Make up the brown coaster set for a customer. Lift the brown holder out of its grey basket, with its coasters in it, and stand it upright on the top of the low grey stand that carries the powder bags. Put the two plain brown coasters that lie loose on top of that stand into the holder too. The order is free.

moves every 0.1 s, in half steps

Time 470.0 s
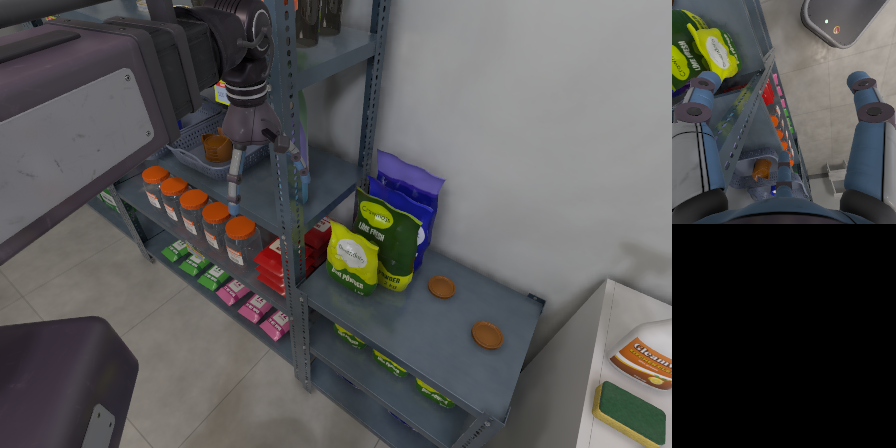C543 R468595375500600500401500484142t500418647i571541647m429541647e461534351

hold
R490500506503510498500t500505500i496498500m504498500
R473500517510526496500
R449498528517546494500t500504500i496498500m504498500
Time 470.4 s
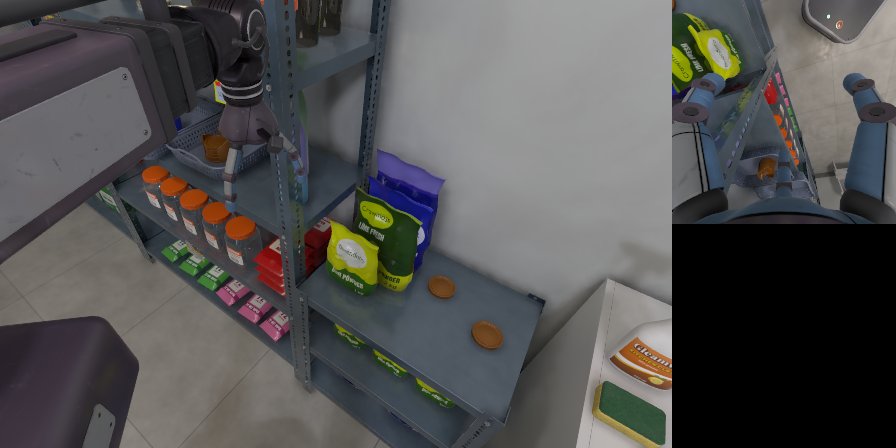C543 R467595376501600501401501489140t500422647i567539647m433539647e459534351

R431496537525564494500t500503500i497498500m503498500
R420494542530574495500t500503500i497498500m503498500
R416490544533580496500t500503500
R415488545533580500500t500502501i496498501m504498501
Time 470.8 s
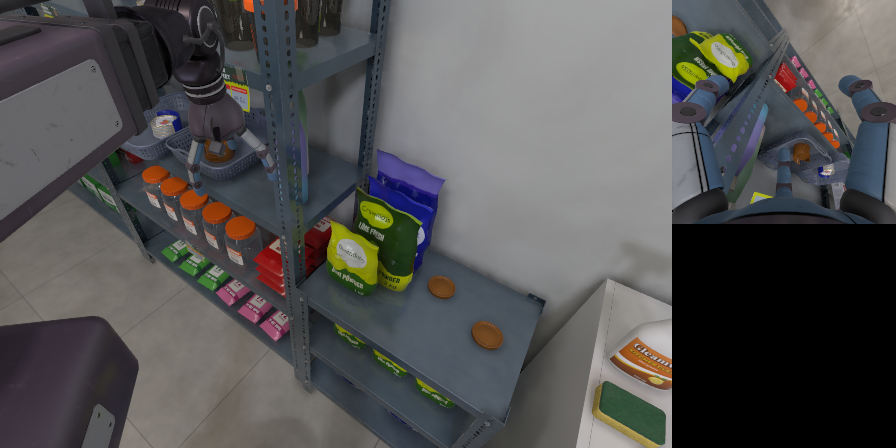C543 R456595383508599514404504527131t500426647i564537647m436537647e446534349

R415486545535580504500t500508502i488493503m512493503
R414484548538578507500t500499500i499499500m501499500
R416482547538578511500t500504501i494497501m506497501
R418480550540578515500t500497499i506504498m494504498
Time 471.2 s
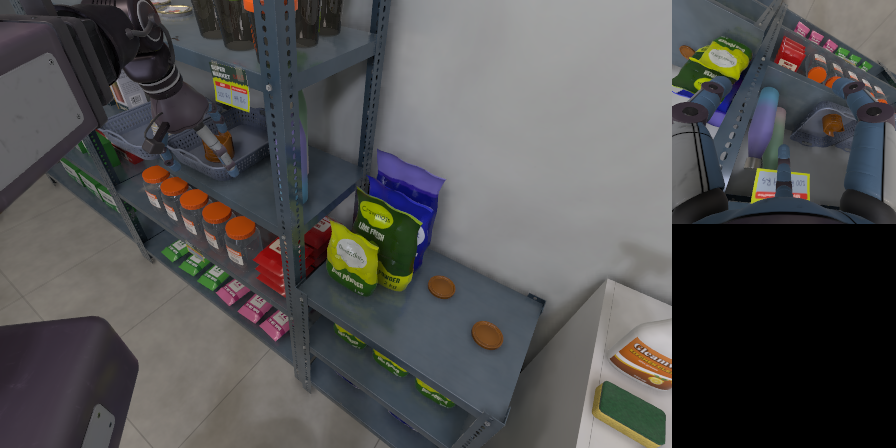C543 R440592392517594530429490569119t500430648i557533649m443533649e432534348

R419478552540576517500i505503498m495503498
R421476555542574521500t500497498
R422474557543574523500
R425472557544572524500
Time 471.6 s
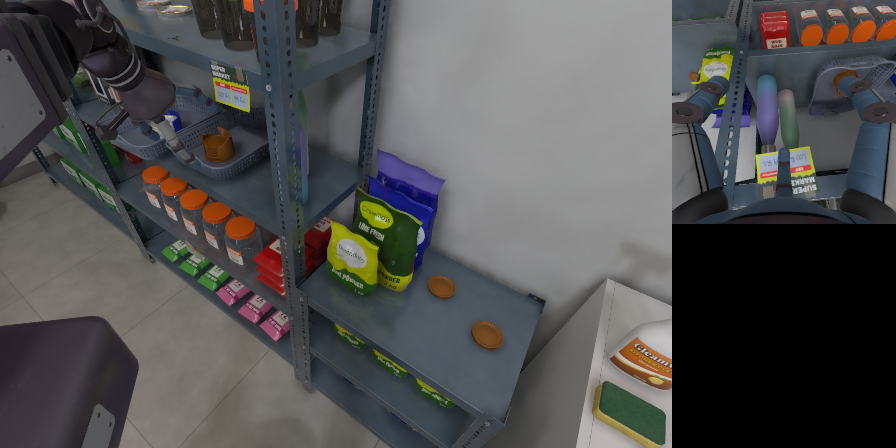C543 R428588401523587543465466587129t500427646i563536647m437536647e419534350

R426470559543572527500
R428470562545568530500
R429468564546568532500
R431466563547564536500
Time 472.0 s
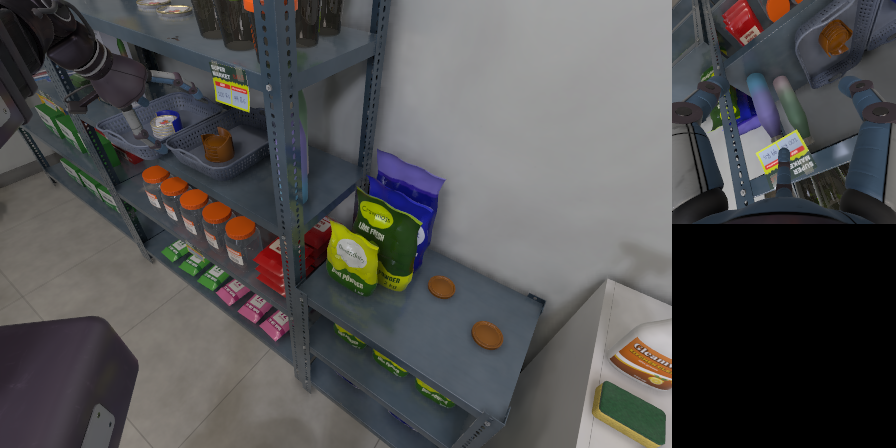C543 R416582412529579554506442581130t500427646i563537647m437537647e406534354

R432466565547564536500
R432464565549562540500
R430464566550560542500
R430462566551558543500
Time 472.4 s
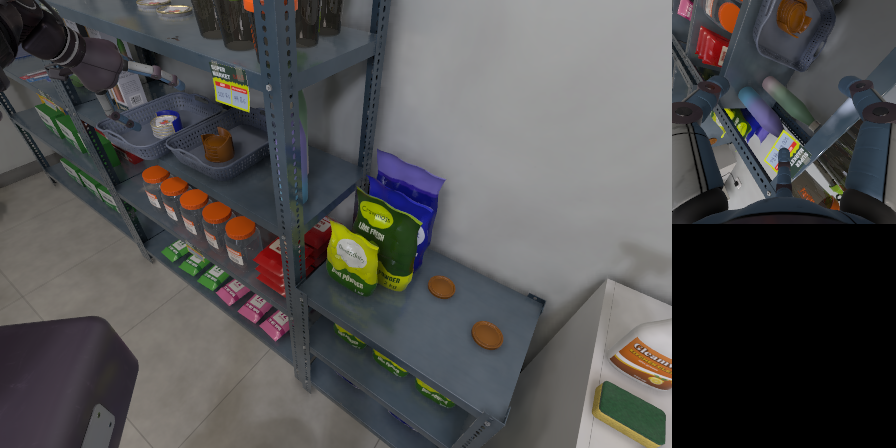C543 R405576423534569564544428554130t500427646i563537647m437537647e394534359

R429462564550554544500
R430462566551552546500
R430462566552550548500
R430460566554550551500
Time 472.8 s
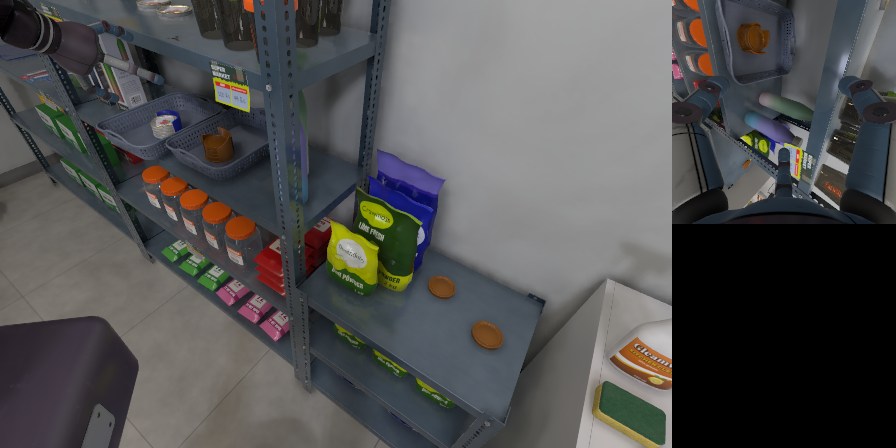C543 R394570434538559571573433516130t500427646i563537647m437537647e383534366

R430460566552548552500
R438462559550542549500
R447468550541532542500
R462476534531522530500
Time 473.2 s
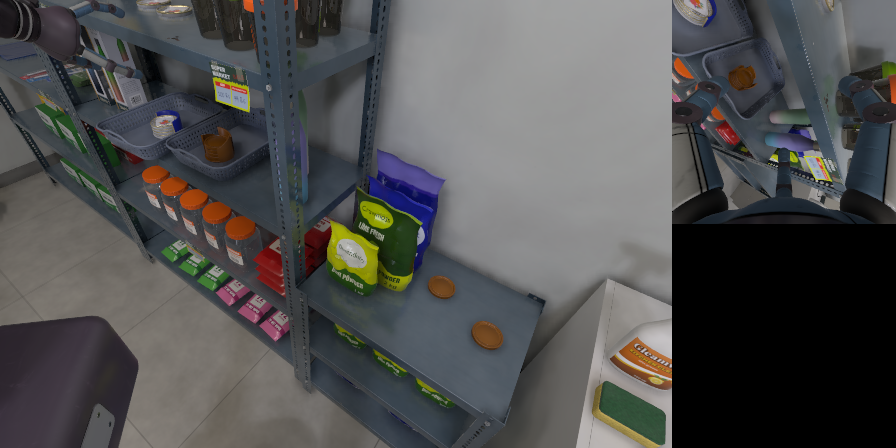C543 R385565443541550576586452485130t500427646i563537647m437537647e371534374

hold
hold
hold
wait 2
R501506502
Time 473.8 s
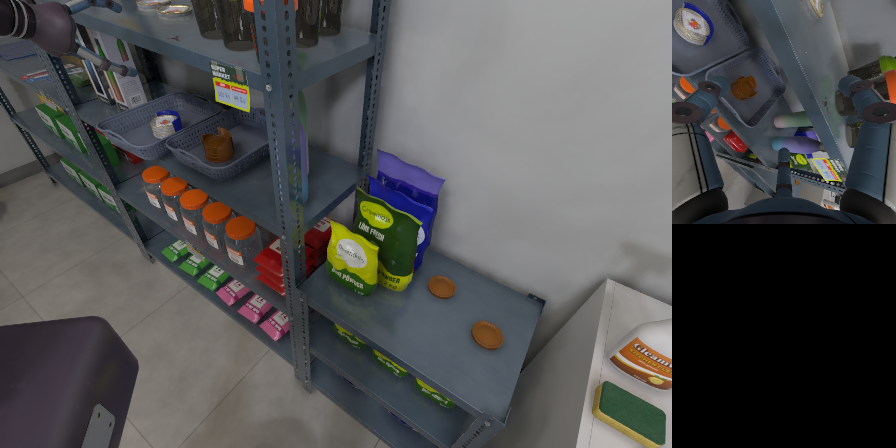C543 R383563445542547578589460477130t500427646i563537647m437537647e369534375

R501514502e501512502
R501524502e501524502
R500534500e500534500
R500544500e500544500
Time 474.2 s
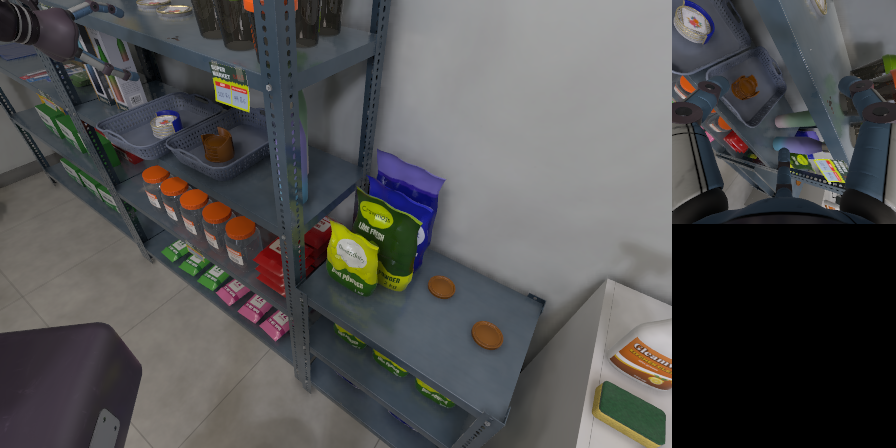C543 R383566445542547578589460477130t500427646i563537647m437537647e369537375

R500556500e500552500
R500566500e499556503
R500574500e500560504
R500572500e500560504
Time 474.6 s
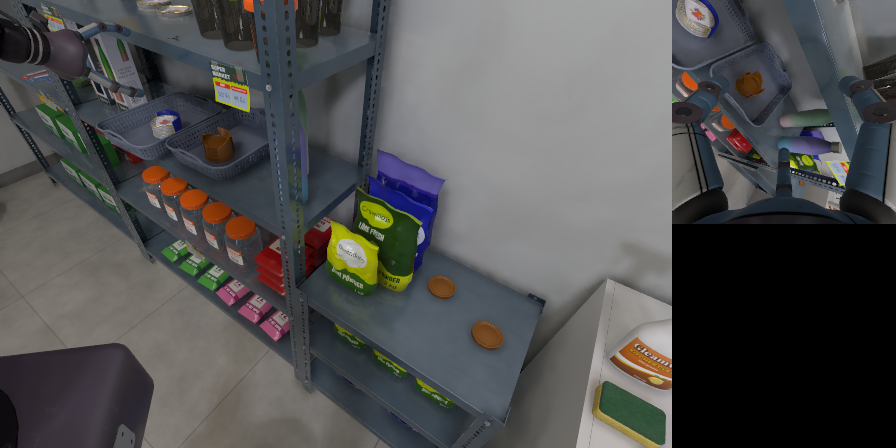C543 R383575445541548578589460477130t500427646i563537647m437537647e369546375

R500568500e501560502
R500566500e500560500
R500566500e500560500
R500564500e500560500
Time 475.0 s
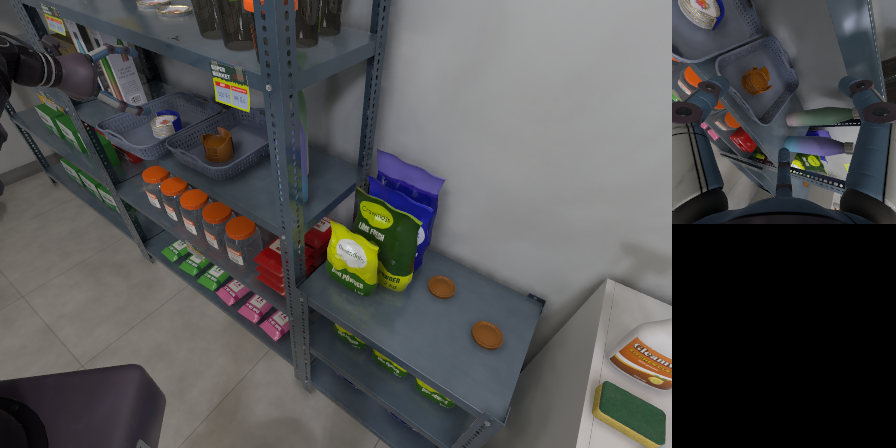C543 R383586445541548577589460478130t500427646i563537647m437537647e369556376

R500568500e501560502
R500568500e501560502
R500568500e501560502
R500566500e500560500
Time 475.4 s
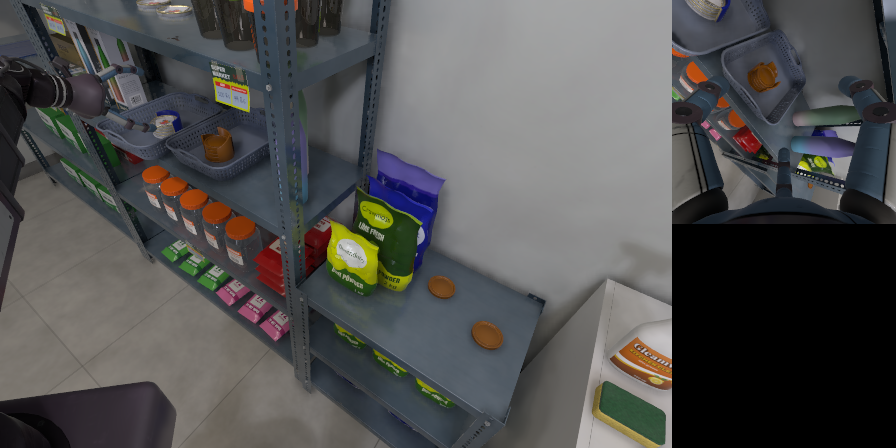C543 R383595445541549577589460478130t500427646i563537647m437537647e369566376

R500564500e500560500
R500562500e500560500
R500566500e500560500
R500566500e500560500
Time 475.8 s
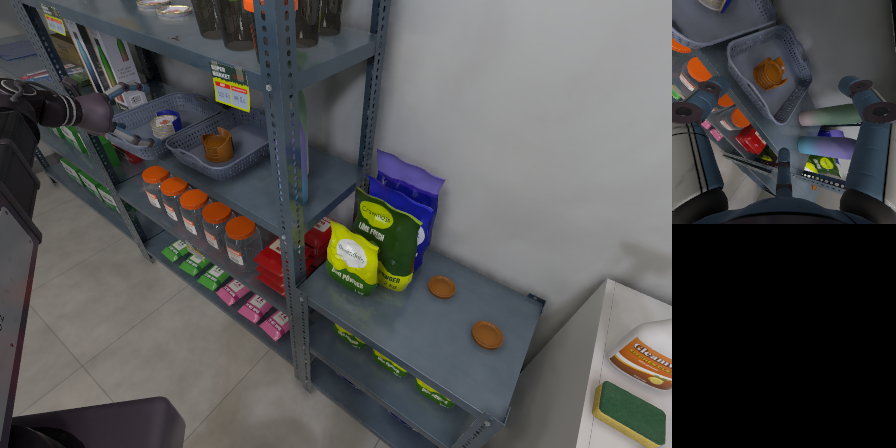C543 R383604445541548577589460477130t500427646i563537647m437537647e369576375

R500566500e500560500
R500566500e501560502
R500564500e500560500
R500566500e501560502
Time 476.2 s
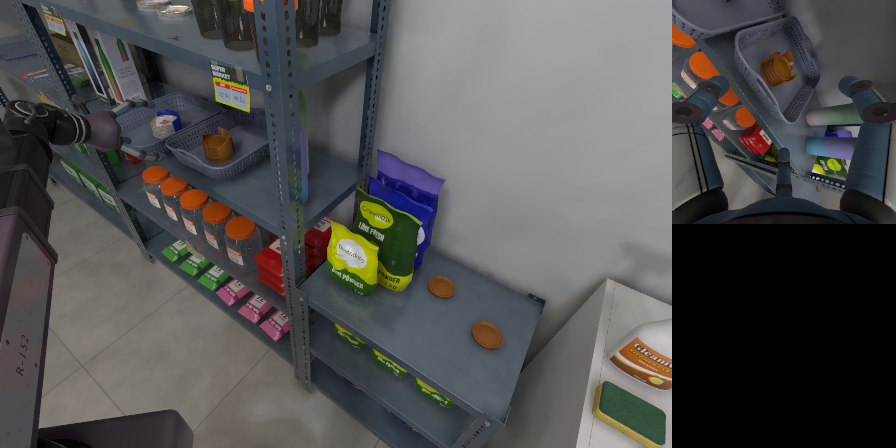C543 R383616445541548577589460478130t500427646i563537647m437537647e369586375

R500566500e500560500
R500566500e500560500
R500564500e500560500
R500564500e500560500
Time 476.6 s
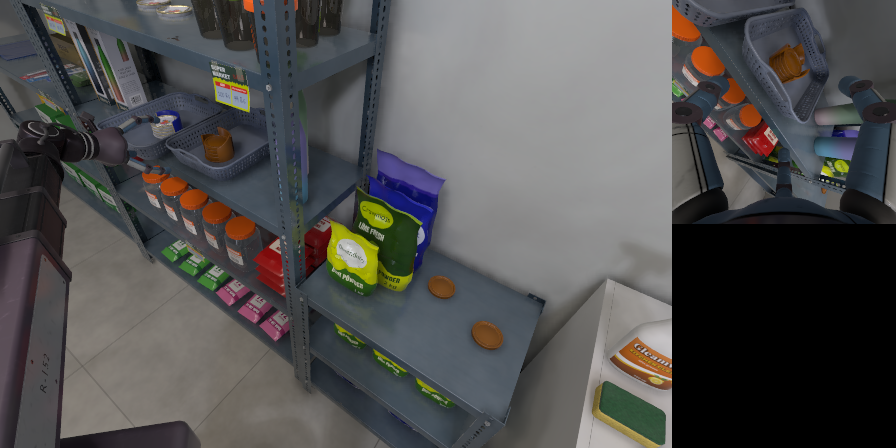C543 R383626445541548577589460478130t500427646i563537647m437537647e369596375

R500560500e500560500
R500554500e499560498
R500544500e499548498
R500530500e499534498
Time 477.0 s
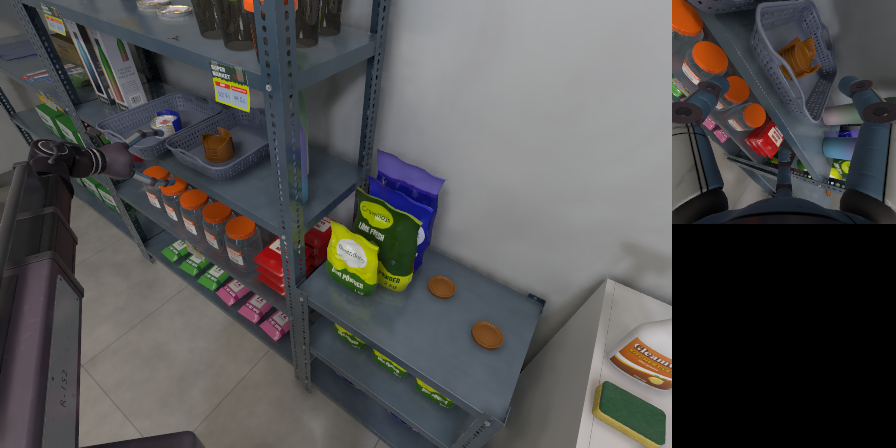C543 R383635445541547578589460477130t500427646i563537647m437537647e369606375

R500516500
hold
hold
hold
R509486518507502496500
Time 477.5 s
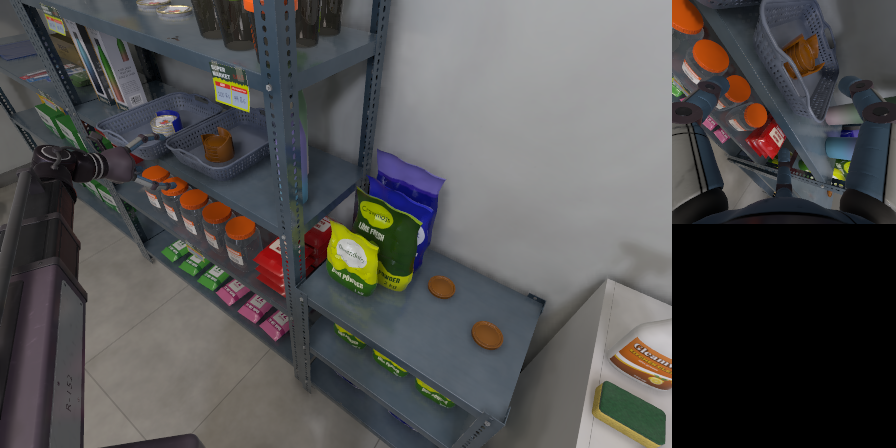C543 R383637445542547578589460477130t500427646i563537647m437537647e369608375

R518468536516502492500
R530448559526502486500
R540436574531502485500
R548436586530502483500
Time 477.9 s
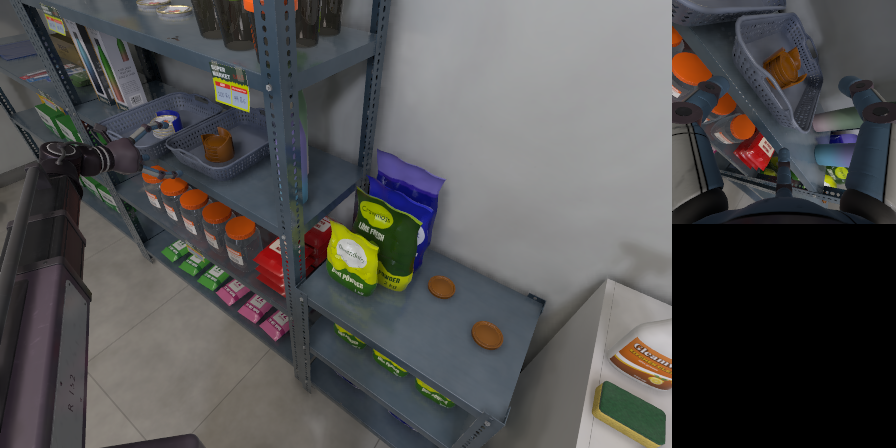C543 R386631451544538581586458472130t500427646i563537647m437537647e370608380

R553444594525502487500
R556468602
R557490604505500497500
R552506593497500502500
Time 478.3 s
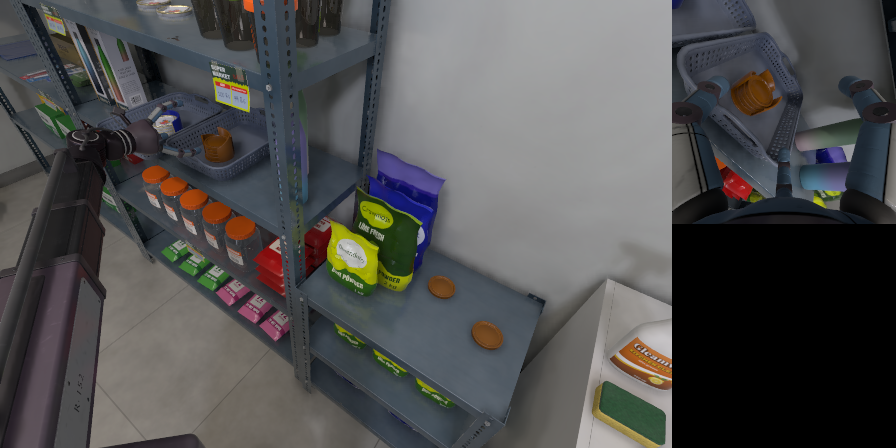C543 R396623469547525585583456466130t500427646i563537647m437537647e376608394

R543512575495500503500
R527510547
hold
hold
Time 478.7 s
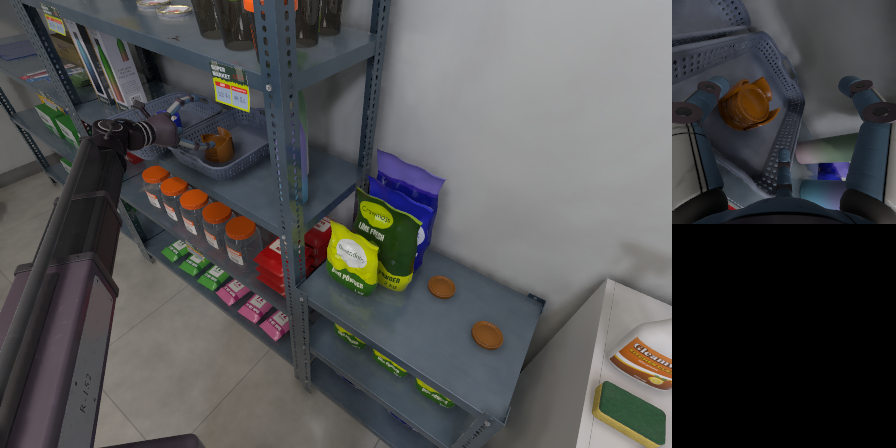C543 R402625479547527584584456467130t500427646i563537647m437537647e381608403

hold
hold
R508512516495500503500
R517524534490500506500
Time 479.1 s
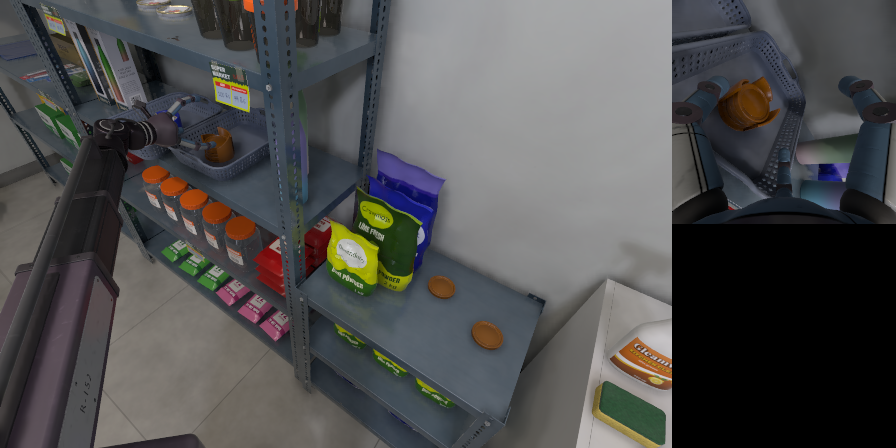C543 R402625480547529584584456468130t500427646i563537647m437537647e381608404

R525538555482502509500
R531544563480502510500
R532548565477502512500
R533548562477502512500t500505500i497498500m503498500
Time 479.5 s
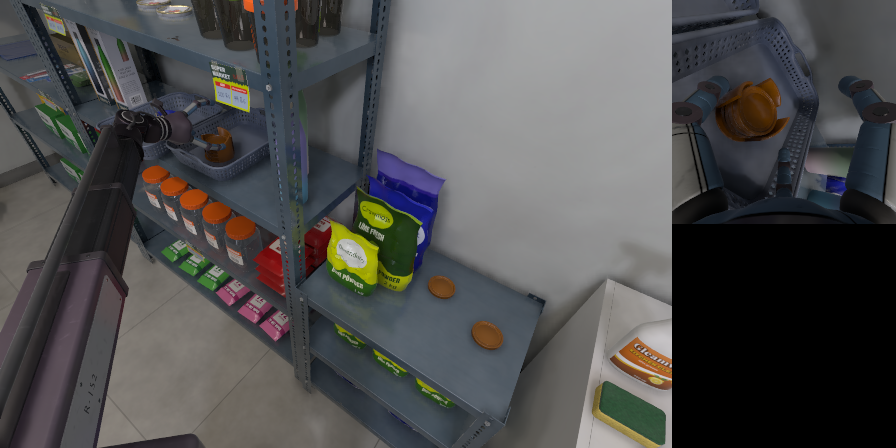C543 R407633489545540579586458472129t500427646i563536647m437536647e385608415

R528544551480502513500t500507500i495497500m504497500
R523536540483502511500t500509500i494496500m506496500
R514526526488500508500t500510500i491495500m509495500
R511518517492500505500i495497500m505498500
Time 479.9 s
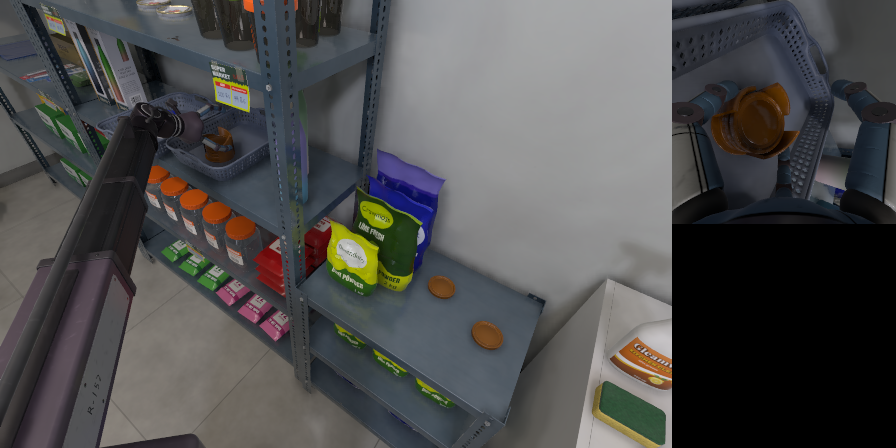C543 R411639496543550575588461475110t500438646i555532646m445532646e390608425

R506510510t500495500i495497500m505498500
Rt500495501m503497501
R501502502t500502501i490494501m510493501
Rt500512501i484491500m516490500
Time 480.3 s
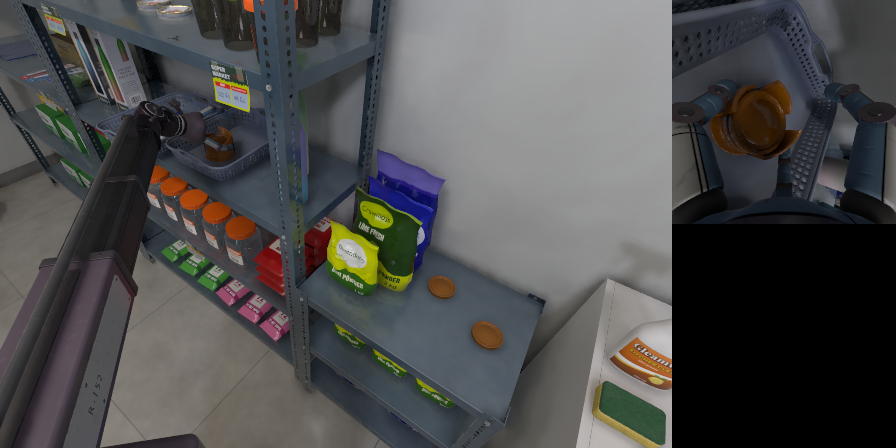C543 R411640497543552574589461475106t500435647i550529647m449530647e391608427

Rt500514501i484491500m517490500
Rt500516500i484491498m519486498
Rt500520499i488493497m519483497
Rt500520499m517481497
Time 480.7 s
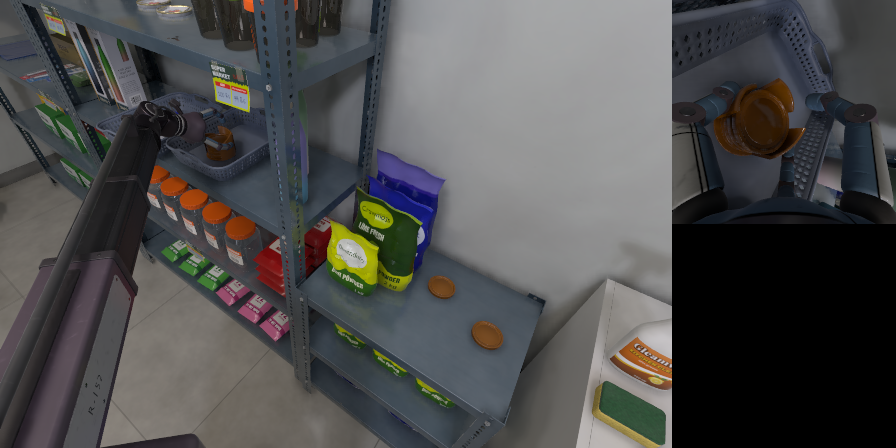C543 R411640496543552574589461475085t500439647i530517645m455534647e391608426

Rm516479497
Ri499499500m515477497
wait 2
R500496500m515476497
R500484500e498486501
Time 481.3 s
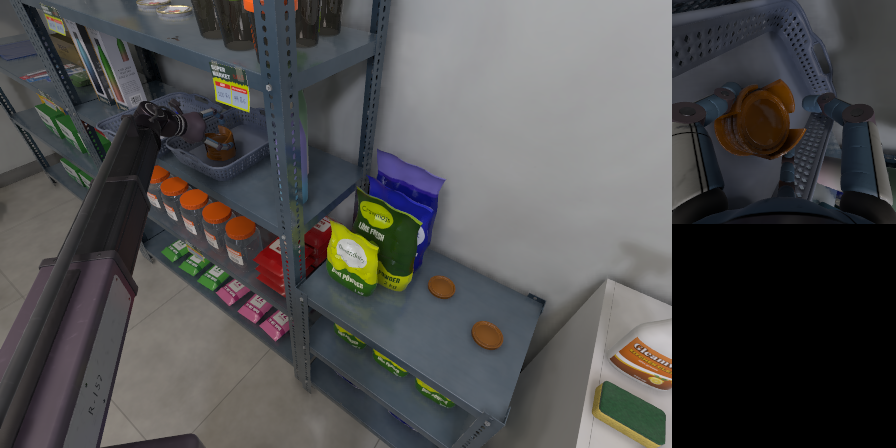C543 R411640496543552574589461475083t500440647i528516644m455534647e391608426

R500466500e498468501
R500448500e497452499
R500432500m515475497e496444498
R500428500e496440498
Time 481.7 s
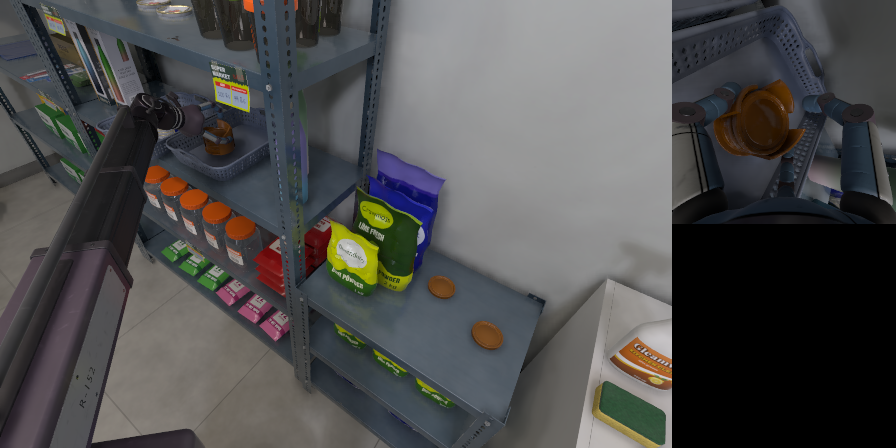C543 R411633497543551574589461475083t500440647i528516644m454533647e391601426

R500428500e498440497
R500432500e499440498
R500436500e498440501
R500446500e499440503
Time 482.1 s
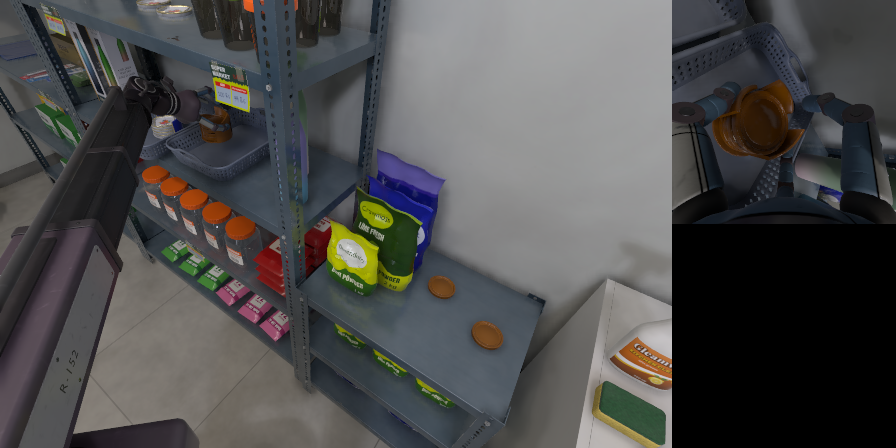C543 R411622497543550575589461475084t500439647i528516644m453532647e390591426

R500462500e500456504
hold
hold
hold
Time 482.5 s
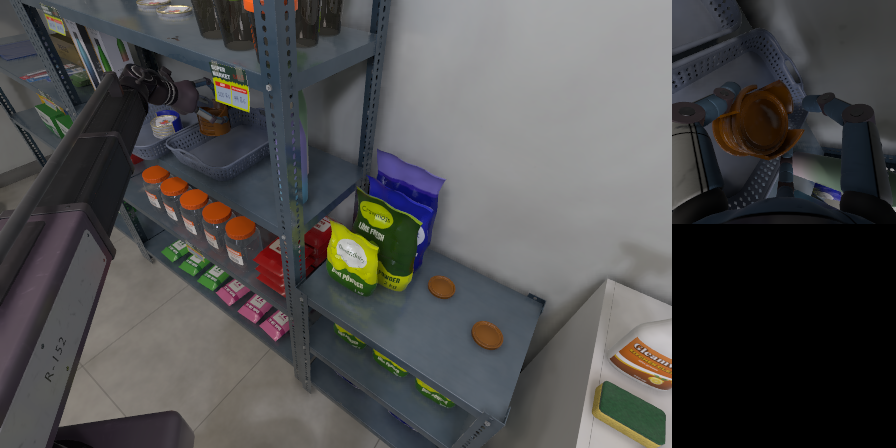C543 R411617497543552574589461475084t500439647i528516644m453532647e391586427

R501500494500502500500
R509500470500506500500m515475496
R518500439499512498500
R529500404499518498500
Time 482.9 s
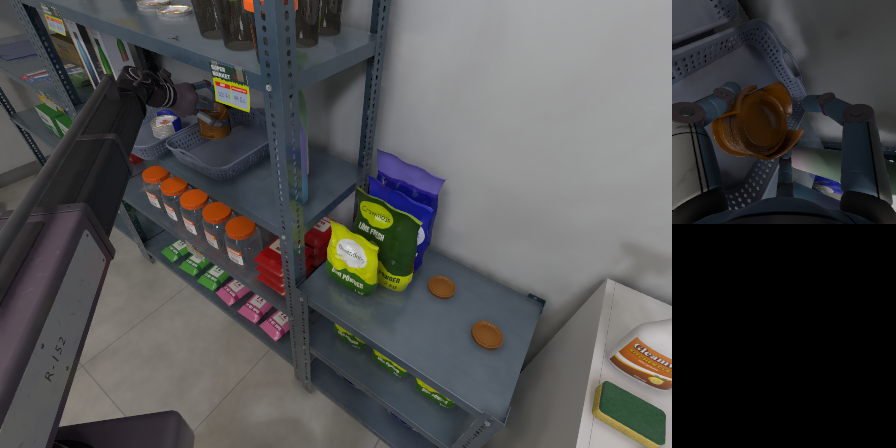C543 R413618491546552572588461472085t500439647i528516644m450531646e391586424

R537498379500522500500
R543500366500526500500
R546500359500528500500
R546500359500528500500m518477497
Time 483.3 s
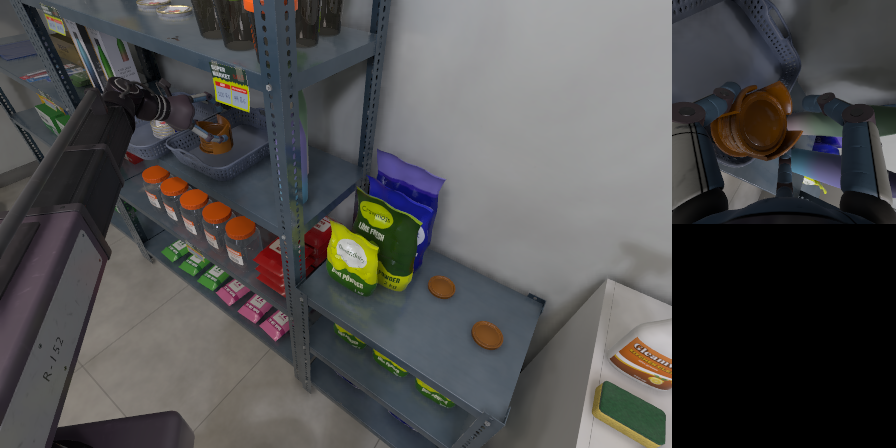C543 R420618469556552565583461460085t500439647i528516644m450531646e392586407

R546500359500528500500
R547500361500528500500
R548500363500528500500
R551500363500528500500
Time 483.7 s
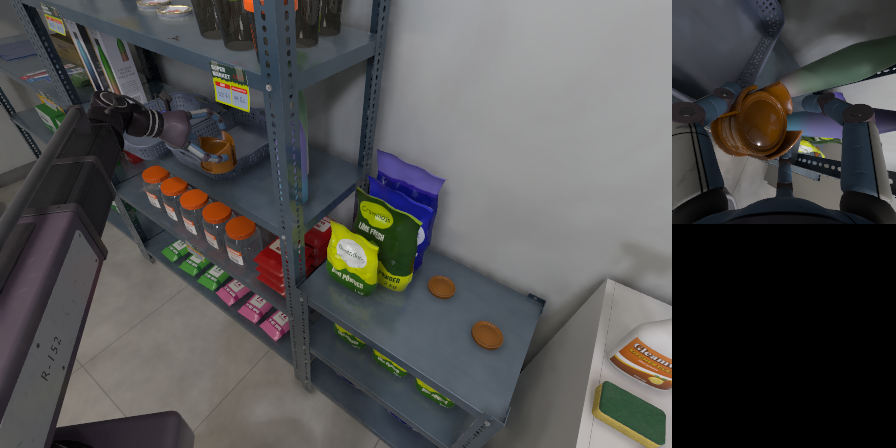C543 R427617446565551556576461448085t500439647i528516644m450531646e394586390

R553500364500530500500
R556500365500530500500
R558500368498530501500
R561500369498530501500
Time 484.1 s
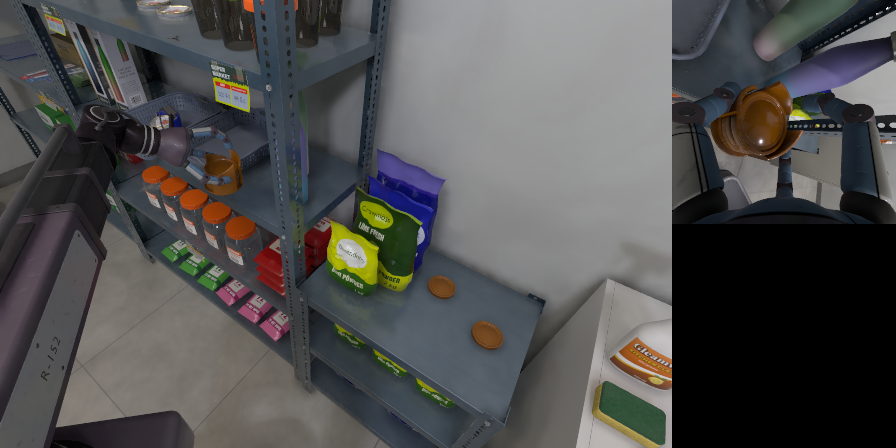C543 R436617424573552545566461436085t500439647i528516644m450531646e397586374

R567500370497530499500
R573500373499530498500
R578500377499530498500
R585500384500530500500
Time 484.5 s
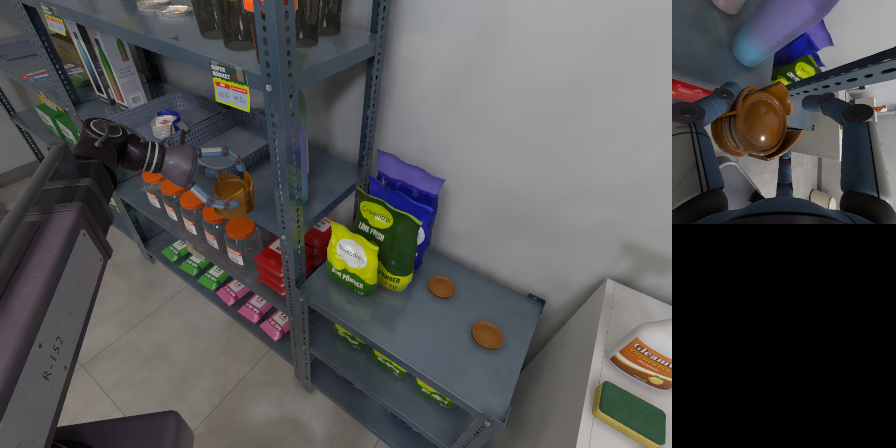C543 R448617403579552532555461426085t500439647i528516644m450531646e404585360

R593500389500530500500
R601500398500530500500
R610500404500530500500
R616500414500528500500
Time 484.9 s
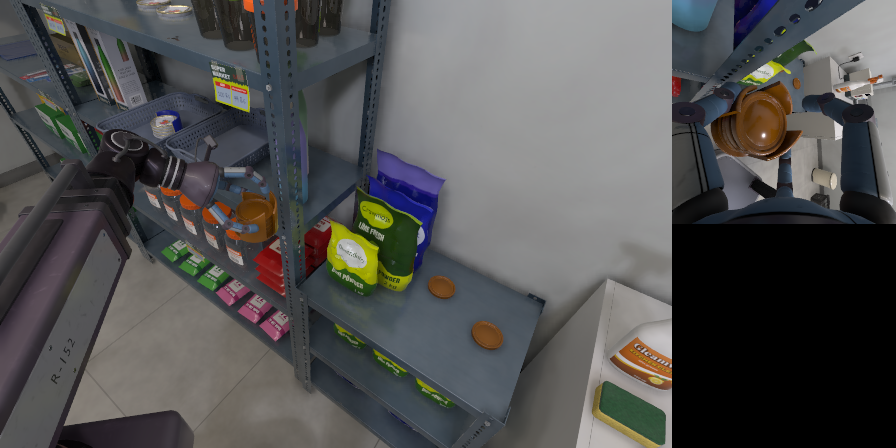C543 R462617387583552520544461419085t500439647i528516644m450531646e415585350

R624500423500526500500
R630500436499522498500
R636500449499518498500
R639498461499514498500m519478497
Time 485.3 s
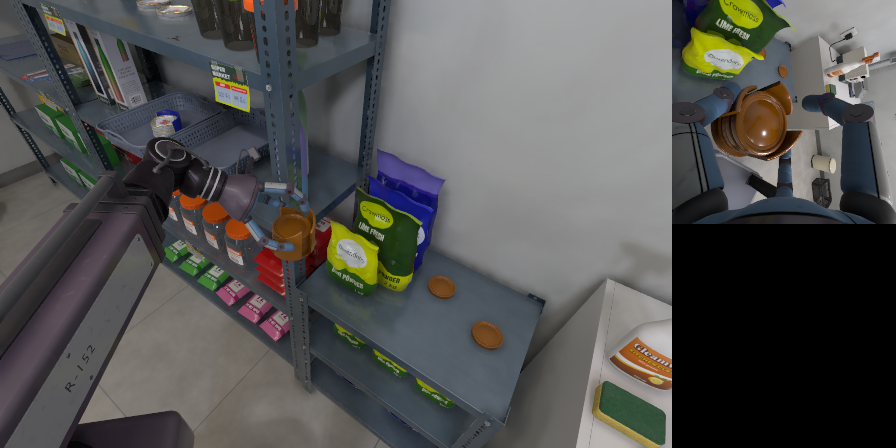C543 R486618374585552507531461414085t500439647i528516644m450531646e431586345

R643498471
R646498480502500499500
R648498486500492500500
R647498489500484500500
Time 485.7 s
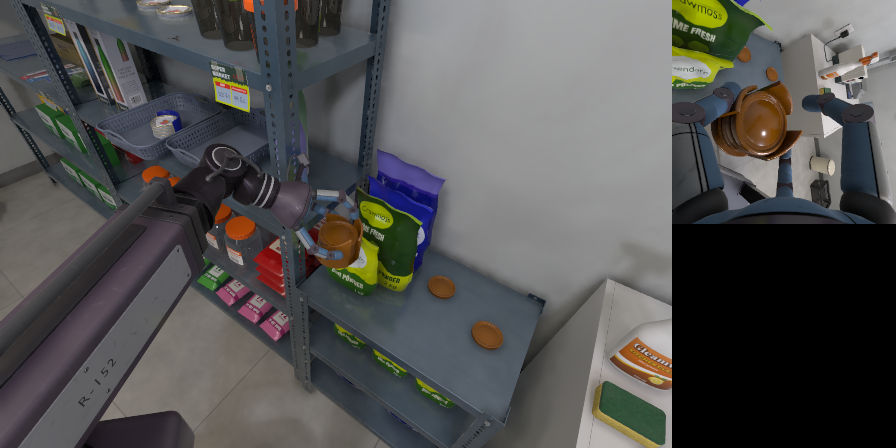C543 R507618371585552506530461413085t500439647i528516644m450531646e449586342

R647498492500476500500
R647498492500470500500
R647498492500464500500
R646498490500460500500
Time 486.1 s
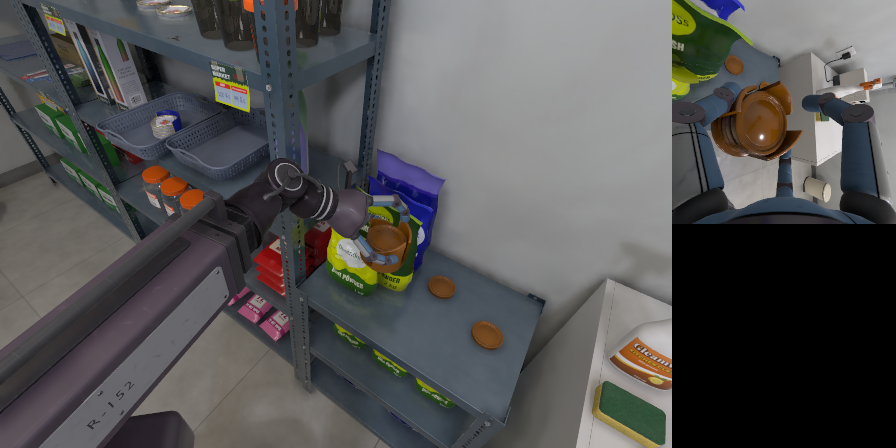C543 R534618369583552521545461420085t500439647i528516644m450531646e469586335

R643498490502458499500
R639496487502458499500
R631496486502458499500
R614496485501464497500
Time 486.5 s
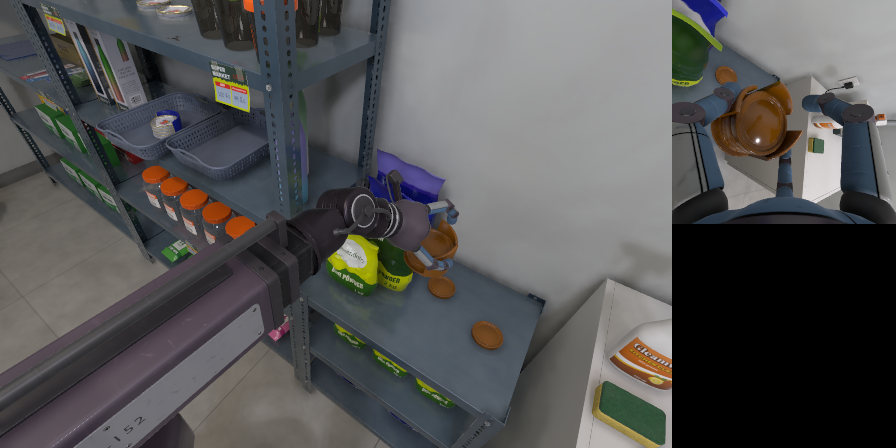C543 R556618367575552540563462432085t500439647i528516644m450531646e490586326

R590496488501470497500
R557496492
hold
hold
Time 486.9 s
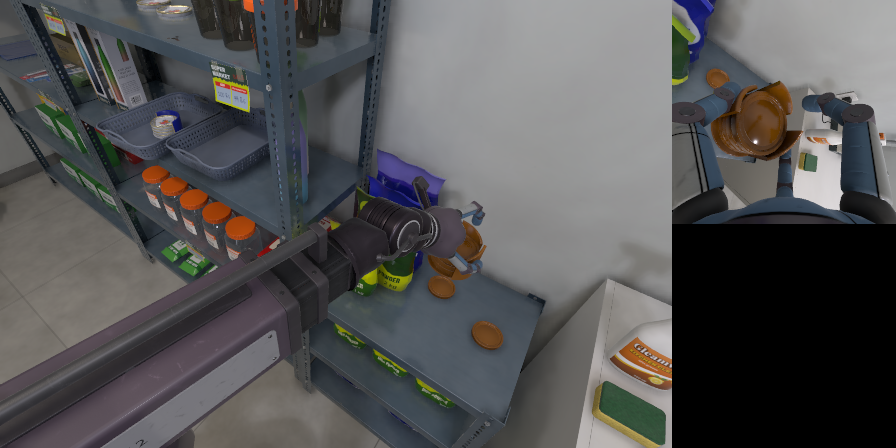C543 R565617366571551547569461439085t500439647i528516644m450531646e503586320

hold
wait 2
R500504500
R500512500e502512499
R500522500e502522499
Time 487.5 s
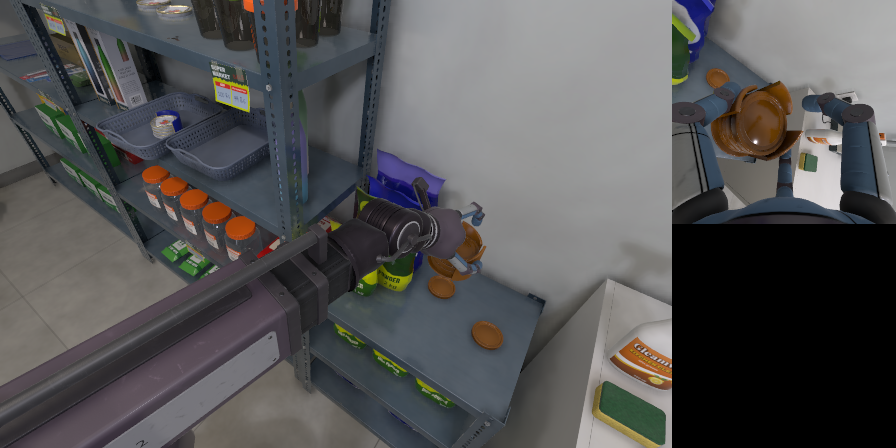C543 R565618366571551547569461439085t500439647i528516644m450531646e503586320

R500534500e502534499
R498544501e500544500
R498554501e502552499
R500564500e503556501
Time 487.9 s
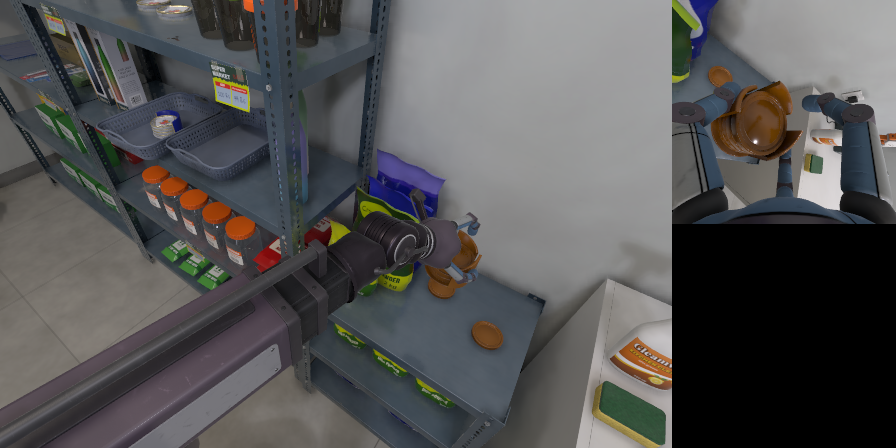C543 R565625366571551547569461439085t500439647i528516644m450531646e503593320

R499572498e506560501
R500574500500498500500e506560501
R500570500e503560501
R500568500e503560501
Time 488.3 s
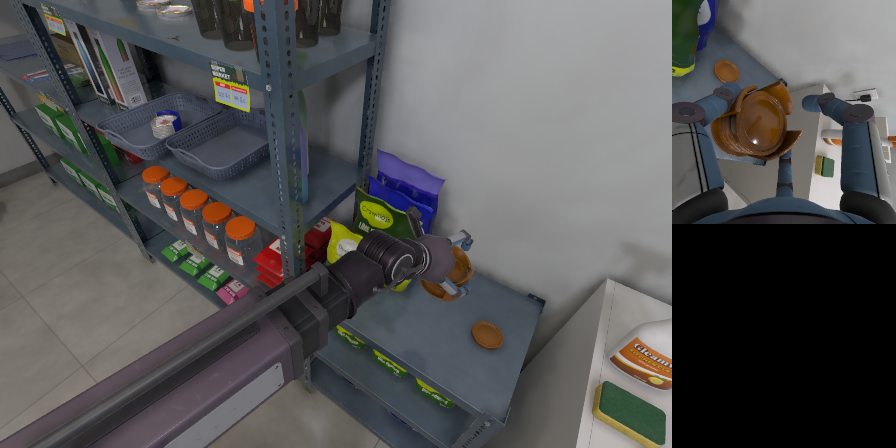C543 R565635366570553547570461440085t500439647i528516644m450531646e503603320

R500564500e500560500
R500564500e500560500
R500564500e498560501
R500568500e501560502
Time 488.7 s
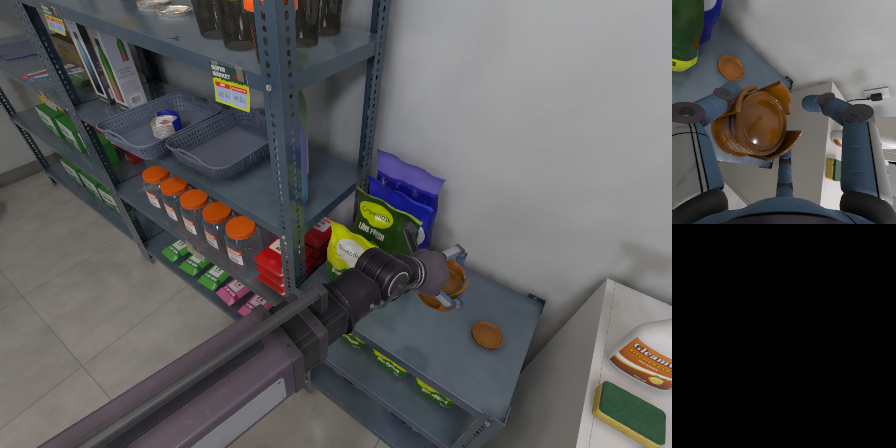C543 R565645366570553548570461440085t500439647i528516644m450531646e503613320

R499564498e498560501
R499564498e498560501
R500564500e498560501
R500564500e501560502
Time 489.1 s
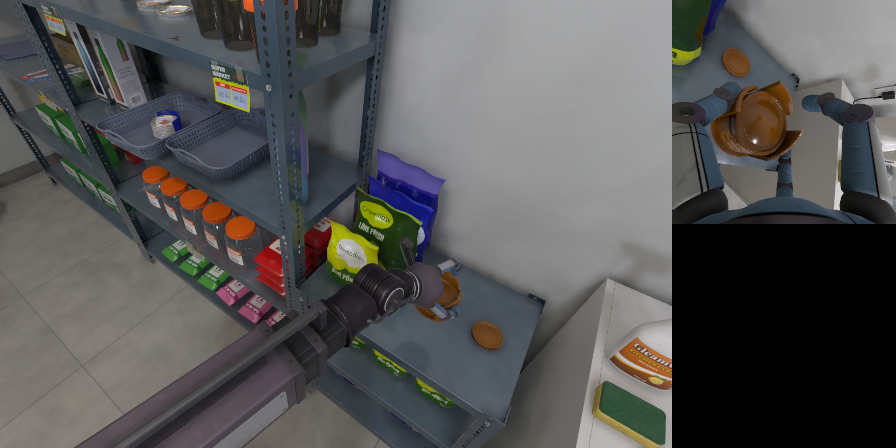C543 R565655366570553548570461440085t500439647i528516644m450531646e503623320

R500564500e501560502
R500568500e501560502
R500566500e501560502
R500566500e499560503
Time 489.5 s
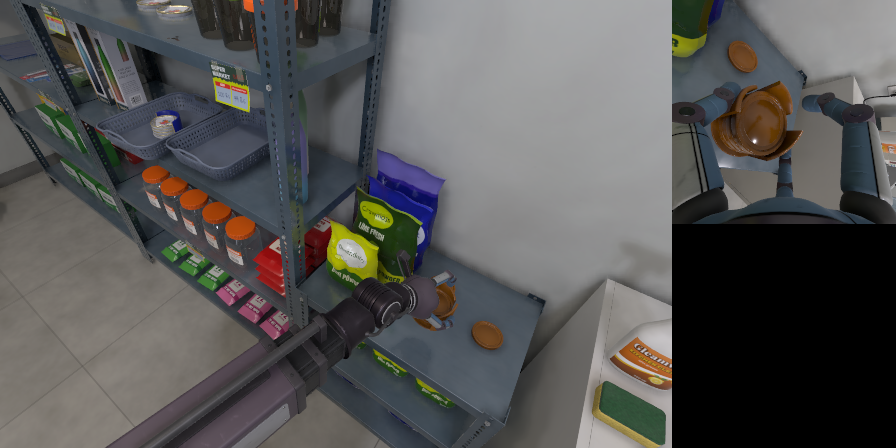C543 R565665366570553547570461440085t500439647i528516644m450531646e503633320

R500564500m520479497e498560501
R498564501e498560501
R498564501e498560501
R500564500e498560501
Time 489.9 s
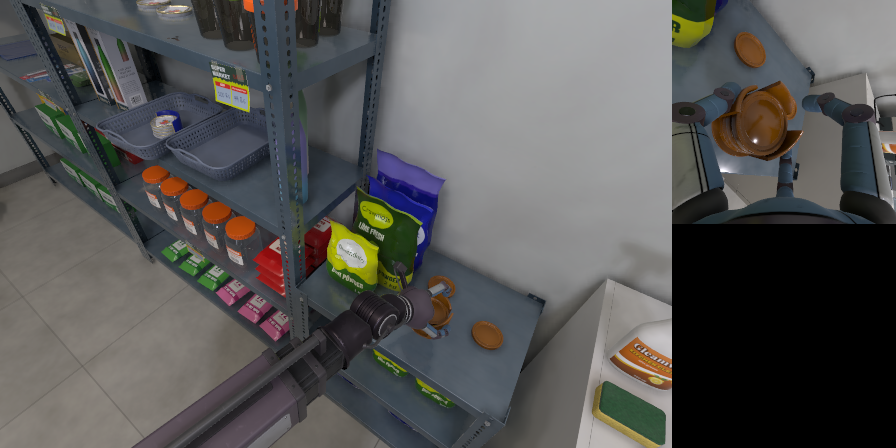C543 R565675366570553548570461440085t500440647i528516644m451532646e503643320

R499566498e500560500
R499566498e501560502
R500564500e500560500
R500556500e497560499
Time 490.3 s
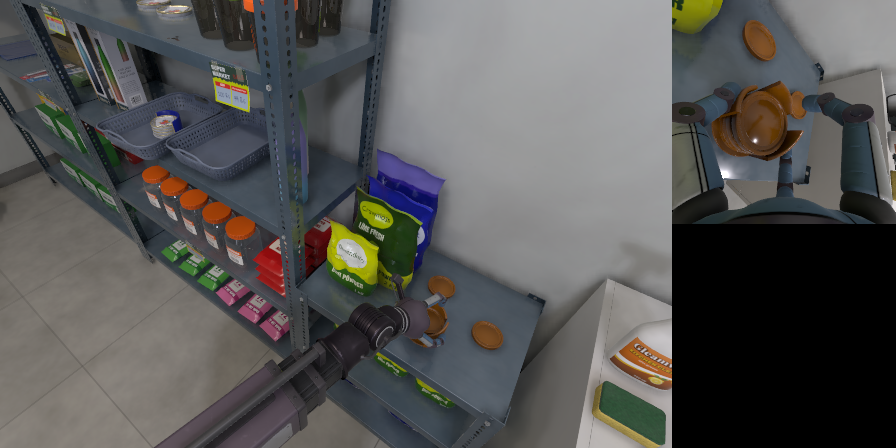C543 R565686366570553548570461440085t500440647i528516644m451532646e503653320

R500548500e497554499
R500536500e497540499
R500522500e498524501
R500510500
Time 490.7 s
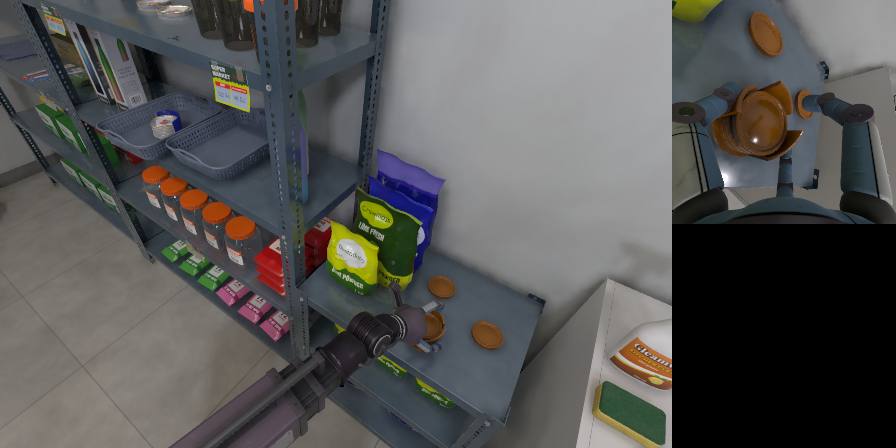C543 R565692366571552548569461439085t500440647i528516644m451532646e503660320

hold
hold
Rt500516500m520483498
Rt500507500m508491500
Rt500499500m499500500
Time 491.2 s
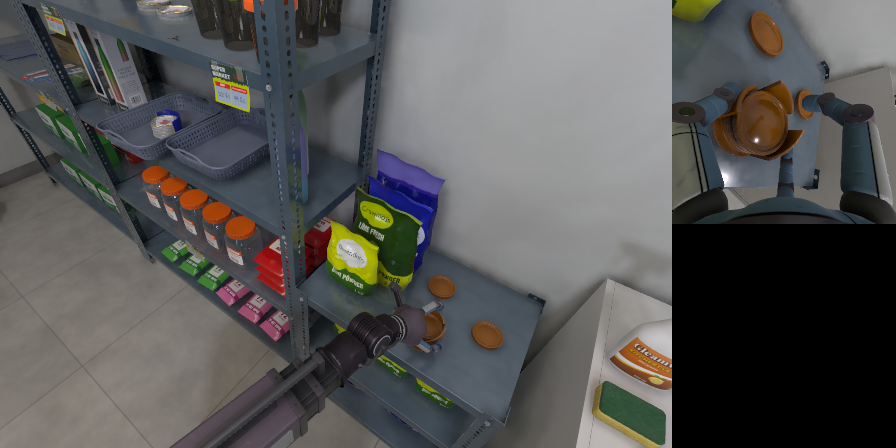C543 R565692366571552548569461439084t500440647i528516644m452533646e503660320

Ri501501500m498499500
Rt500498500i502501500m498500500
Rt500498500i503502500m498500500
Rt500497500i504502500m497501500
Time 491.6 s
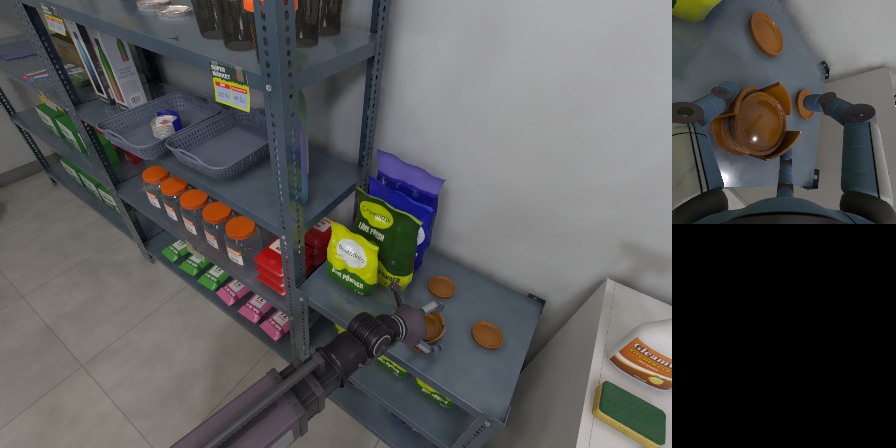C543 R565692366571552548569461439089t500437646i529516644m449534646e503660320

Rt500493500i514508502m491503500
Rt500493500i521512502m490503500
Rt500498500i523513502m494501500
Rt500502500m499499500
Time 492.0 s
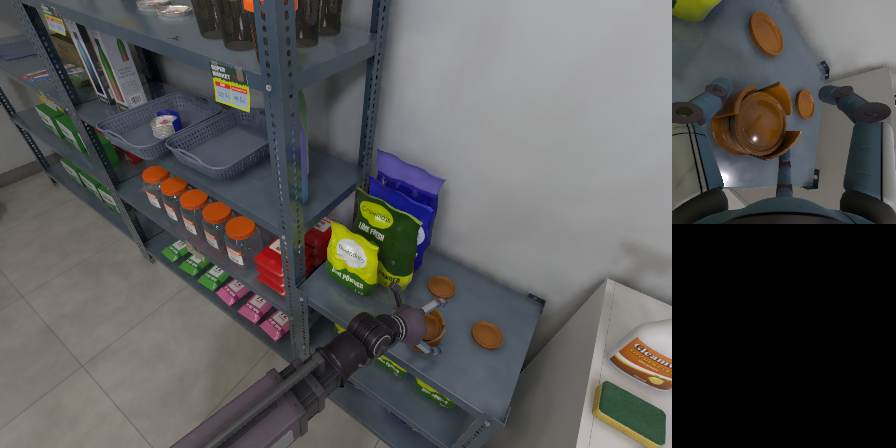C543 R565692366571552548569461439112t500430647i545526647m440536646e503660320

Rt500504500i508505500m502498500
Rt500503500m504497500
hold
hold
R491484494505498492500t500499500i502501499m499500500
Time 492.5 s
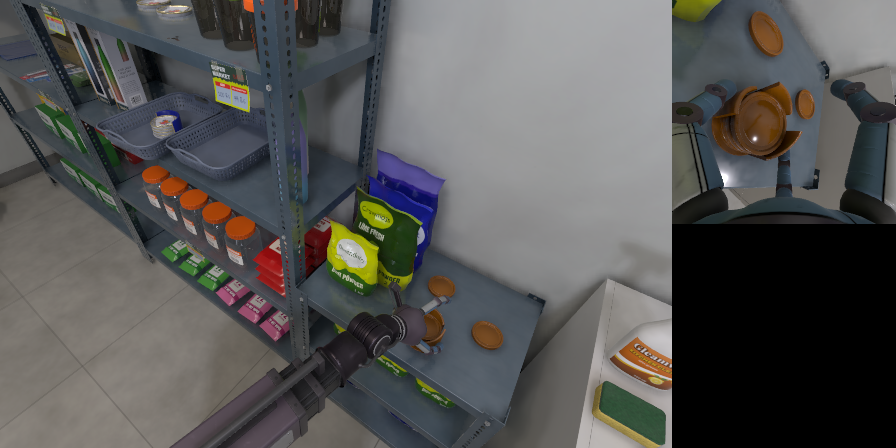C543 R565692366571552548569461440115t500434646i556532647m443533646e503660320

R485466488511496484500t500497500i504502499m497501500
R489442483519494474500i503502500
R509428485523492469500
R554436492522492474500
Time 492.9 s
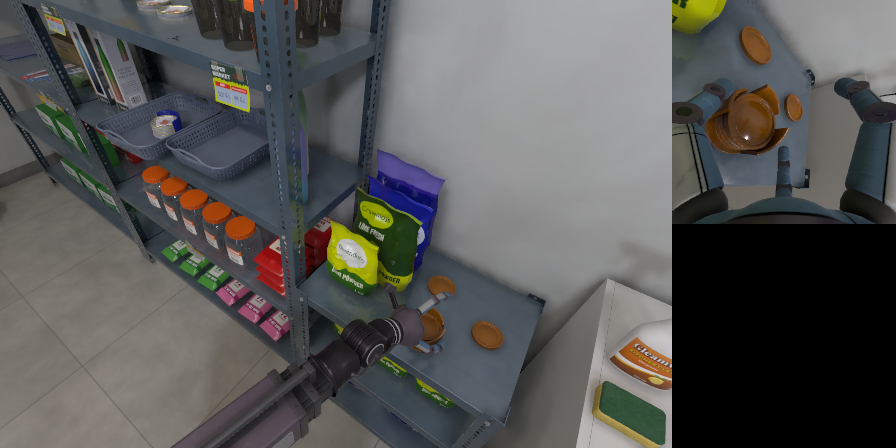C543 R564685364575539554567458438121t500432647i560534647m440534646e499660315

R598456497514494481500t500505500i497498500m503499500
R631484502506496494500t500507500i492496500m508496500
R645506505498498501500i491495500m505498500
R643528504490496511500t500502500i496498500m505497500
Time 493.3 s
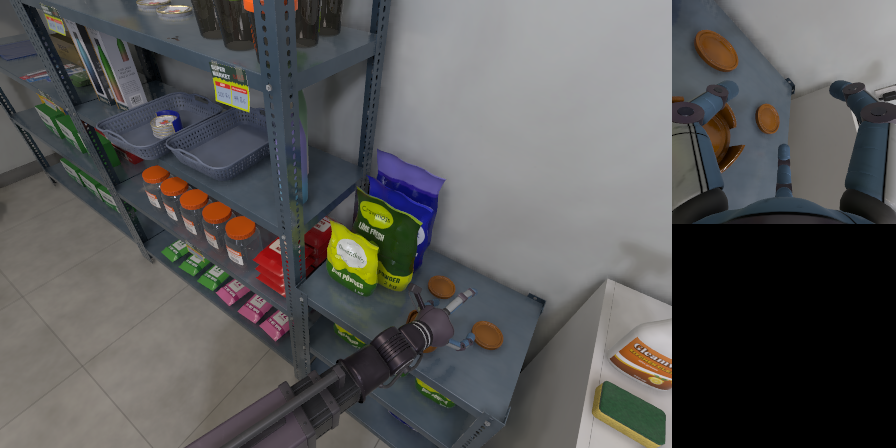C543 R582680364575531558566457438108t500438647i553531647m446531646e515660314

R634546502483496518500i497498500m504498500
R609566497477494527500t500501500
R582576495473492532500t500503500
R553574494474492531500t500502500
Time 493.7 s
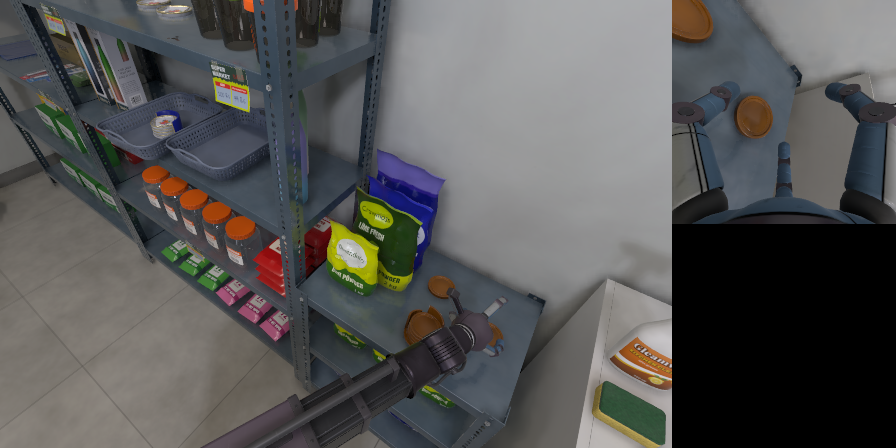C543 R601689364568547556573459445103t500439647i551529647m449530646e537660317

R533560496477494527500t500503500i494497500m506496500
R517538496485496517500t500501500i499500500m500499500
Rt500503500i497498500m503498500
Rt500501500i502501500m498501500
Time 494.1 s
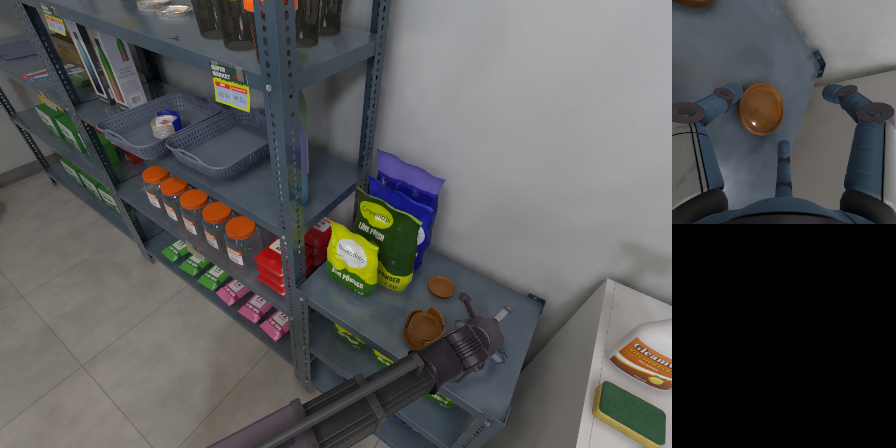C543 R605697363561559553579463451097t500441647i548528647m452528646e546660319

Ri502501500
R500502500
hold
R509508511498500504500m499501500
R527518528495500508500
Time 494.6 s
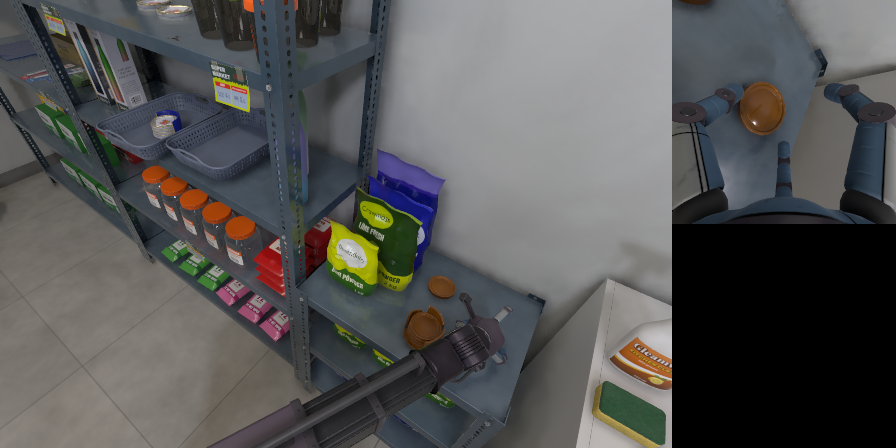C543 R605698363560560552579463451099t500442647i550529647m450528646e546660319

R539526539491500513500
R538530537488502515500
R523528525488502515500
R509524511489500512500
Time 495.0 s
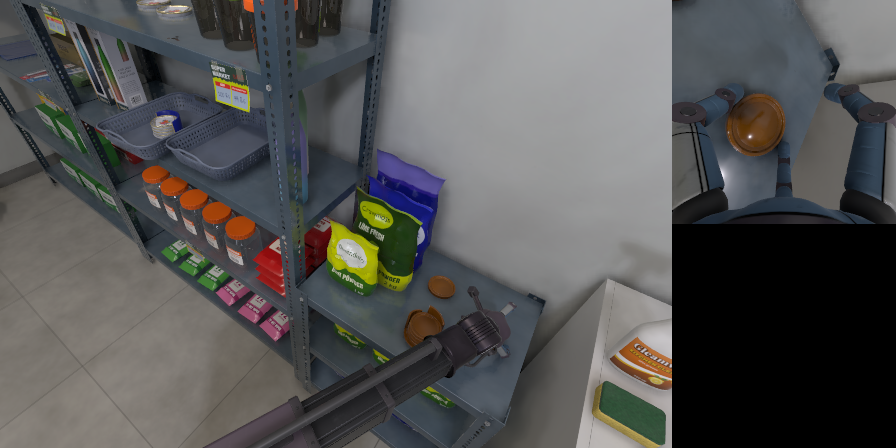C543 R611703369555568548582467453099t500442647i550529647m450529646e555661326

R500518500492500510500
R495514496493500507500
R496510498
Rt500502500i498499500m501494501
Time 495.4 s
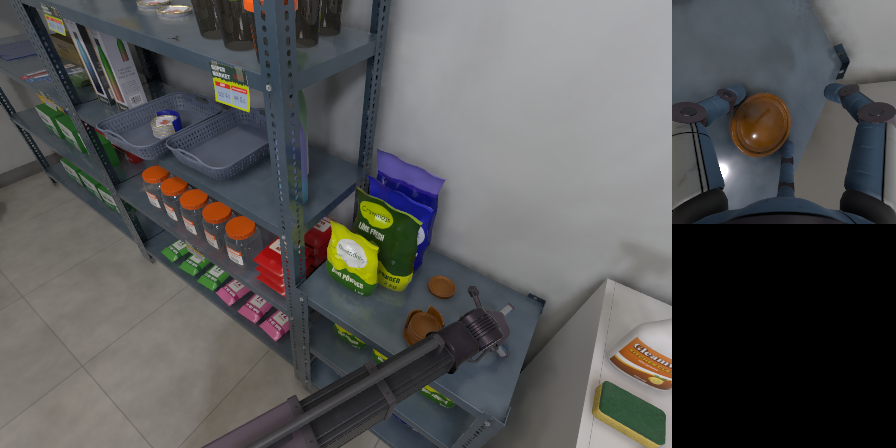C543 R610704369552572546583469454096t500444646i550529647m455533646e556660328

Rt500507500i493496500m505490501
Rt500510501i490494500m508488501
Rt500509500i490494500m508489500
Rt500496500i490494500m496496500
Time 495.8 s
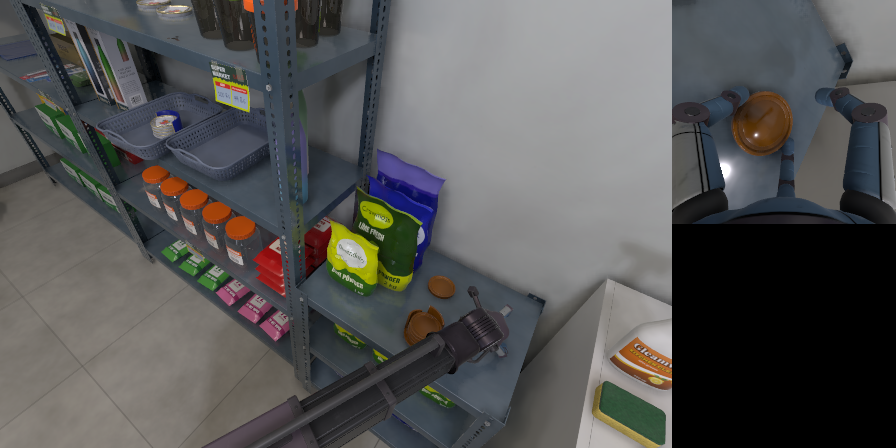C543 R610705368551572546583470453082t500448646i540523647m460530647e557660328

Rt500502500i499499500m500493500
Rt500506500i497498499m504491499
Rt500508500i496498499m506490499
hold
hold
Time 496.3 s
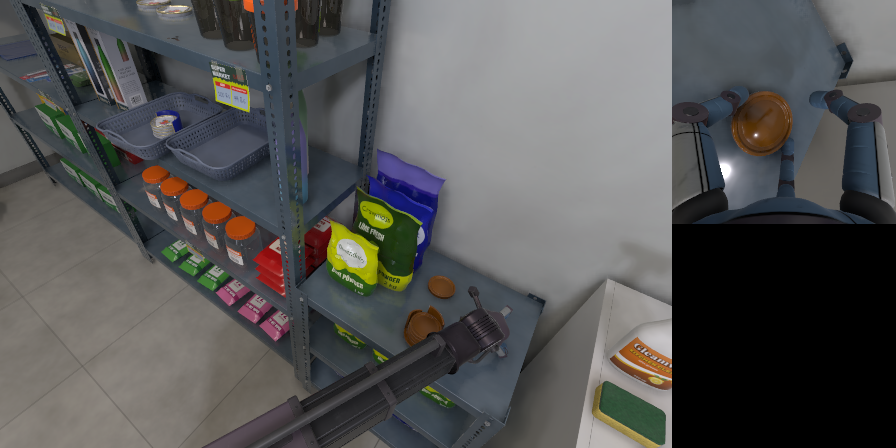C543 R610705368551572546583471453078t500448646i534520646m461529646e557660328

hold
R503500498
R503492498e497490499
R503474498e497474499
R502454499e497456499
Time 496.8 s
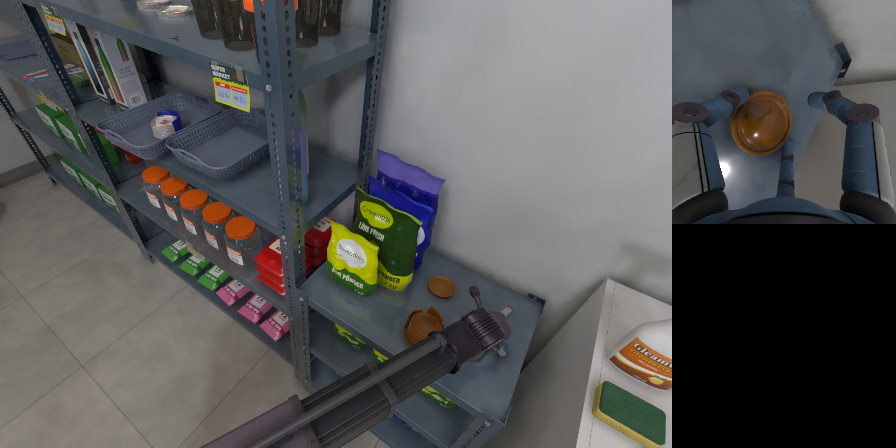C543 R611703368552572546583470454077t500447646i533520646m460529646e557659328

R500436500e496444498
R497434499e496440498
R500442500e500442500
R500458500e500458500
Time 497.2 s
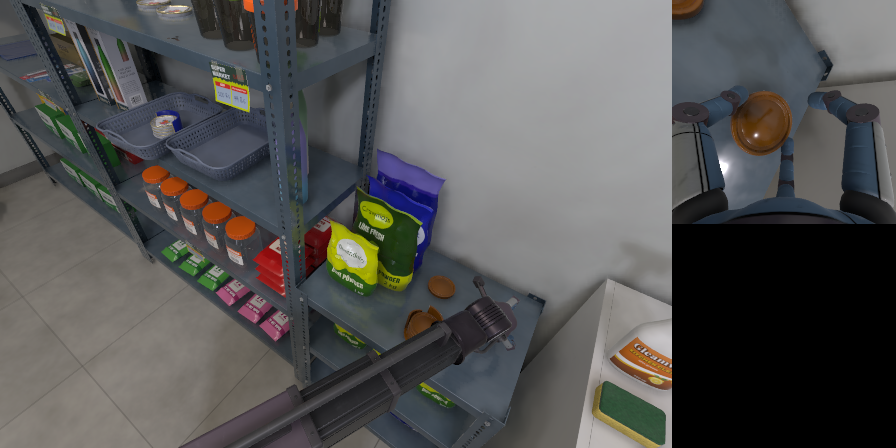C543 R610693368552572545583469454077t500447646i533520646m460529646e556650328

hold
hold
hold
hold
R483492499504492495500
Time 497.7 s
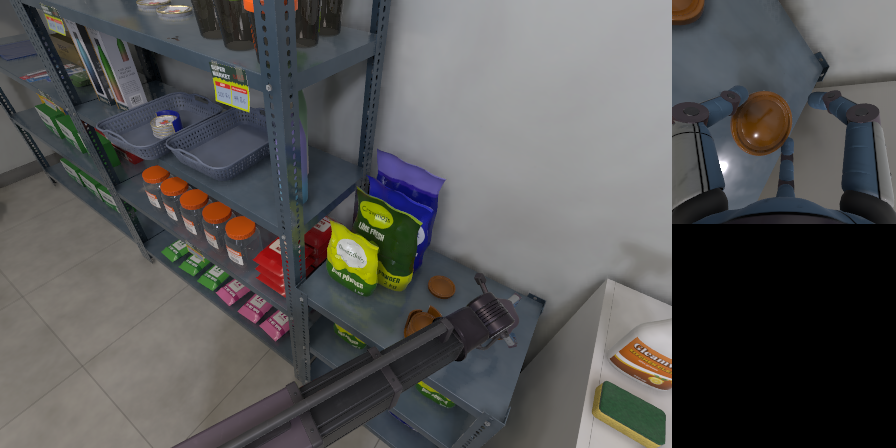C543 R610692368552572545583469454077t500447646i533520646m460529646e557647328

R466482498509482492500
R441470497515472486500
R426462495518464484500
R415458497520460483500
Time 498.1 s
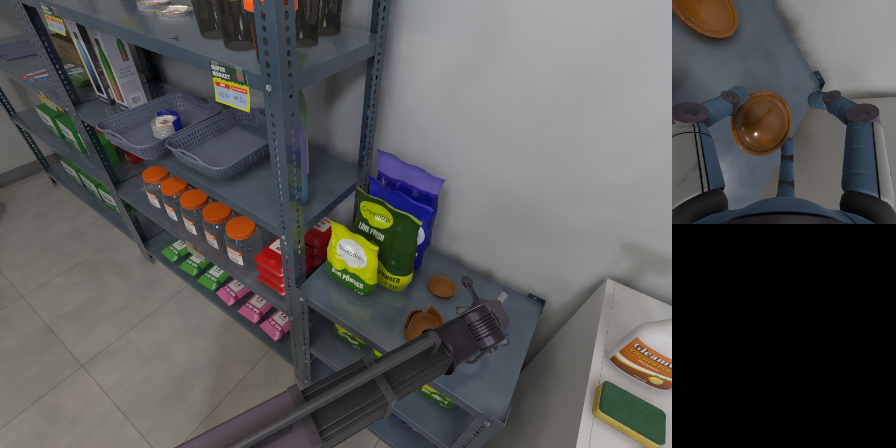C543 R603688368550566556586466463077t500447646i533520646m460529646e550647322

R410456496523458483500
R402458496522458486500
R394464494520456490500
R382478494513454494500
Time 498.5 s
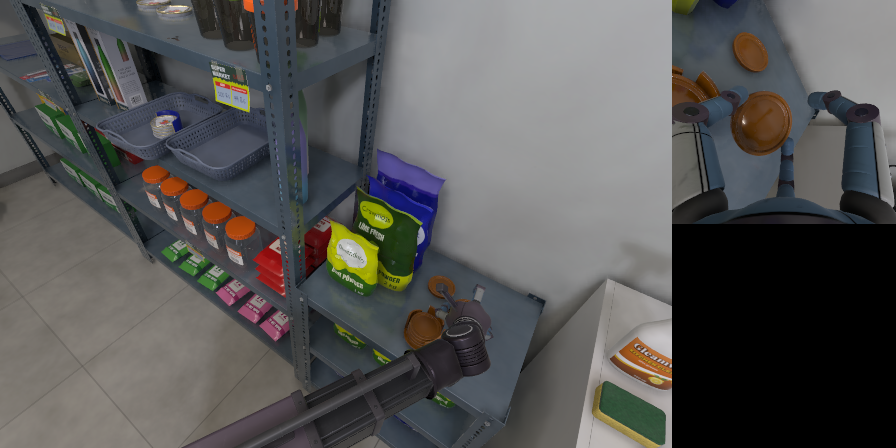C543 R587681368540555574590462480077t500447646i533520646m460529646e540647312

R377492493503452498500
R389504493498458501500
R410508493496466500500
R443508496497478502500
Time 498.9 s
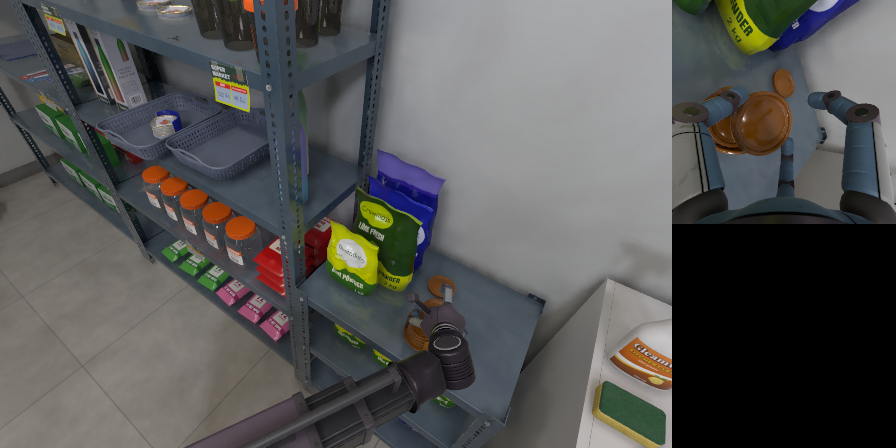C543 R567680368520554582592461503077t500447646i533520646m460529646e532647306

hold
hold
hold
hold
R502510499494500502500
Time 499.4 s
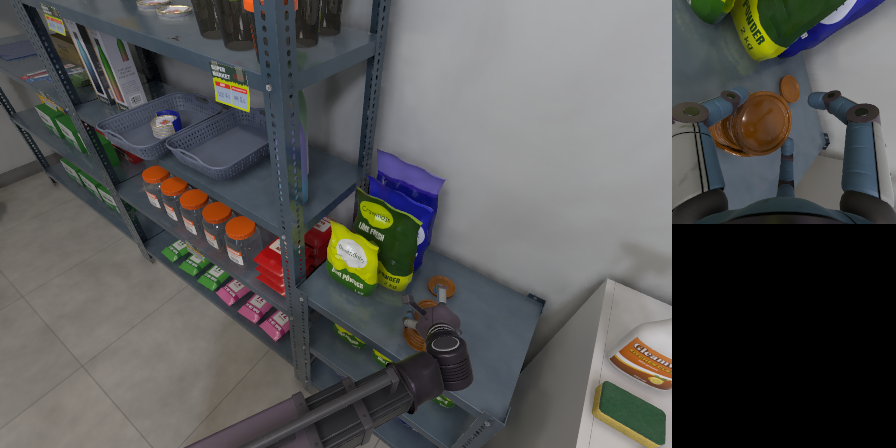C543 R564681368517554582592462506077t500447646i533520646m460529646e532647306

R501520502489500502500
R502530503482500502500
R502536506478500502500
R502538506476500503500
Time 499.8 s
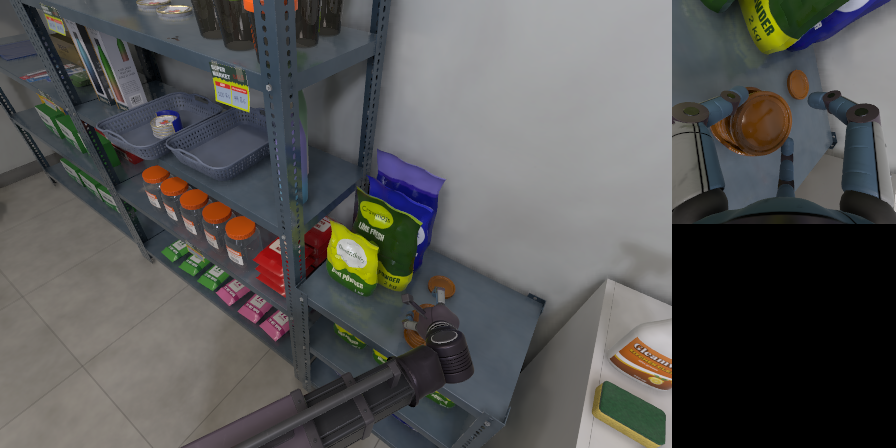C543 R565685368516561578593464509077t500447646i533520646m460529646e532647309

R500538507477500505500
R502532506479500504500
R500524504483500504500
R501516502
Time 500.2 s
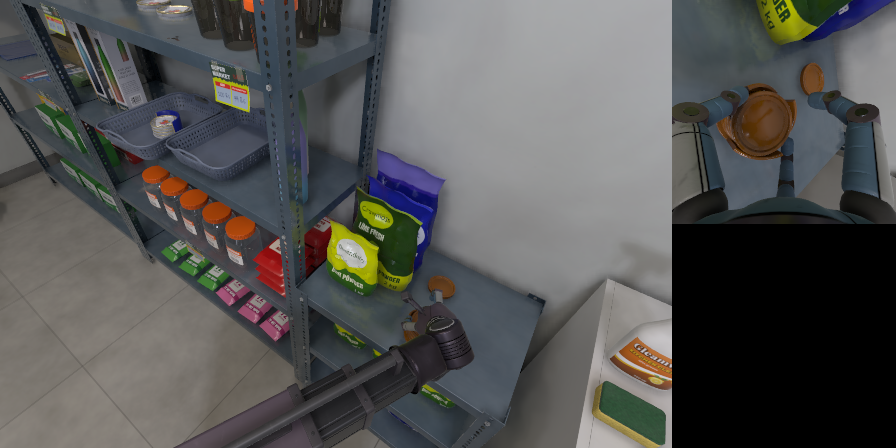C543 R565691369514571569594468514077t500447646i533520646m460529646e534647313

hold
R500502500
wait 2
Rt500504500m503496500
Rt500499500m500500501
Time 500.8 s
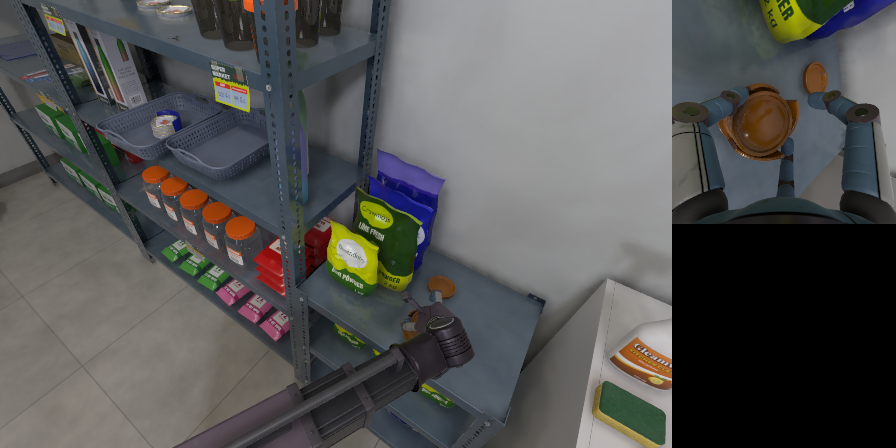C543 R565691369514572568594468514078t500447646i533520646m460529646e534647314

Ri501501500m499500500
Rt500498500i502501500m499500500
Rt500498500i503502500m498500499
Rt500497500i503502500m498501500
Rt500492500i512506501m492502500
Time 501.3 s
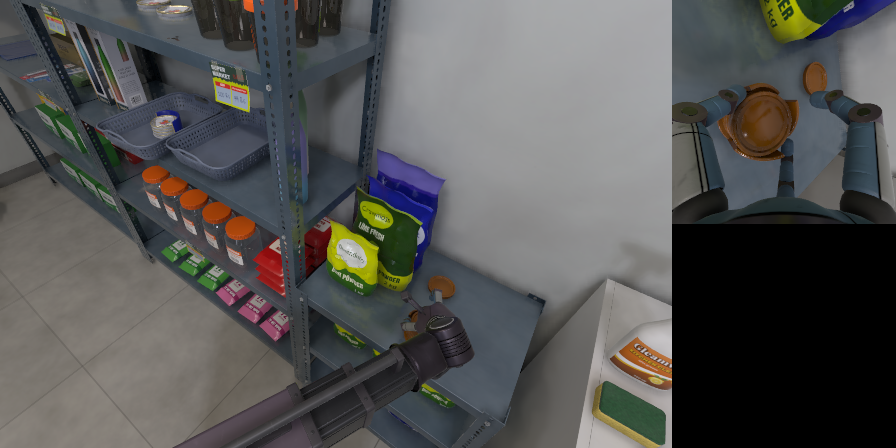C543 R565691369514572568594468514083t500444646i536521646m458530646e534647314

Ri515508501m492501500
Rt500496500i513507500m493500500
Rt500501500m496499500
Rt500503500m498499500
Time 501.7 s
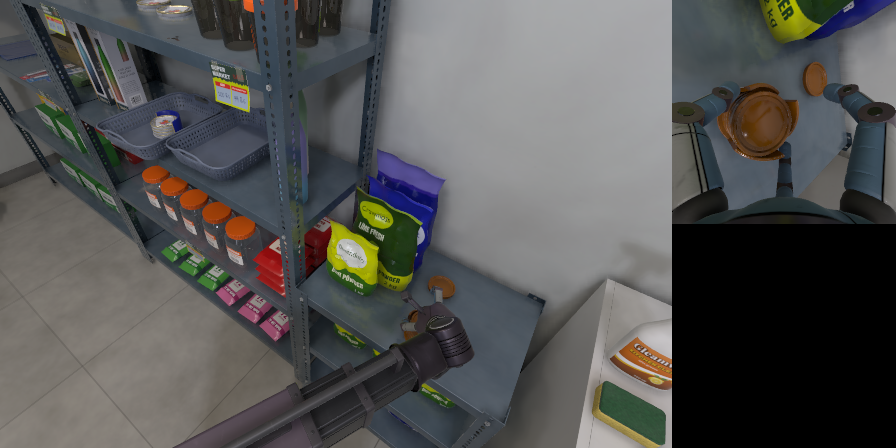C543 R565691369514572568594468514103t500438646i550529646m450531647e534647314

Rt500502500
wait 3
R499488498509502499500t500498500i502501500m498501500
R498474497517502496500
R497452492530502495500
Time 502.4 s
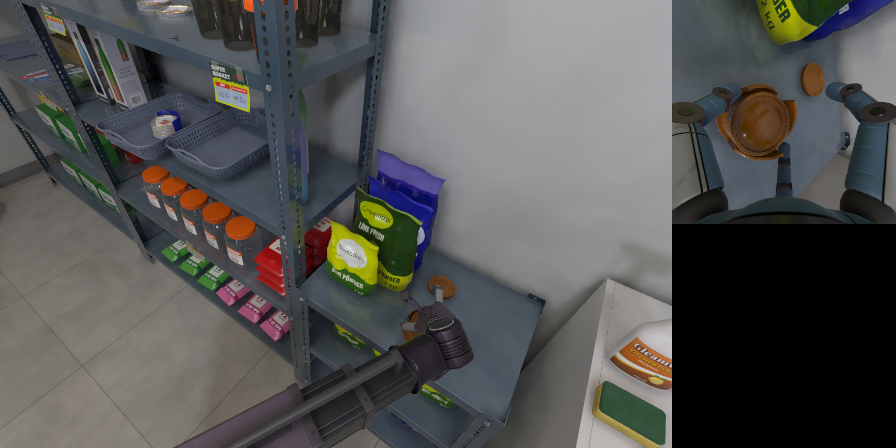C543 R565690368515569571594467513105t500439646i552530646m448531647e534647313

R502440496538498492500t500503500i498499500m502498500
R523446525532490494500t500505500i494497500m505497500
R547462563524480497500t500503500i498499500m502499500
R567476597513470499500t500503500i496498500m503498500
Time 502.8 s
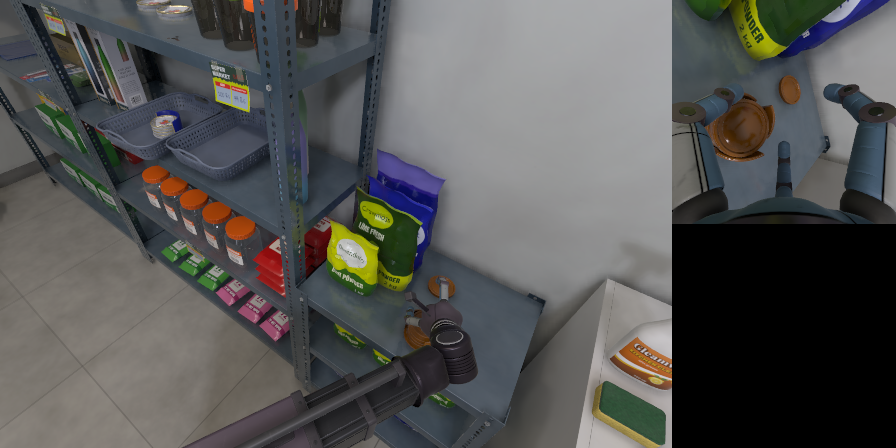C543 R567681371514555582592462510098t500442646i549528646m450529647e536647310

R576484613509466499500t500499500i501501500m499500500
R579484616509464499500t500499500
R579486613509464499500t500499500
R570488598507470500500
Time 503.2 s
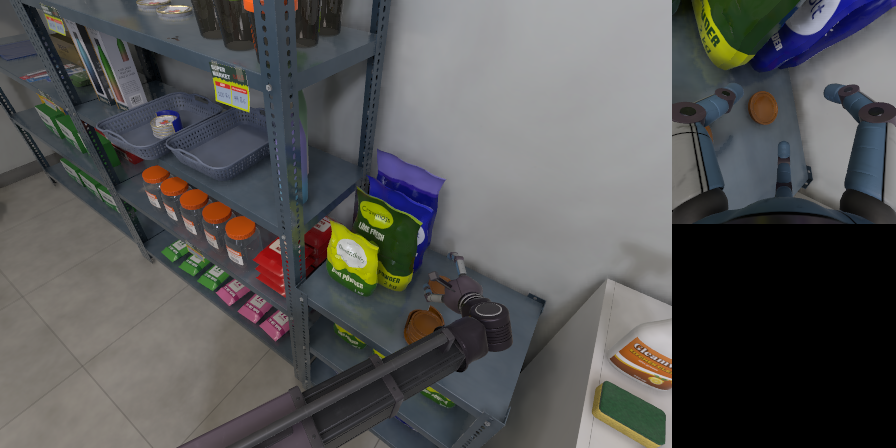C543 R579678390497551586588461526099t500442647i549529646m450529647e559647325

R557490578506476501500
R533492548
R515496524503492501500
hold
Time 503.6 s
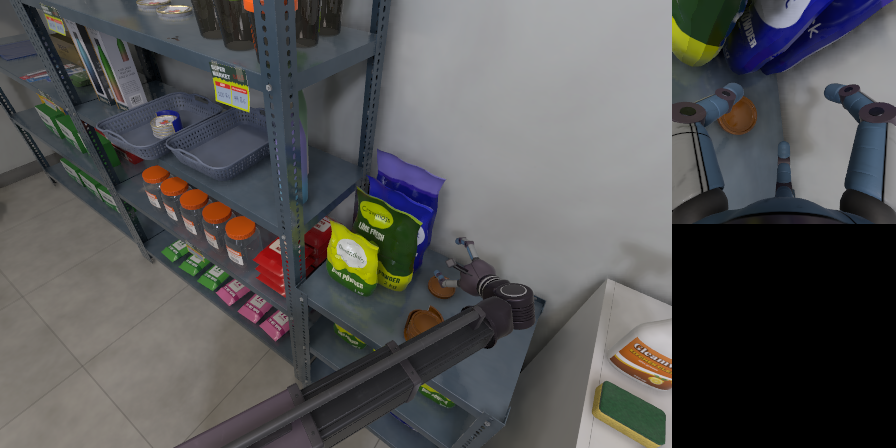C543 R587677400488549586585461534099t500442646i550529646m450529647e572647335

hold
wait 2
R500508500e500510500
R500524500e500526500
R500546500e500542500
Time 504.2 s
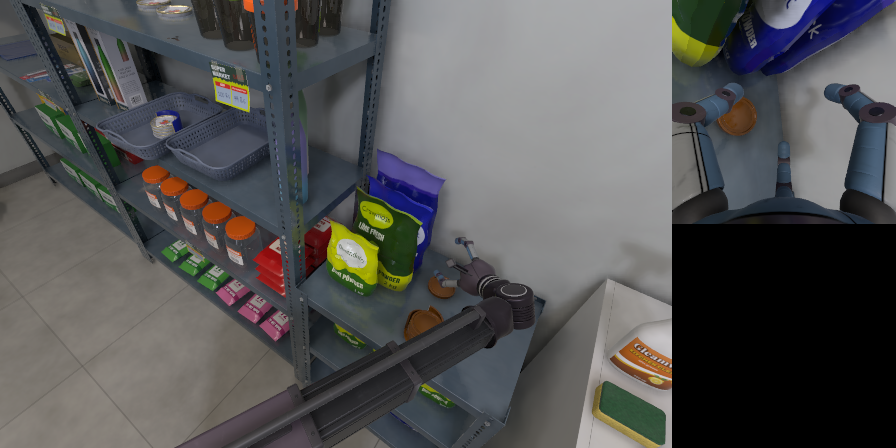C543 R586678400487549587585460535099t500442646i550529646m450529647e572648335

R500562500e499554503
R500572500e500560504
R500570500e500560504
R500568500e499560503
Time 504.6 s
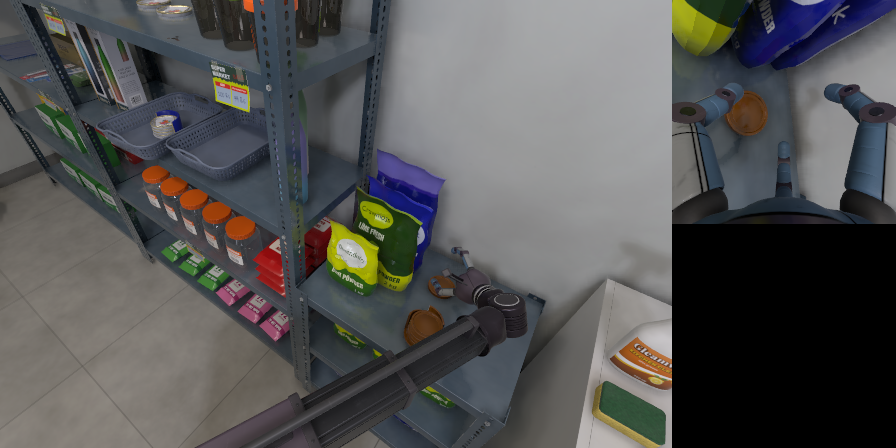C543 R586688400487550586585461535099t500442646i550529646m450529647e572658335

R500560500e500560500
R500546500e501550497
hold
hold
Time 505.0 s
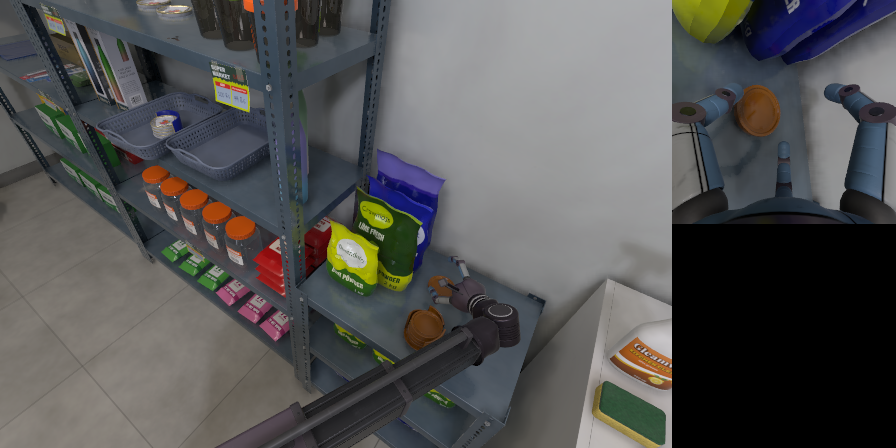C543 R587696400487549586585460535099t500442646i550529646m450529647e572666335

hold
R500498500
hold
hold
R496510524494500499500
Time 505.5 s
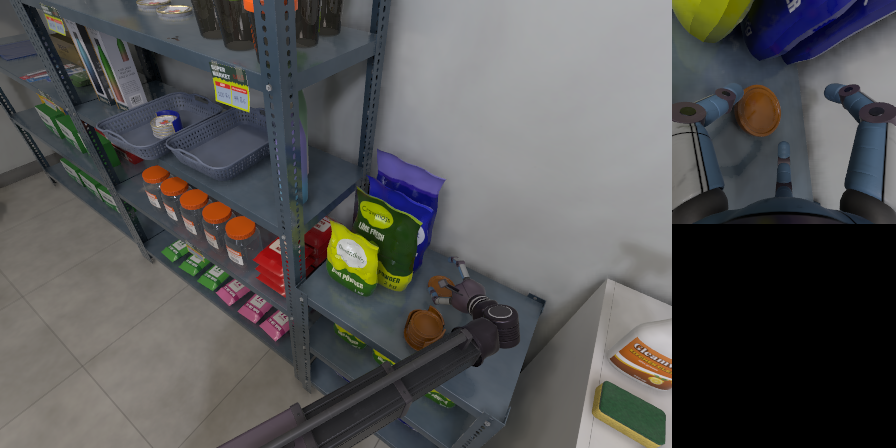C543 R587696400487548587585460535099t500442646i550529646m450529647e572667335

R490520544487500499500
R488530555483500496500
R490532544481500496500
R493528523483500496500
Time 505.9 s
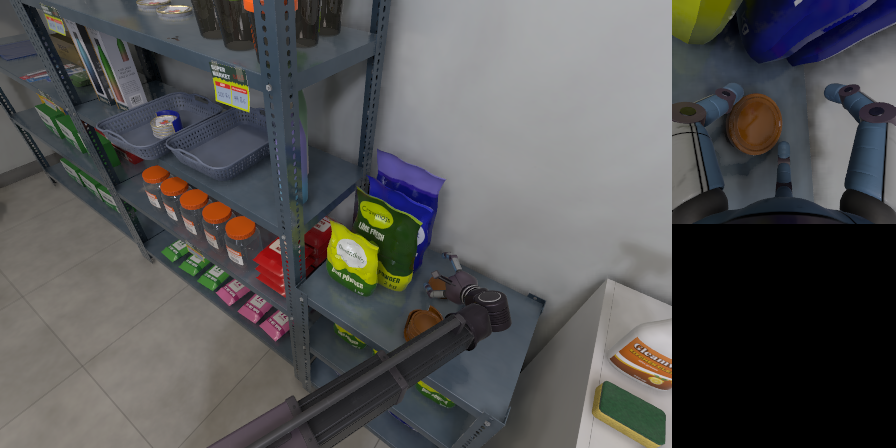C543 R585701408488556582584462538100t500442646i550529646m450529647e571667343

R498524508486500497500
R501516497489500498500
R500512496
R501508497496500500500
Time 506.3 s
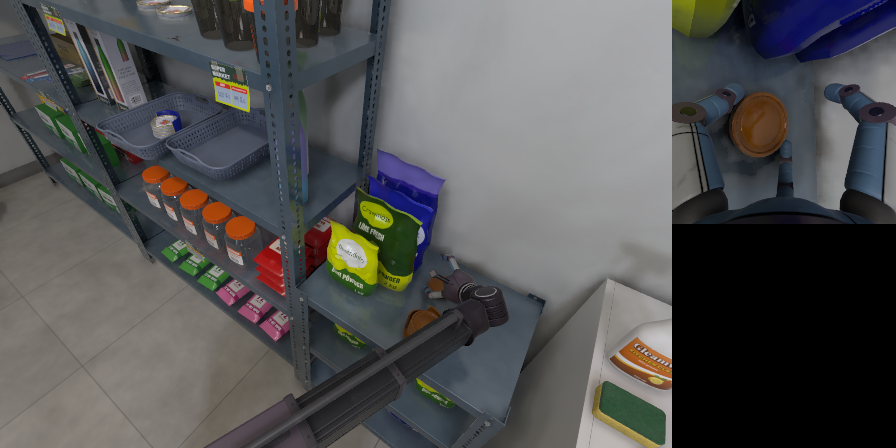C543 R585704408489560579584463540098t500443646i550529646m453531646e571667346

Rm496498500
R502504499t500505500i495497500m503493500
Rt500511500i490494500m508490500
Rt500511500i489493500m509490500
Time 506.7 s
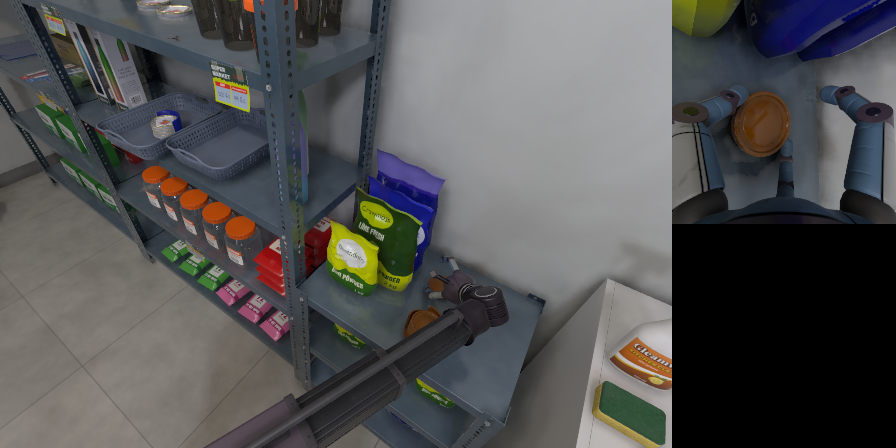C543 R585704407489561578584464540089t500447646i546527646m457529646e571667346

Rt500497500i489494500m498497500
Rt500501500i499499500m500495500
Rt500505500i498499500m505492500
Rt500508500i496497500m508491500
Ri495497499
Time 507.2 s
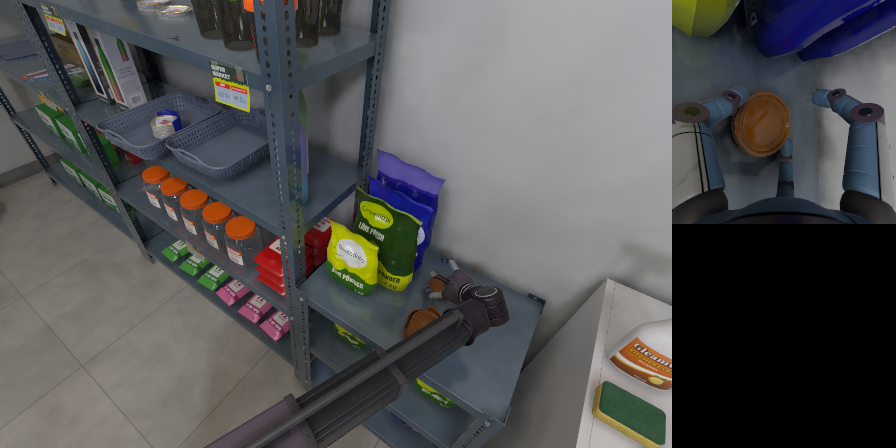C543 R585704407488561578584464540081t500448647i537522646m458529646e571667346

Rt500509499i495497499m509490499
hold
hold
hold
R500494500
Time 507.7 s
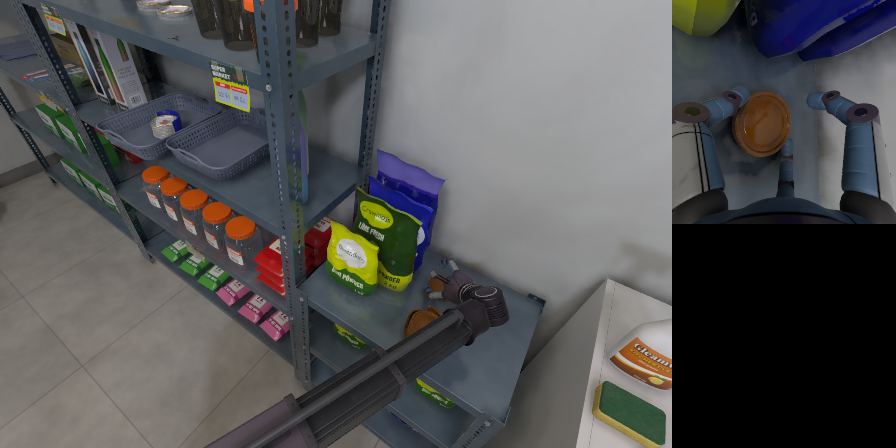C543 R585704407488561578584464540077t500449646i533519645m459529646e571667346

R500482500e500482500
R500464500e500464500
R500444500e499452498
R500432500e501442497
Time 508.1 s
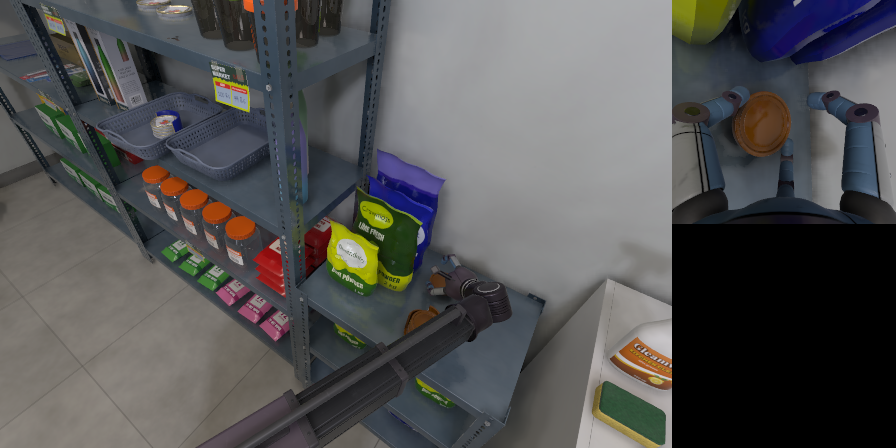C543 R585698407489561579584464540077t500449646i533519645m459529646e571662346

R500428500e500440496
R500434500e500440500
R500450500e500444504
R500470500e500464504
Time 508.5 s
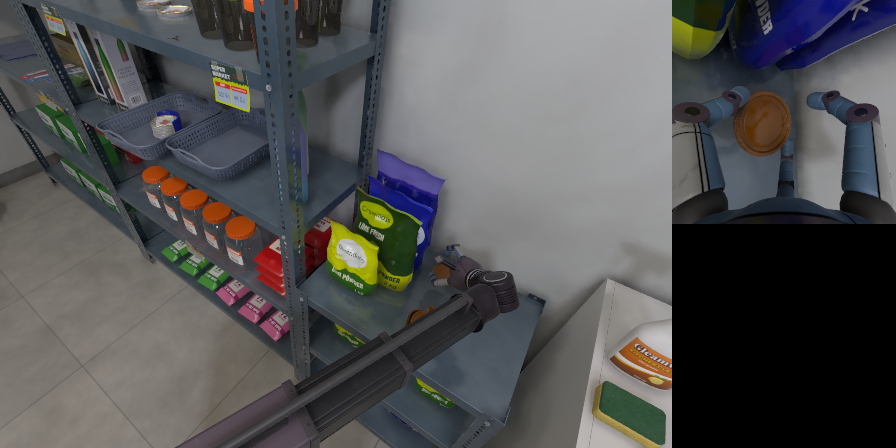C543 R585689407489561579584464540077t500449646i533519645m459529646e571652345

hold
hold
hold
R488492477504504500500
R475482450510510501500
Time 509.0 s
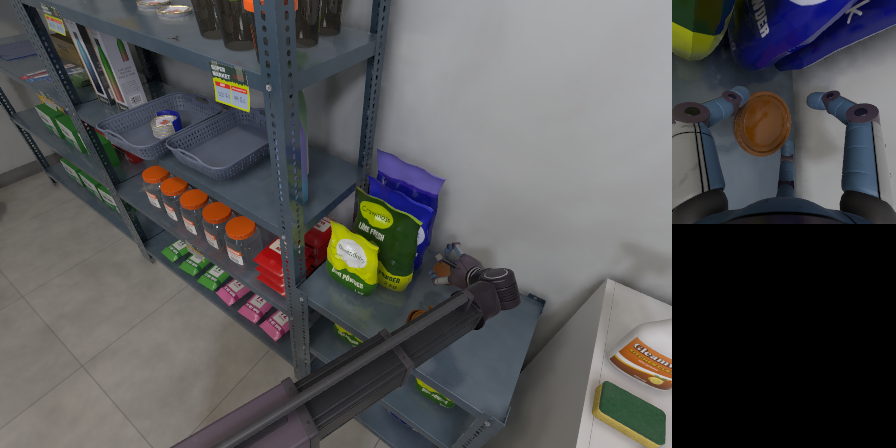C543 R585688407489561578584464540077t500449646i533519645m459529646e570650345

R459472417515516502500
R449464397520520502500
R440464387520522502500m508488499
R435468383517522501500
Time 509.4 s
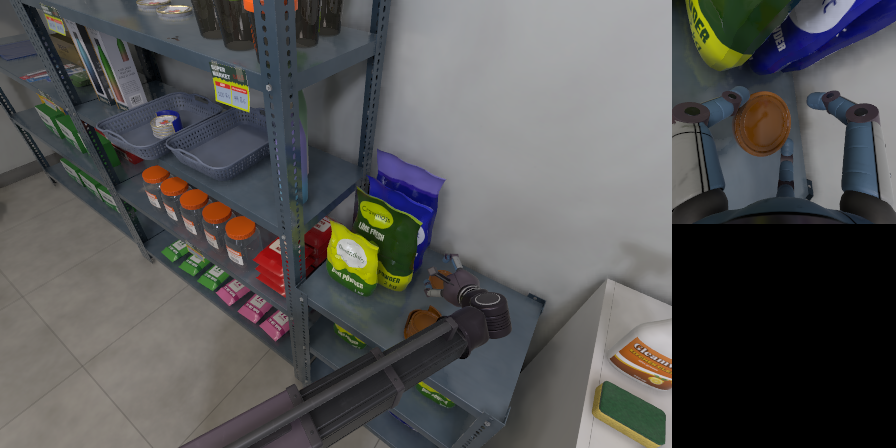C543 R577683393497553585588461528077t500449646i533519645m458529646e558650328

R434480381510522501500
R435492383503522501500
R443502396497520499500
R453508416496516500500
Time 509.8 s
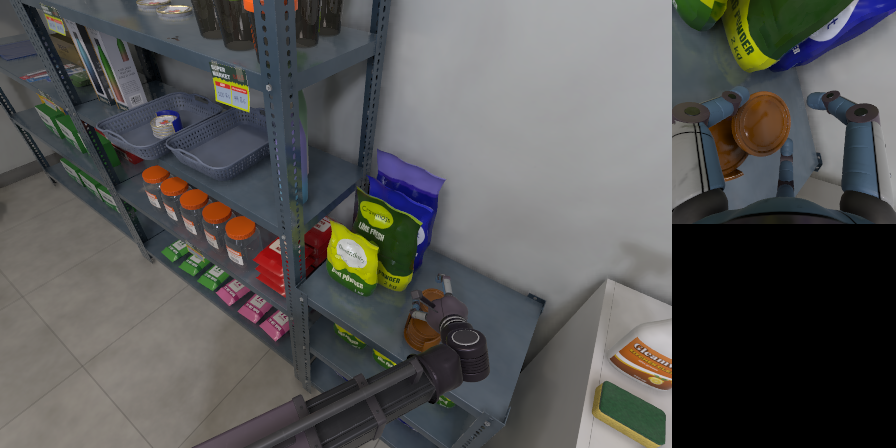C543 R567680374507549587591460515077t500449646i533519645m458529646e540650309

R473508446
hold
hold
hold
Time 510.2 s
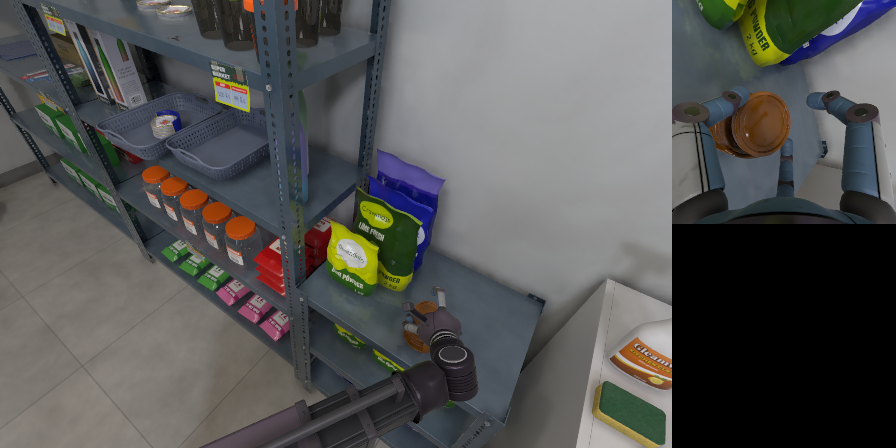C543 R563681367511550586591461512077t500449646i533519645m458529646e534650304

hold
R500506500496500500500
R501512502493500500500
R500518504488500500500
R500522504487500501500
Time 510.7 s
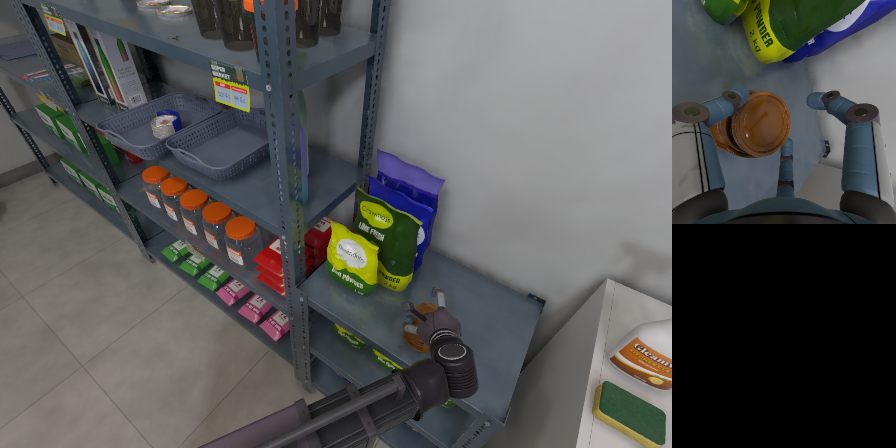C543 R564683367511554584591461513077t500449646i533519645m458529646e534650305

R500522504487500501500
R500522504487500501500
R499518503487500501500
R499516503
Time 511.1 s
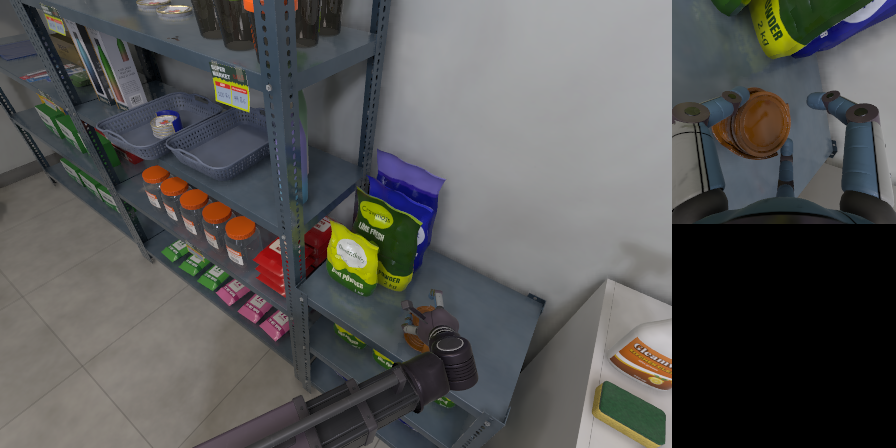C543 R564687368510560580592463516077t500449646i533519645m458529646e535650307

R500510500494500502500
hold
R500502500
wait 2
Rt500504500m504494500
Rt500499500m500500501
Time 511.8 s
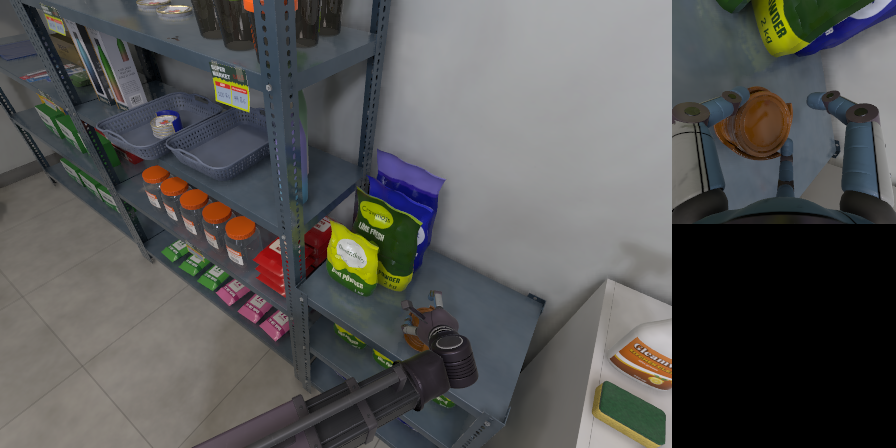C543 R564688368510561579592464517077t500449646i533519645m458529646e535650308

Ri501501500m499500500
Rt500499500i502501500m499500500
Rt500498500i503502500m498500500
Rt500497500i503502500m497501500
Rt500491500i512507501m491502500
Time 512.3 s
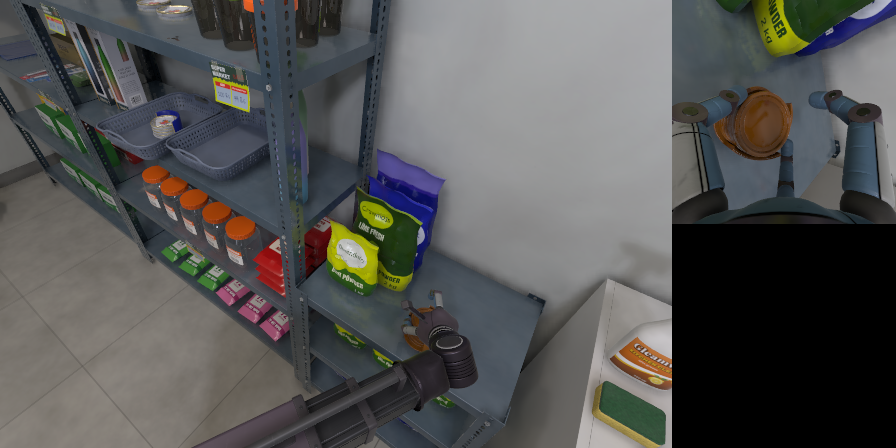C543 R564688368510561579592464517083t500446646i535520645m456531647e535650308

Ri516509501m491502500
Rt500496500m494500500
Rt500501500m499498500
hold
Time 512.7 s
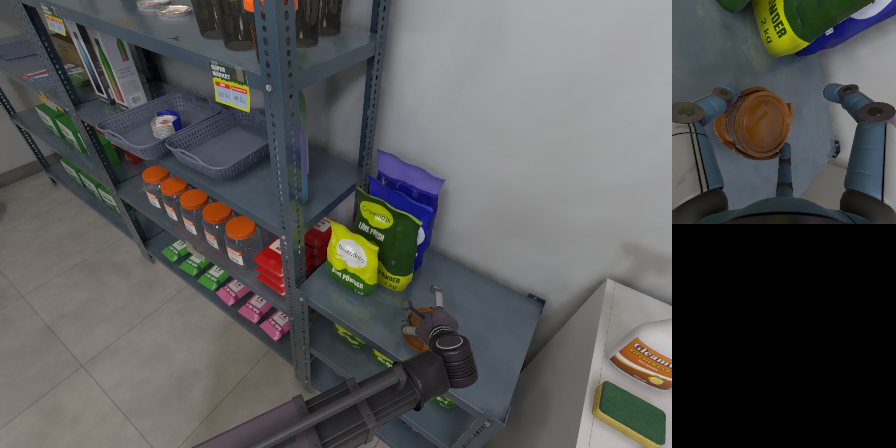C543 R564688368510561579592464517103t500439646i549528647m448532647e535650308

Ri502501500
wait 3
R500490500504500500500t500498500i502501500m498500500
R501480497511500498500
R501468494518500498500
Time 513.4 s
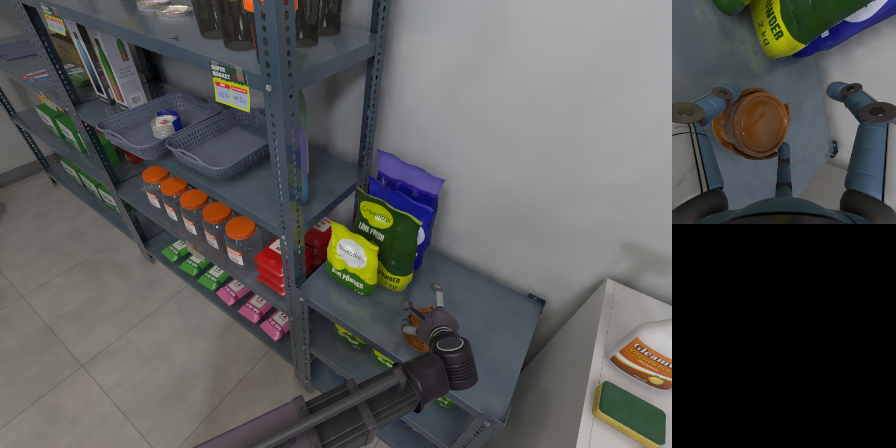C543 R564686368510558581592463515106t500439646i553530647m447530647e535650307

R501462487522502498500t500498500i502501500m498501500
R508464457519508497500t500493500i507504500m493504500
R520470423515514498500t500491500i508505500m492505500
R538482393509520499500
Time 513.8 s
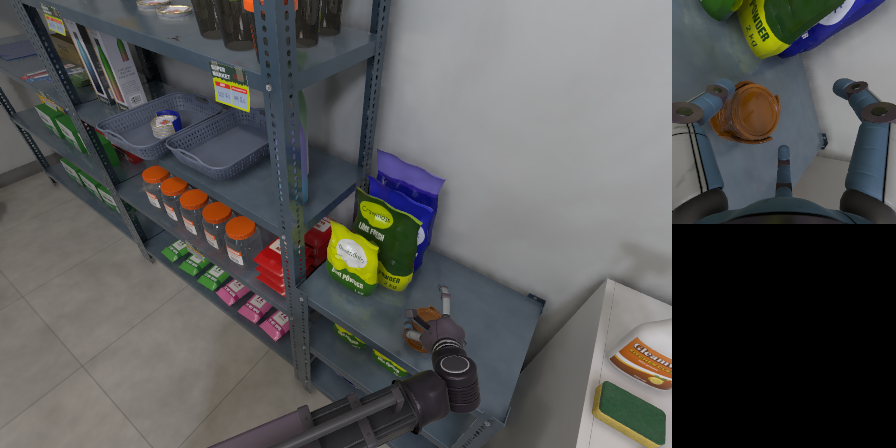C543 R566681360515549586592460507121t500431647i559534647m441534647e533650300

R552492381504524500500
R563500379500528500500
R569504380497530499500
R570506382496530500500
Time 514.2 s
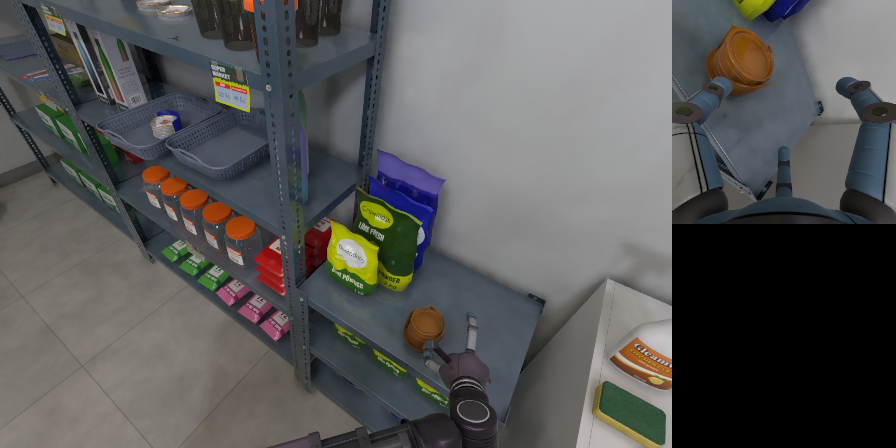C543 R576680340527549583592460493125t500430647i561535647m439535647e534650285

R569508385496528500500
R561508399497524502500
R550506418498520501500
R532504449498514501500
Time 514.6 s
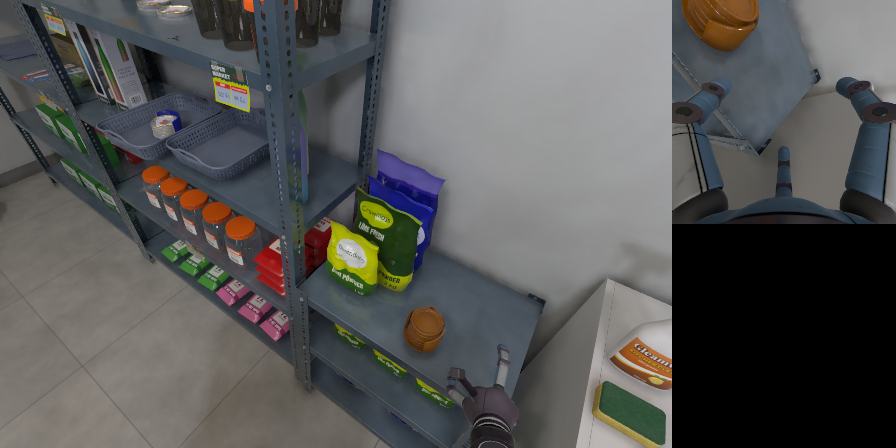C543 R585681325537550578590461483125t500430647i561535647m439535647e537650273

hold
hold
hold
hold
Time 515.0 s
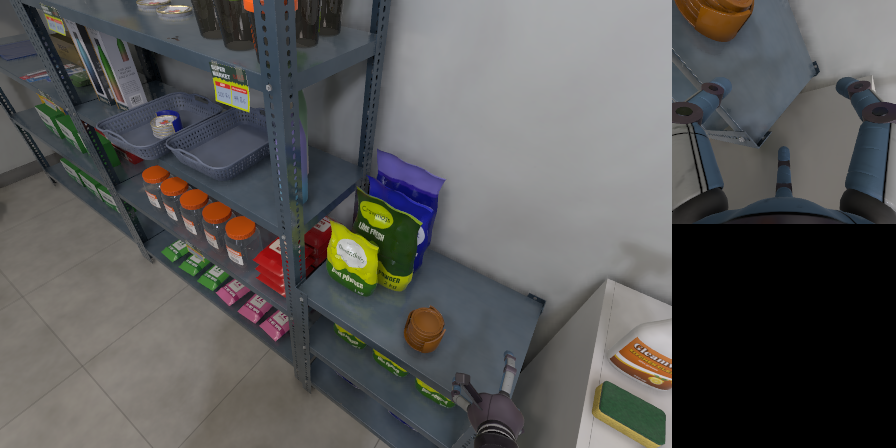C543 R587682322539551577590461480125t500430647i561535647m439535647e538650271

hold
hold
hold
hold
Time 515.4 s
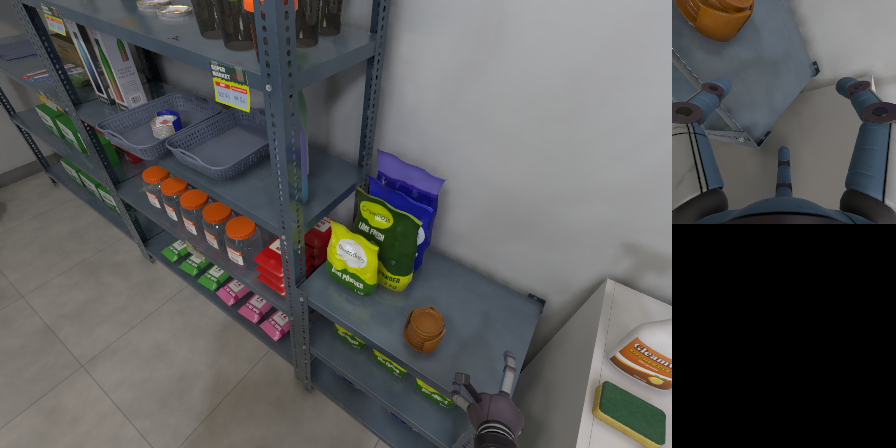C543 R587682322539551577590461480125t500430647i561535647m439535647e538650271

hold
hold
hold
hold
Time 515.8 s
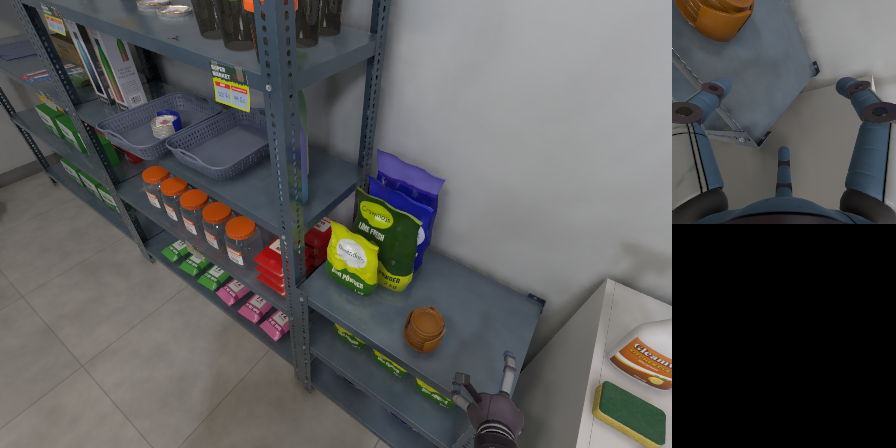C543 R587682322539551577590461480125t500430647i561535647m439535647e538650271

done
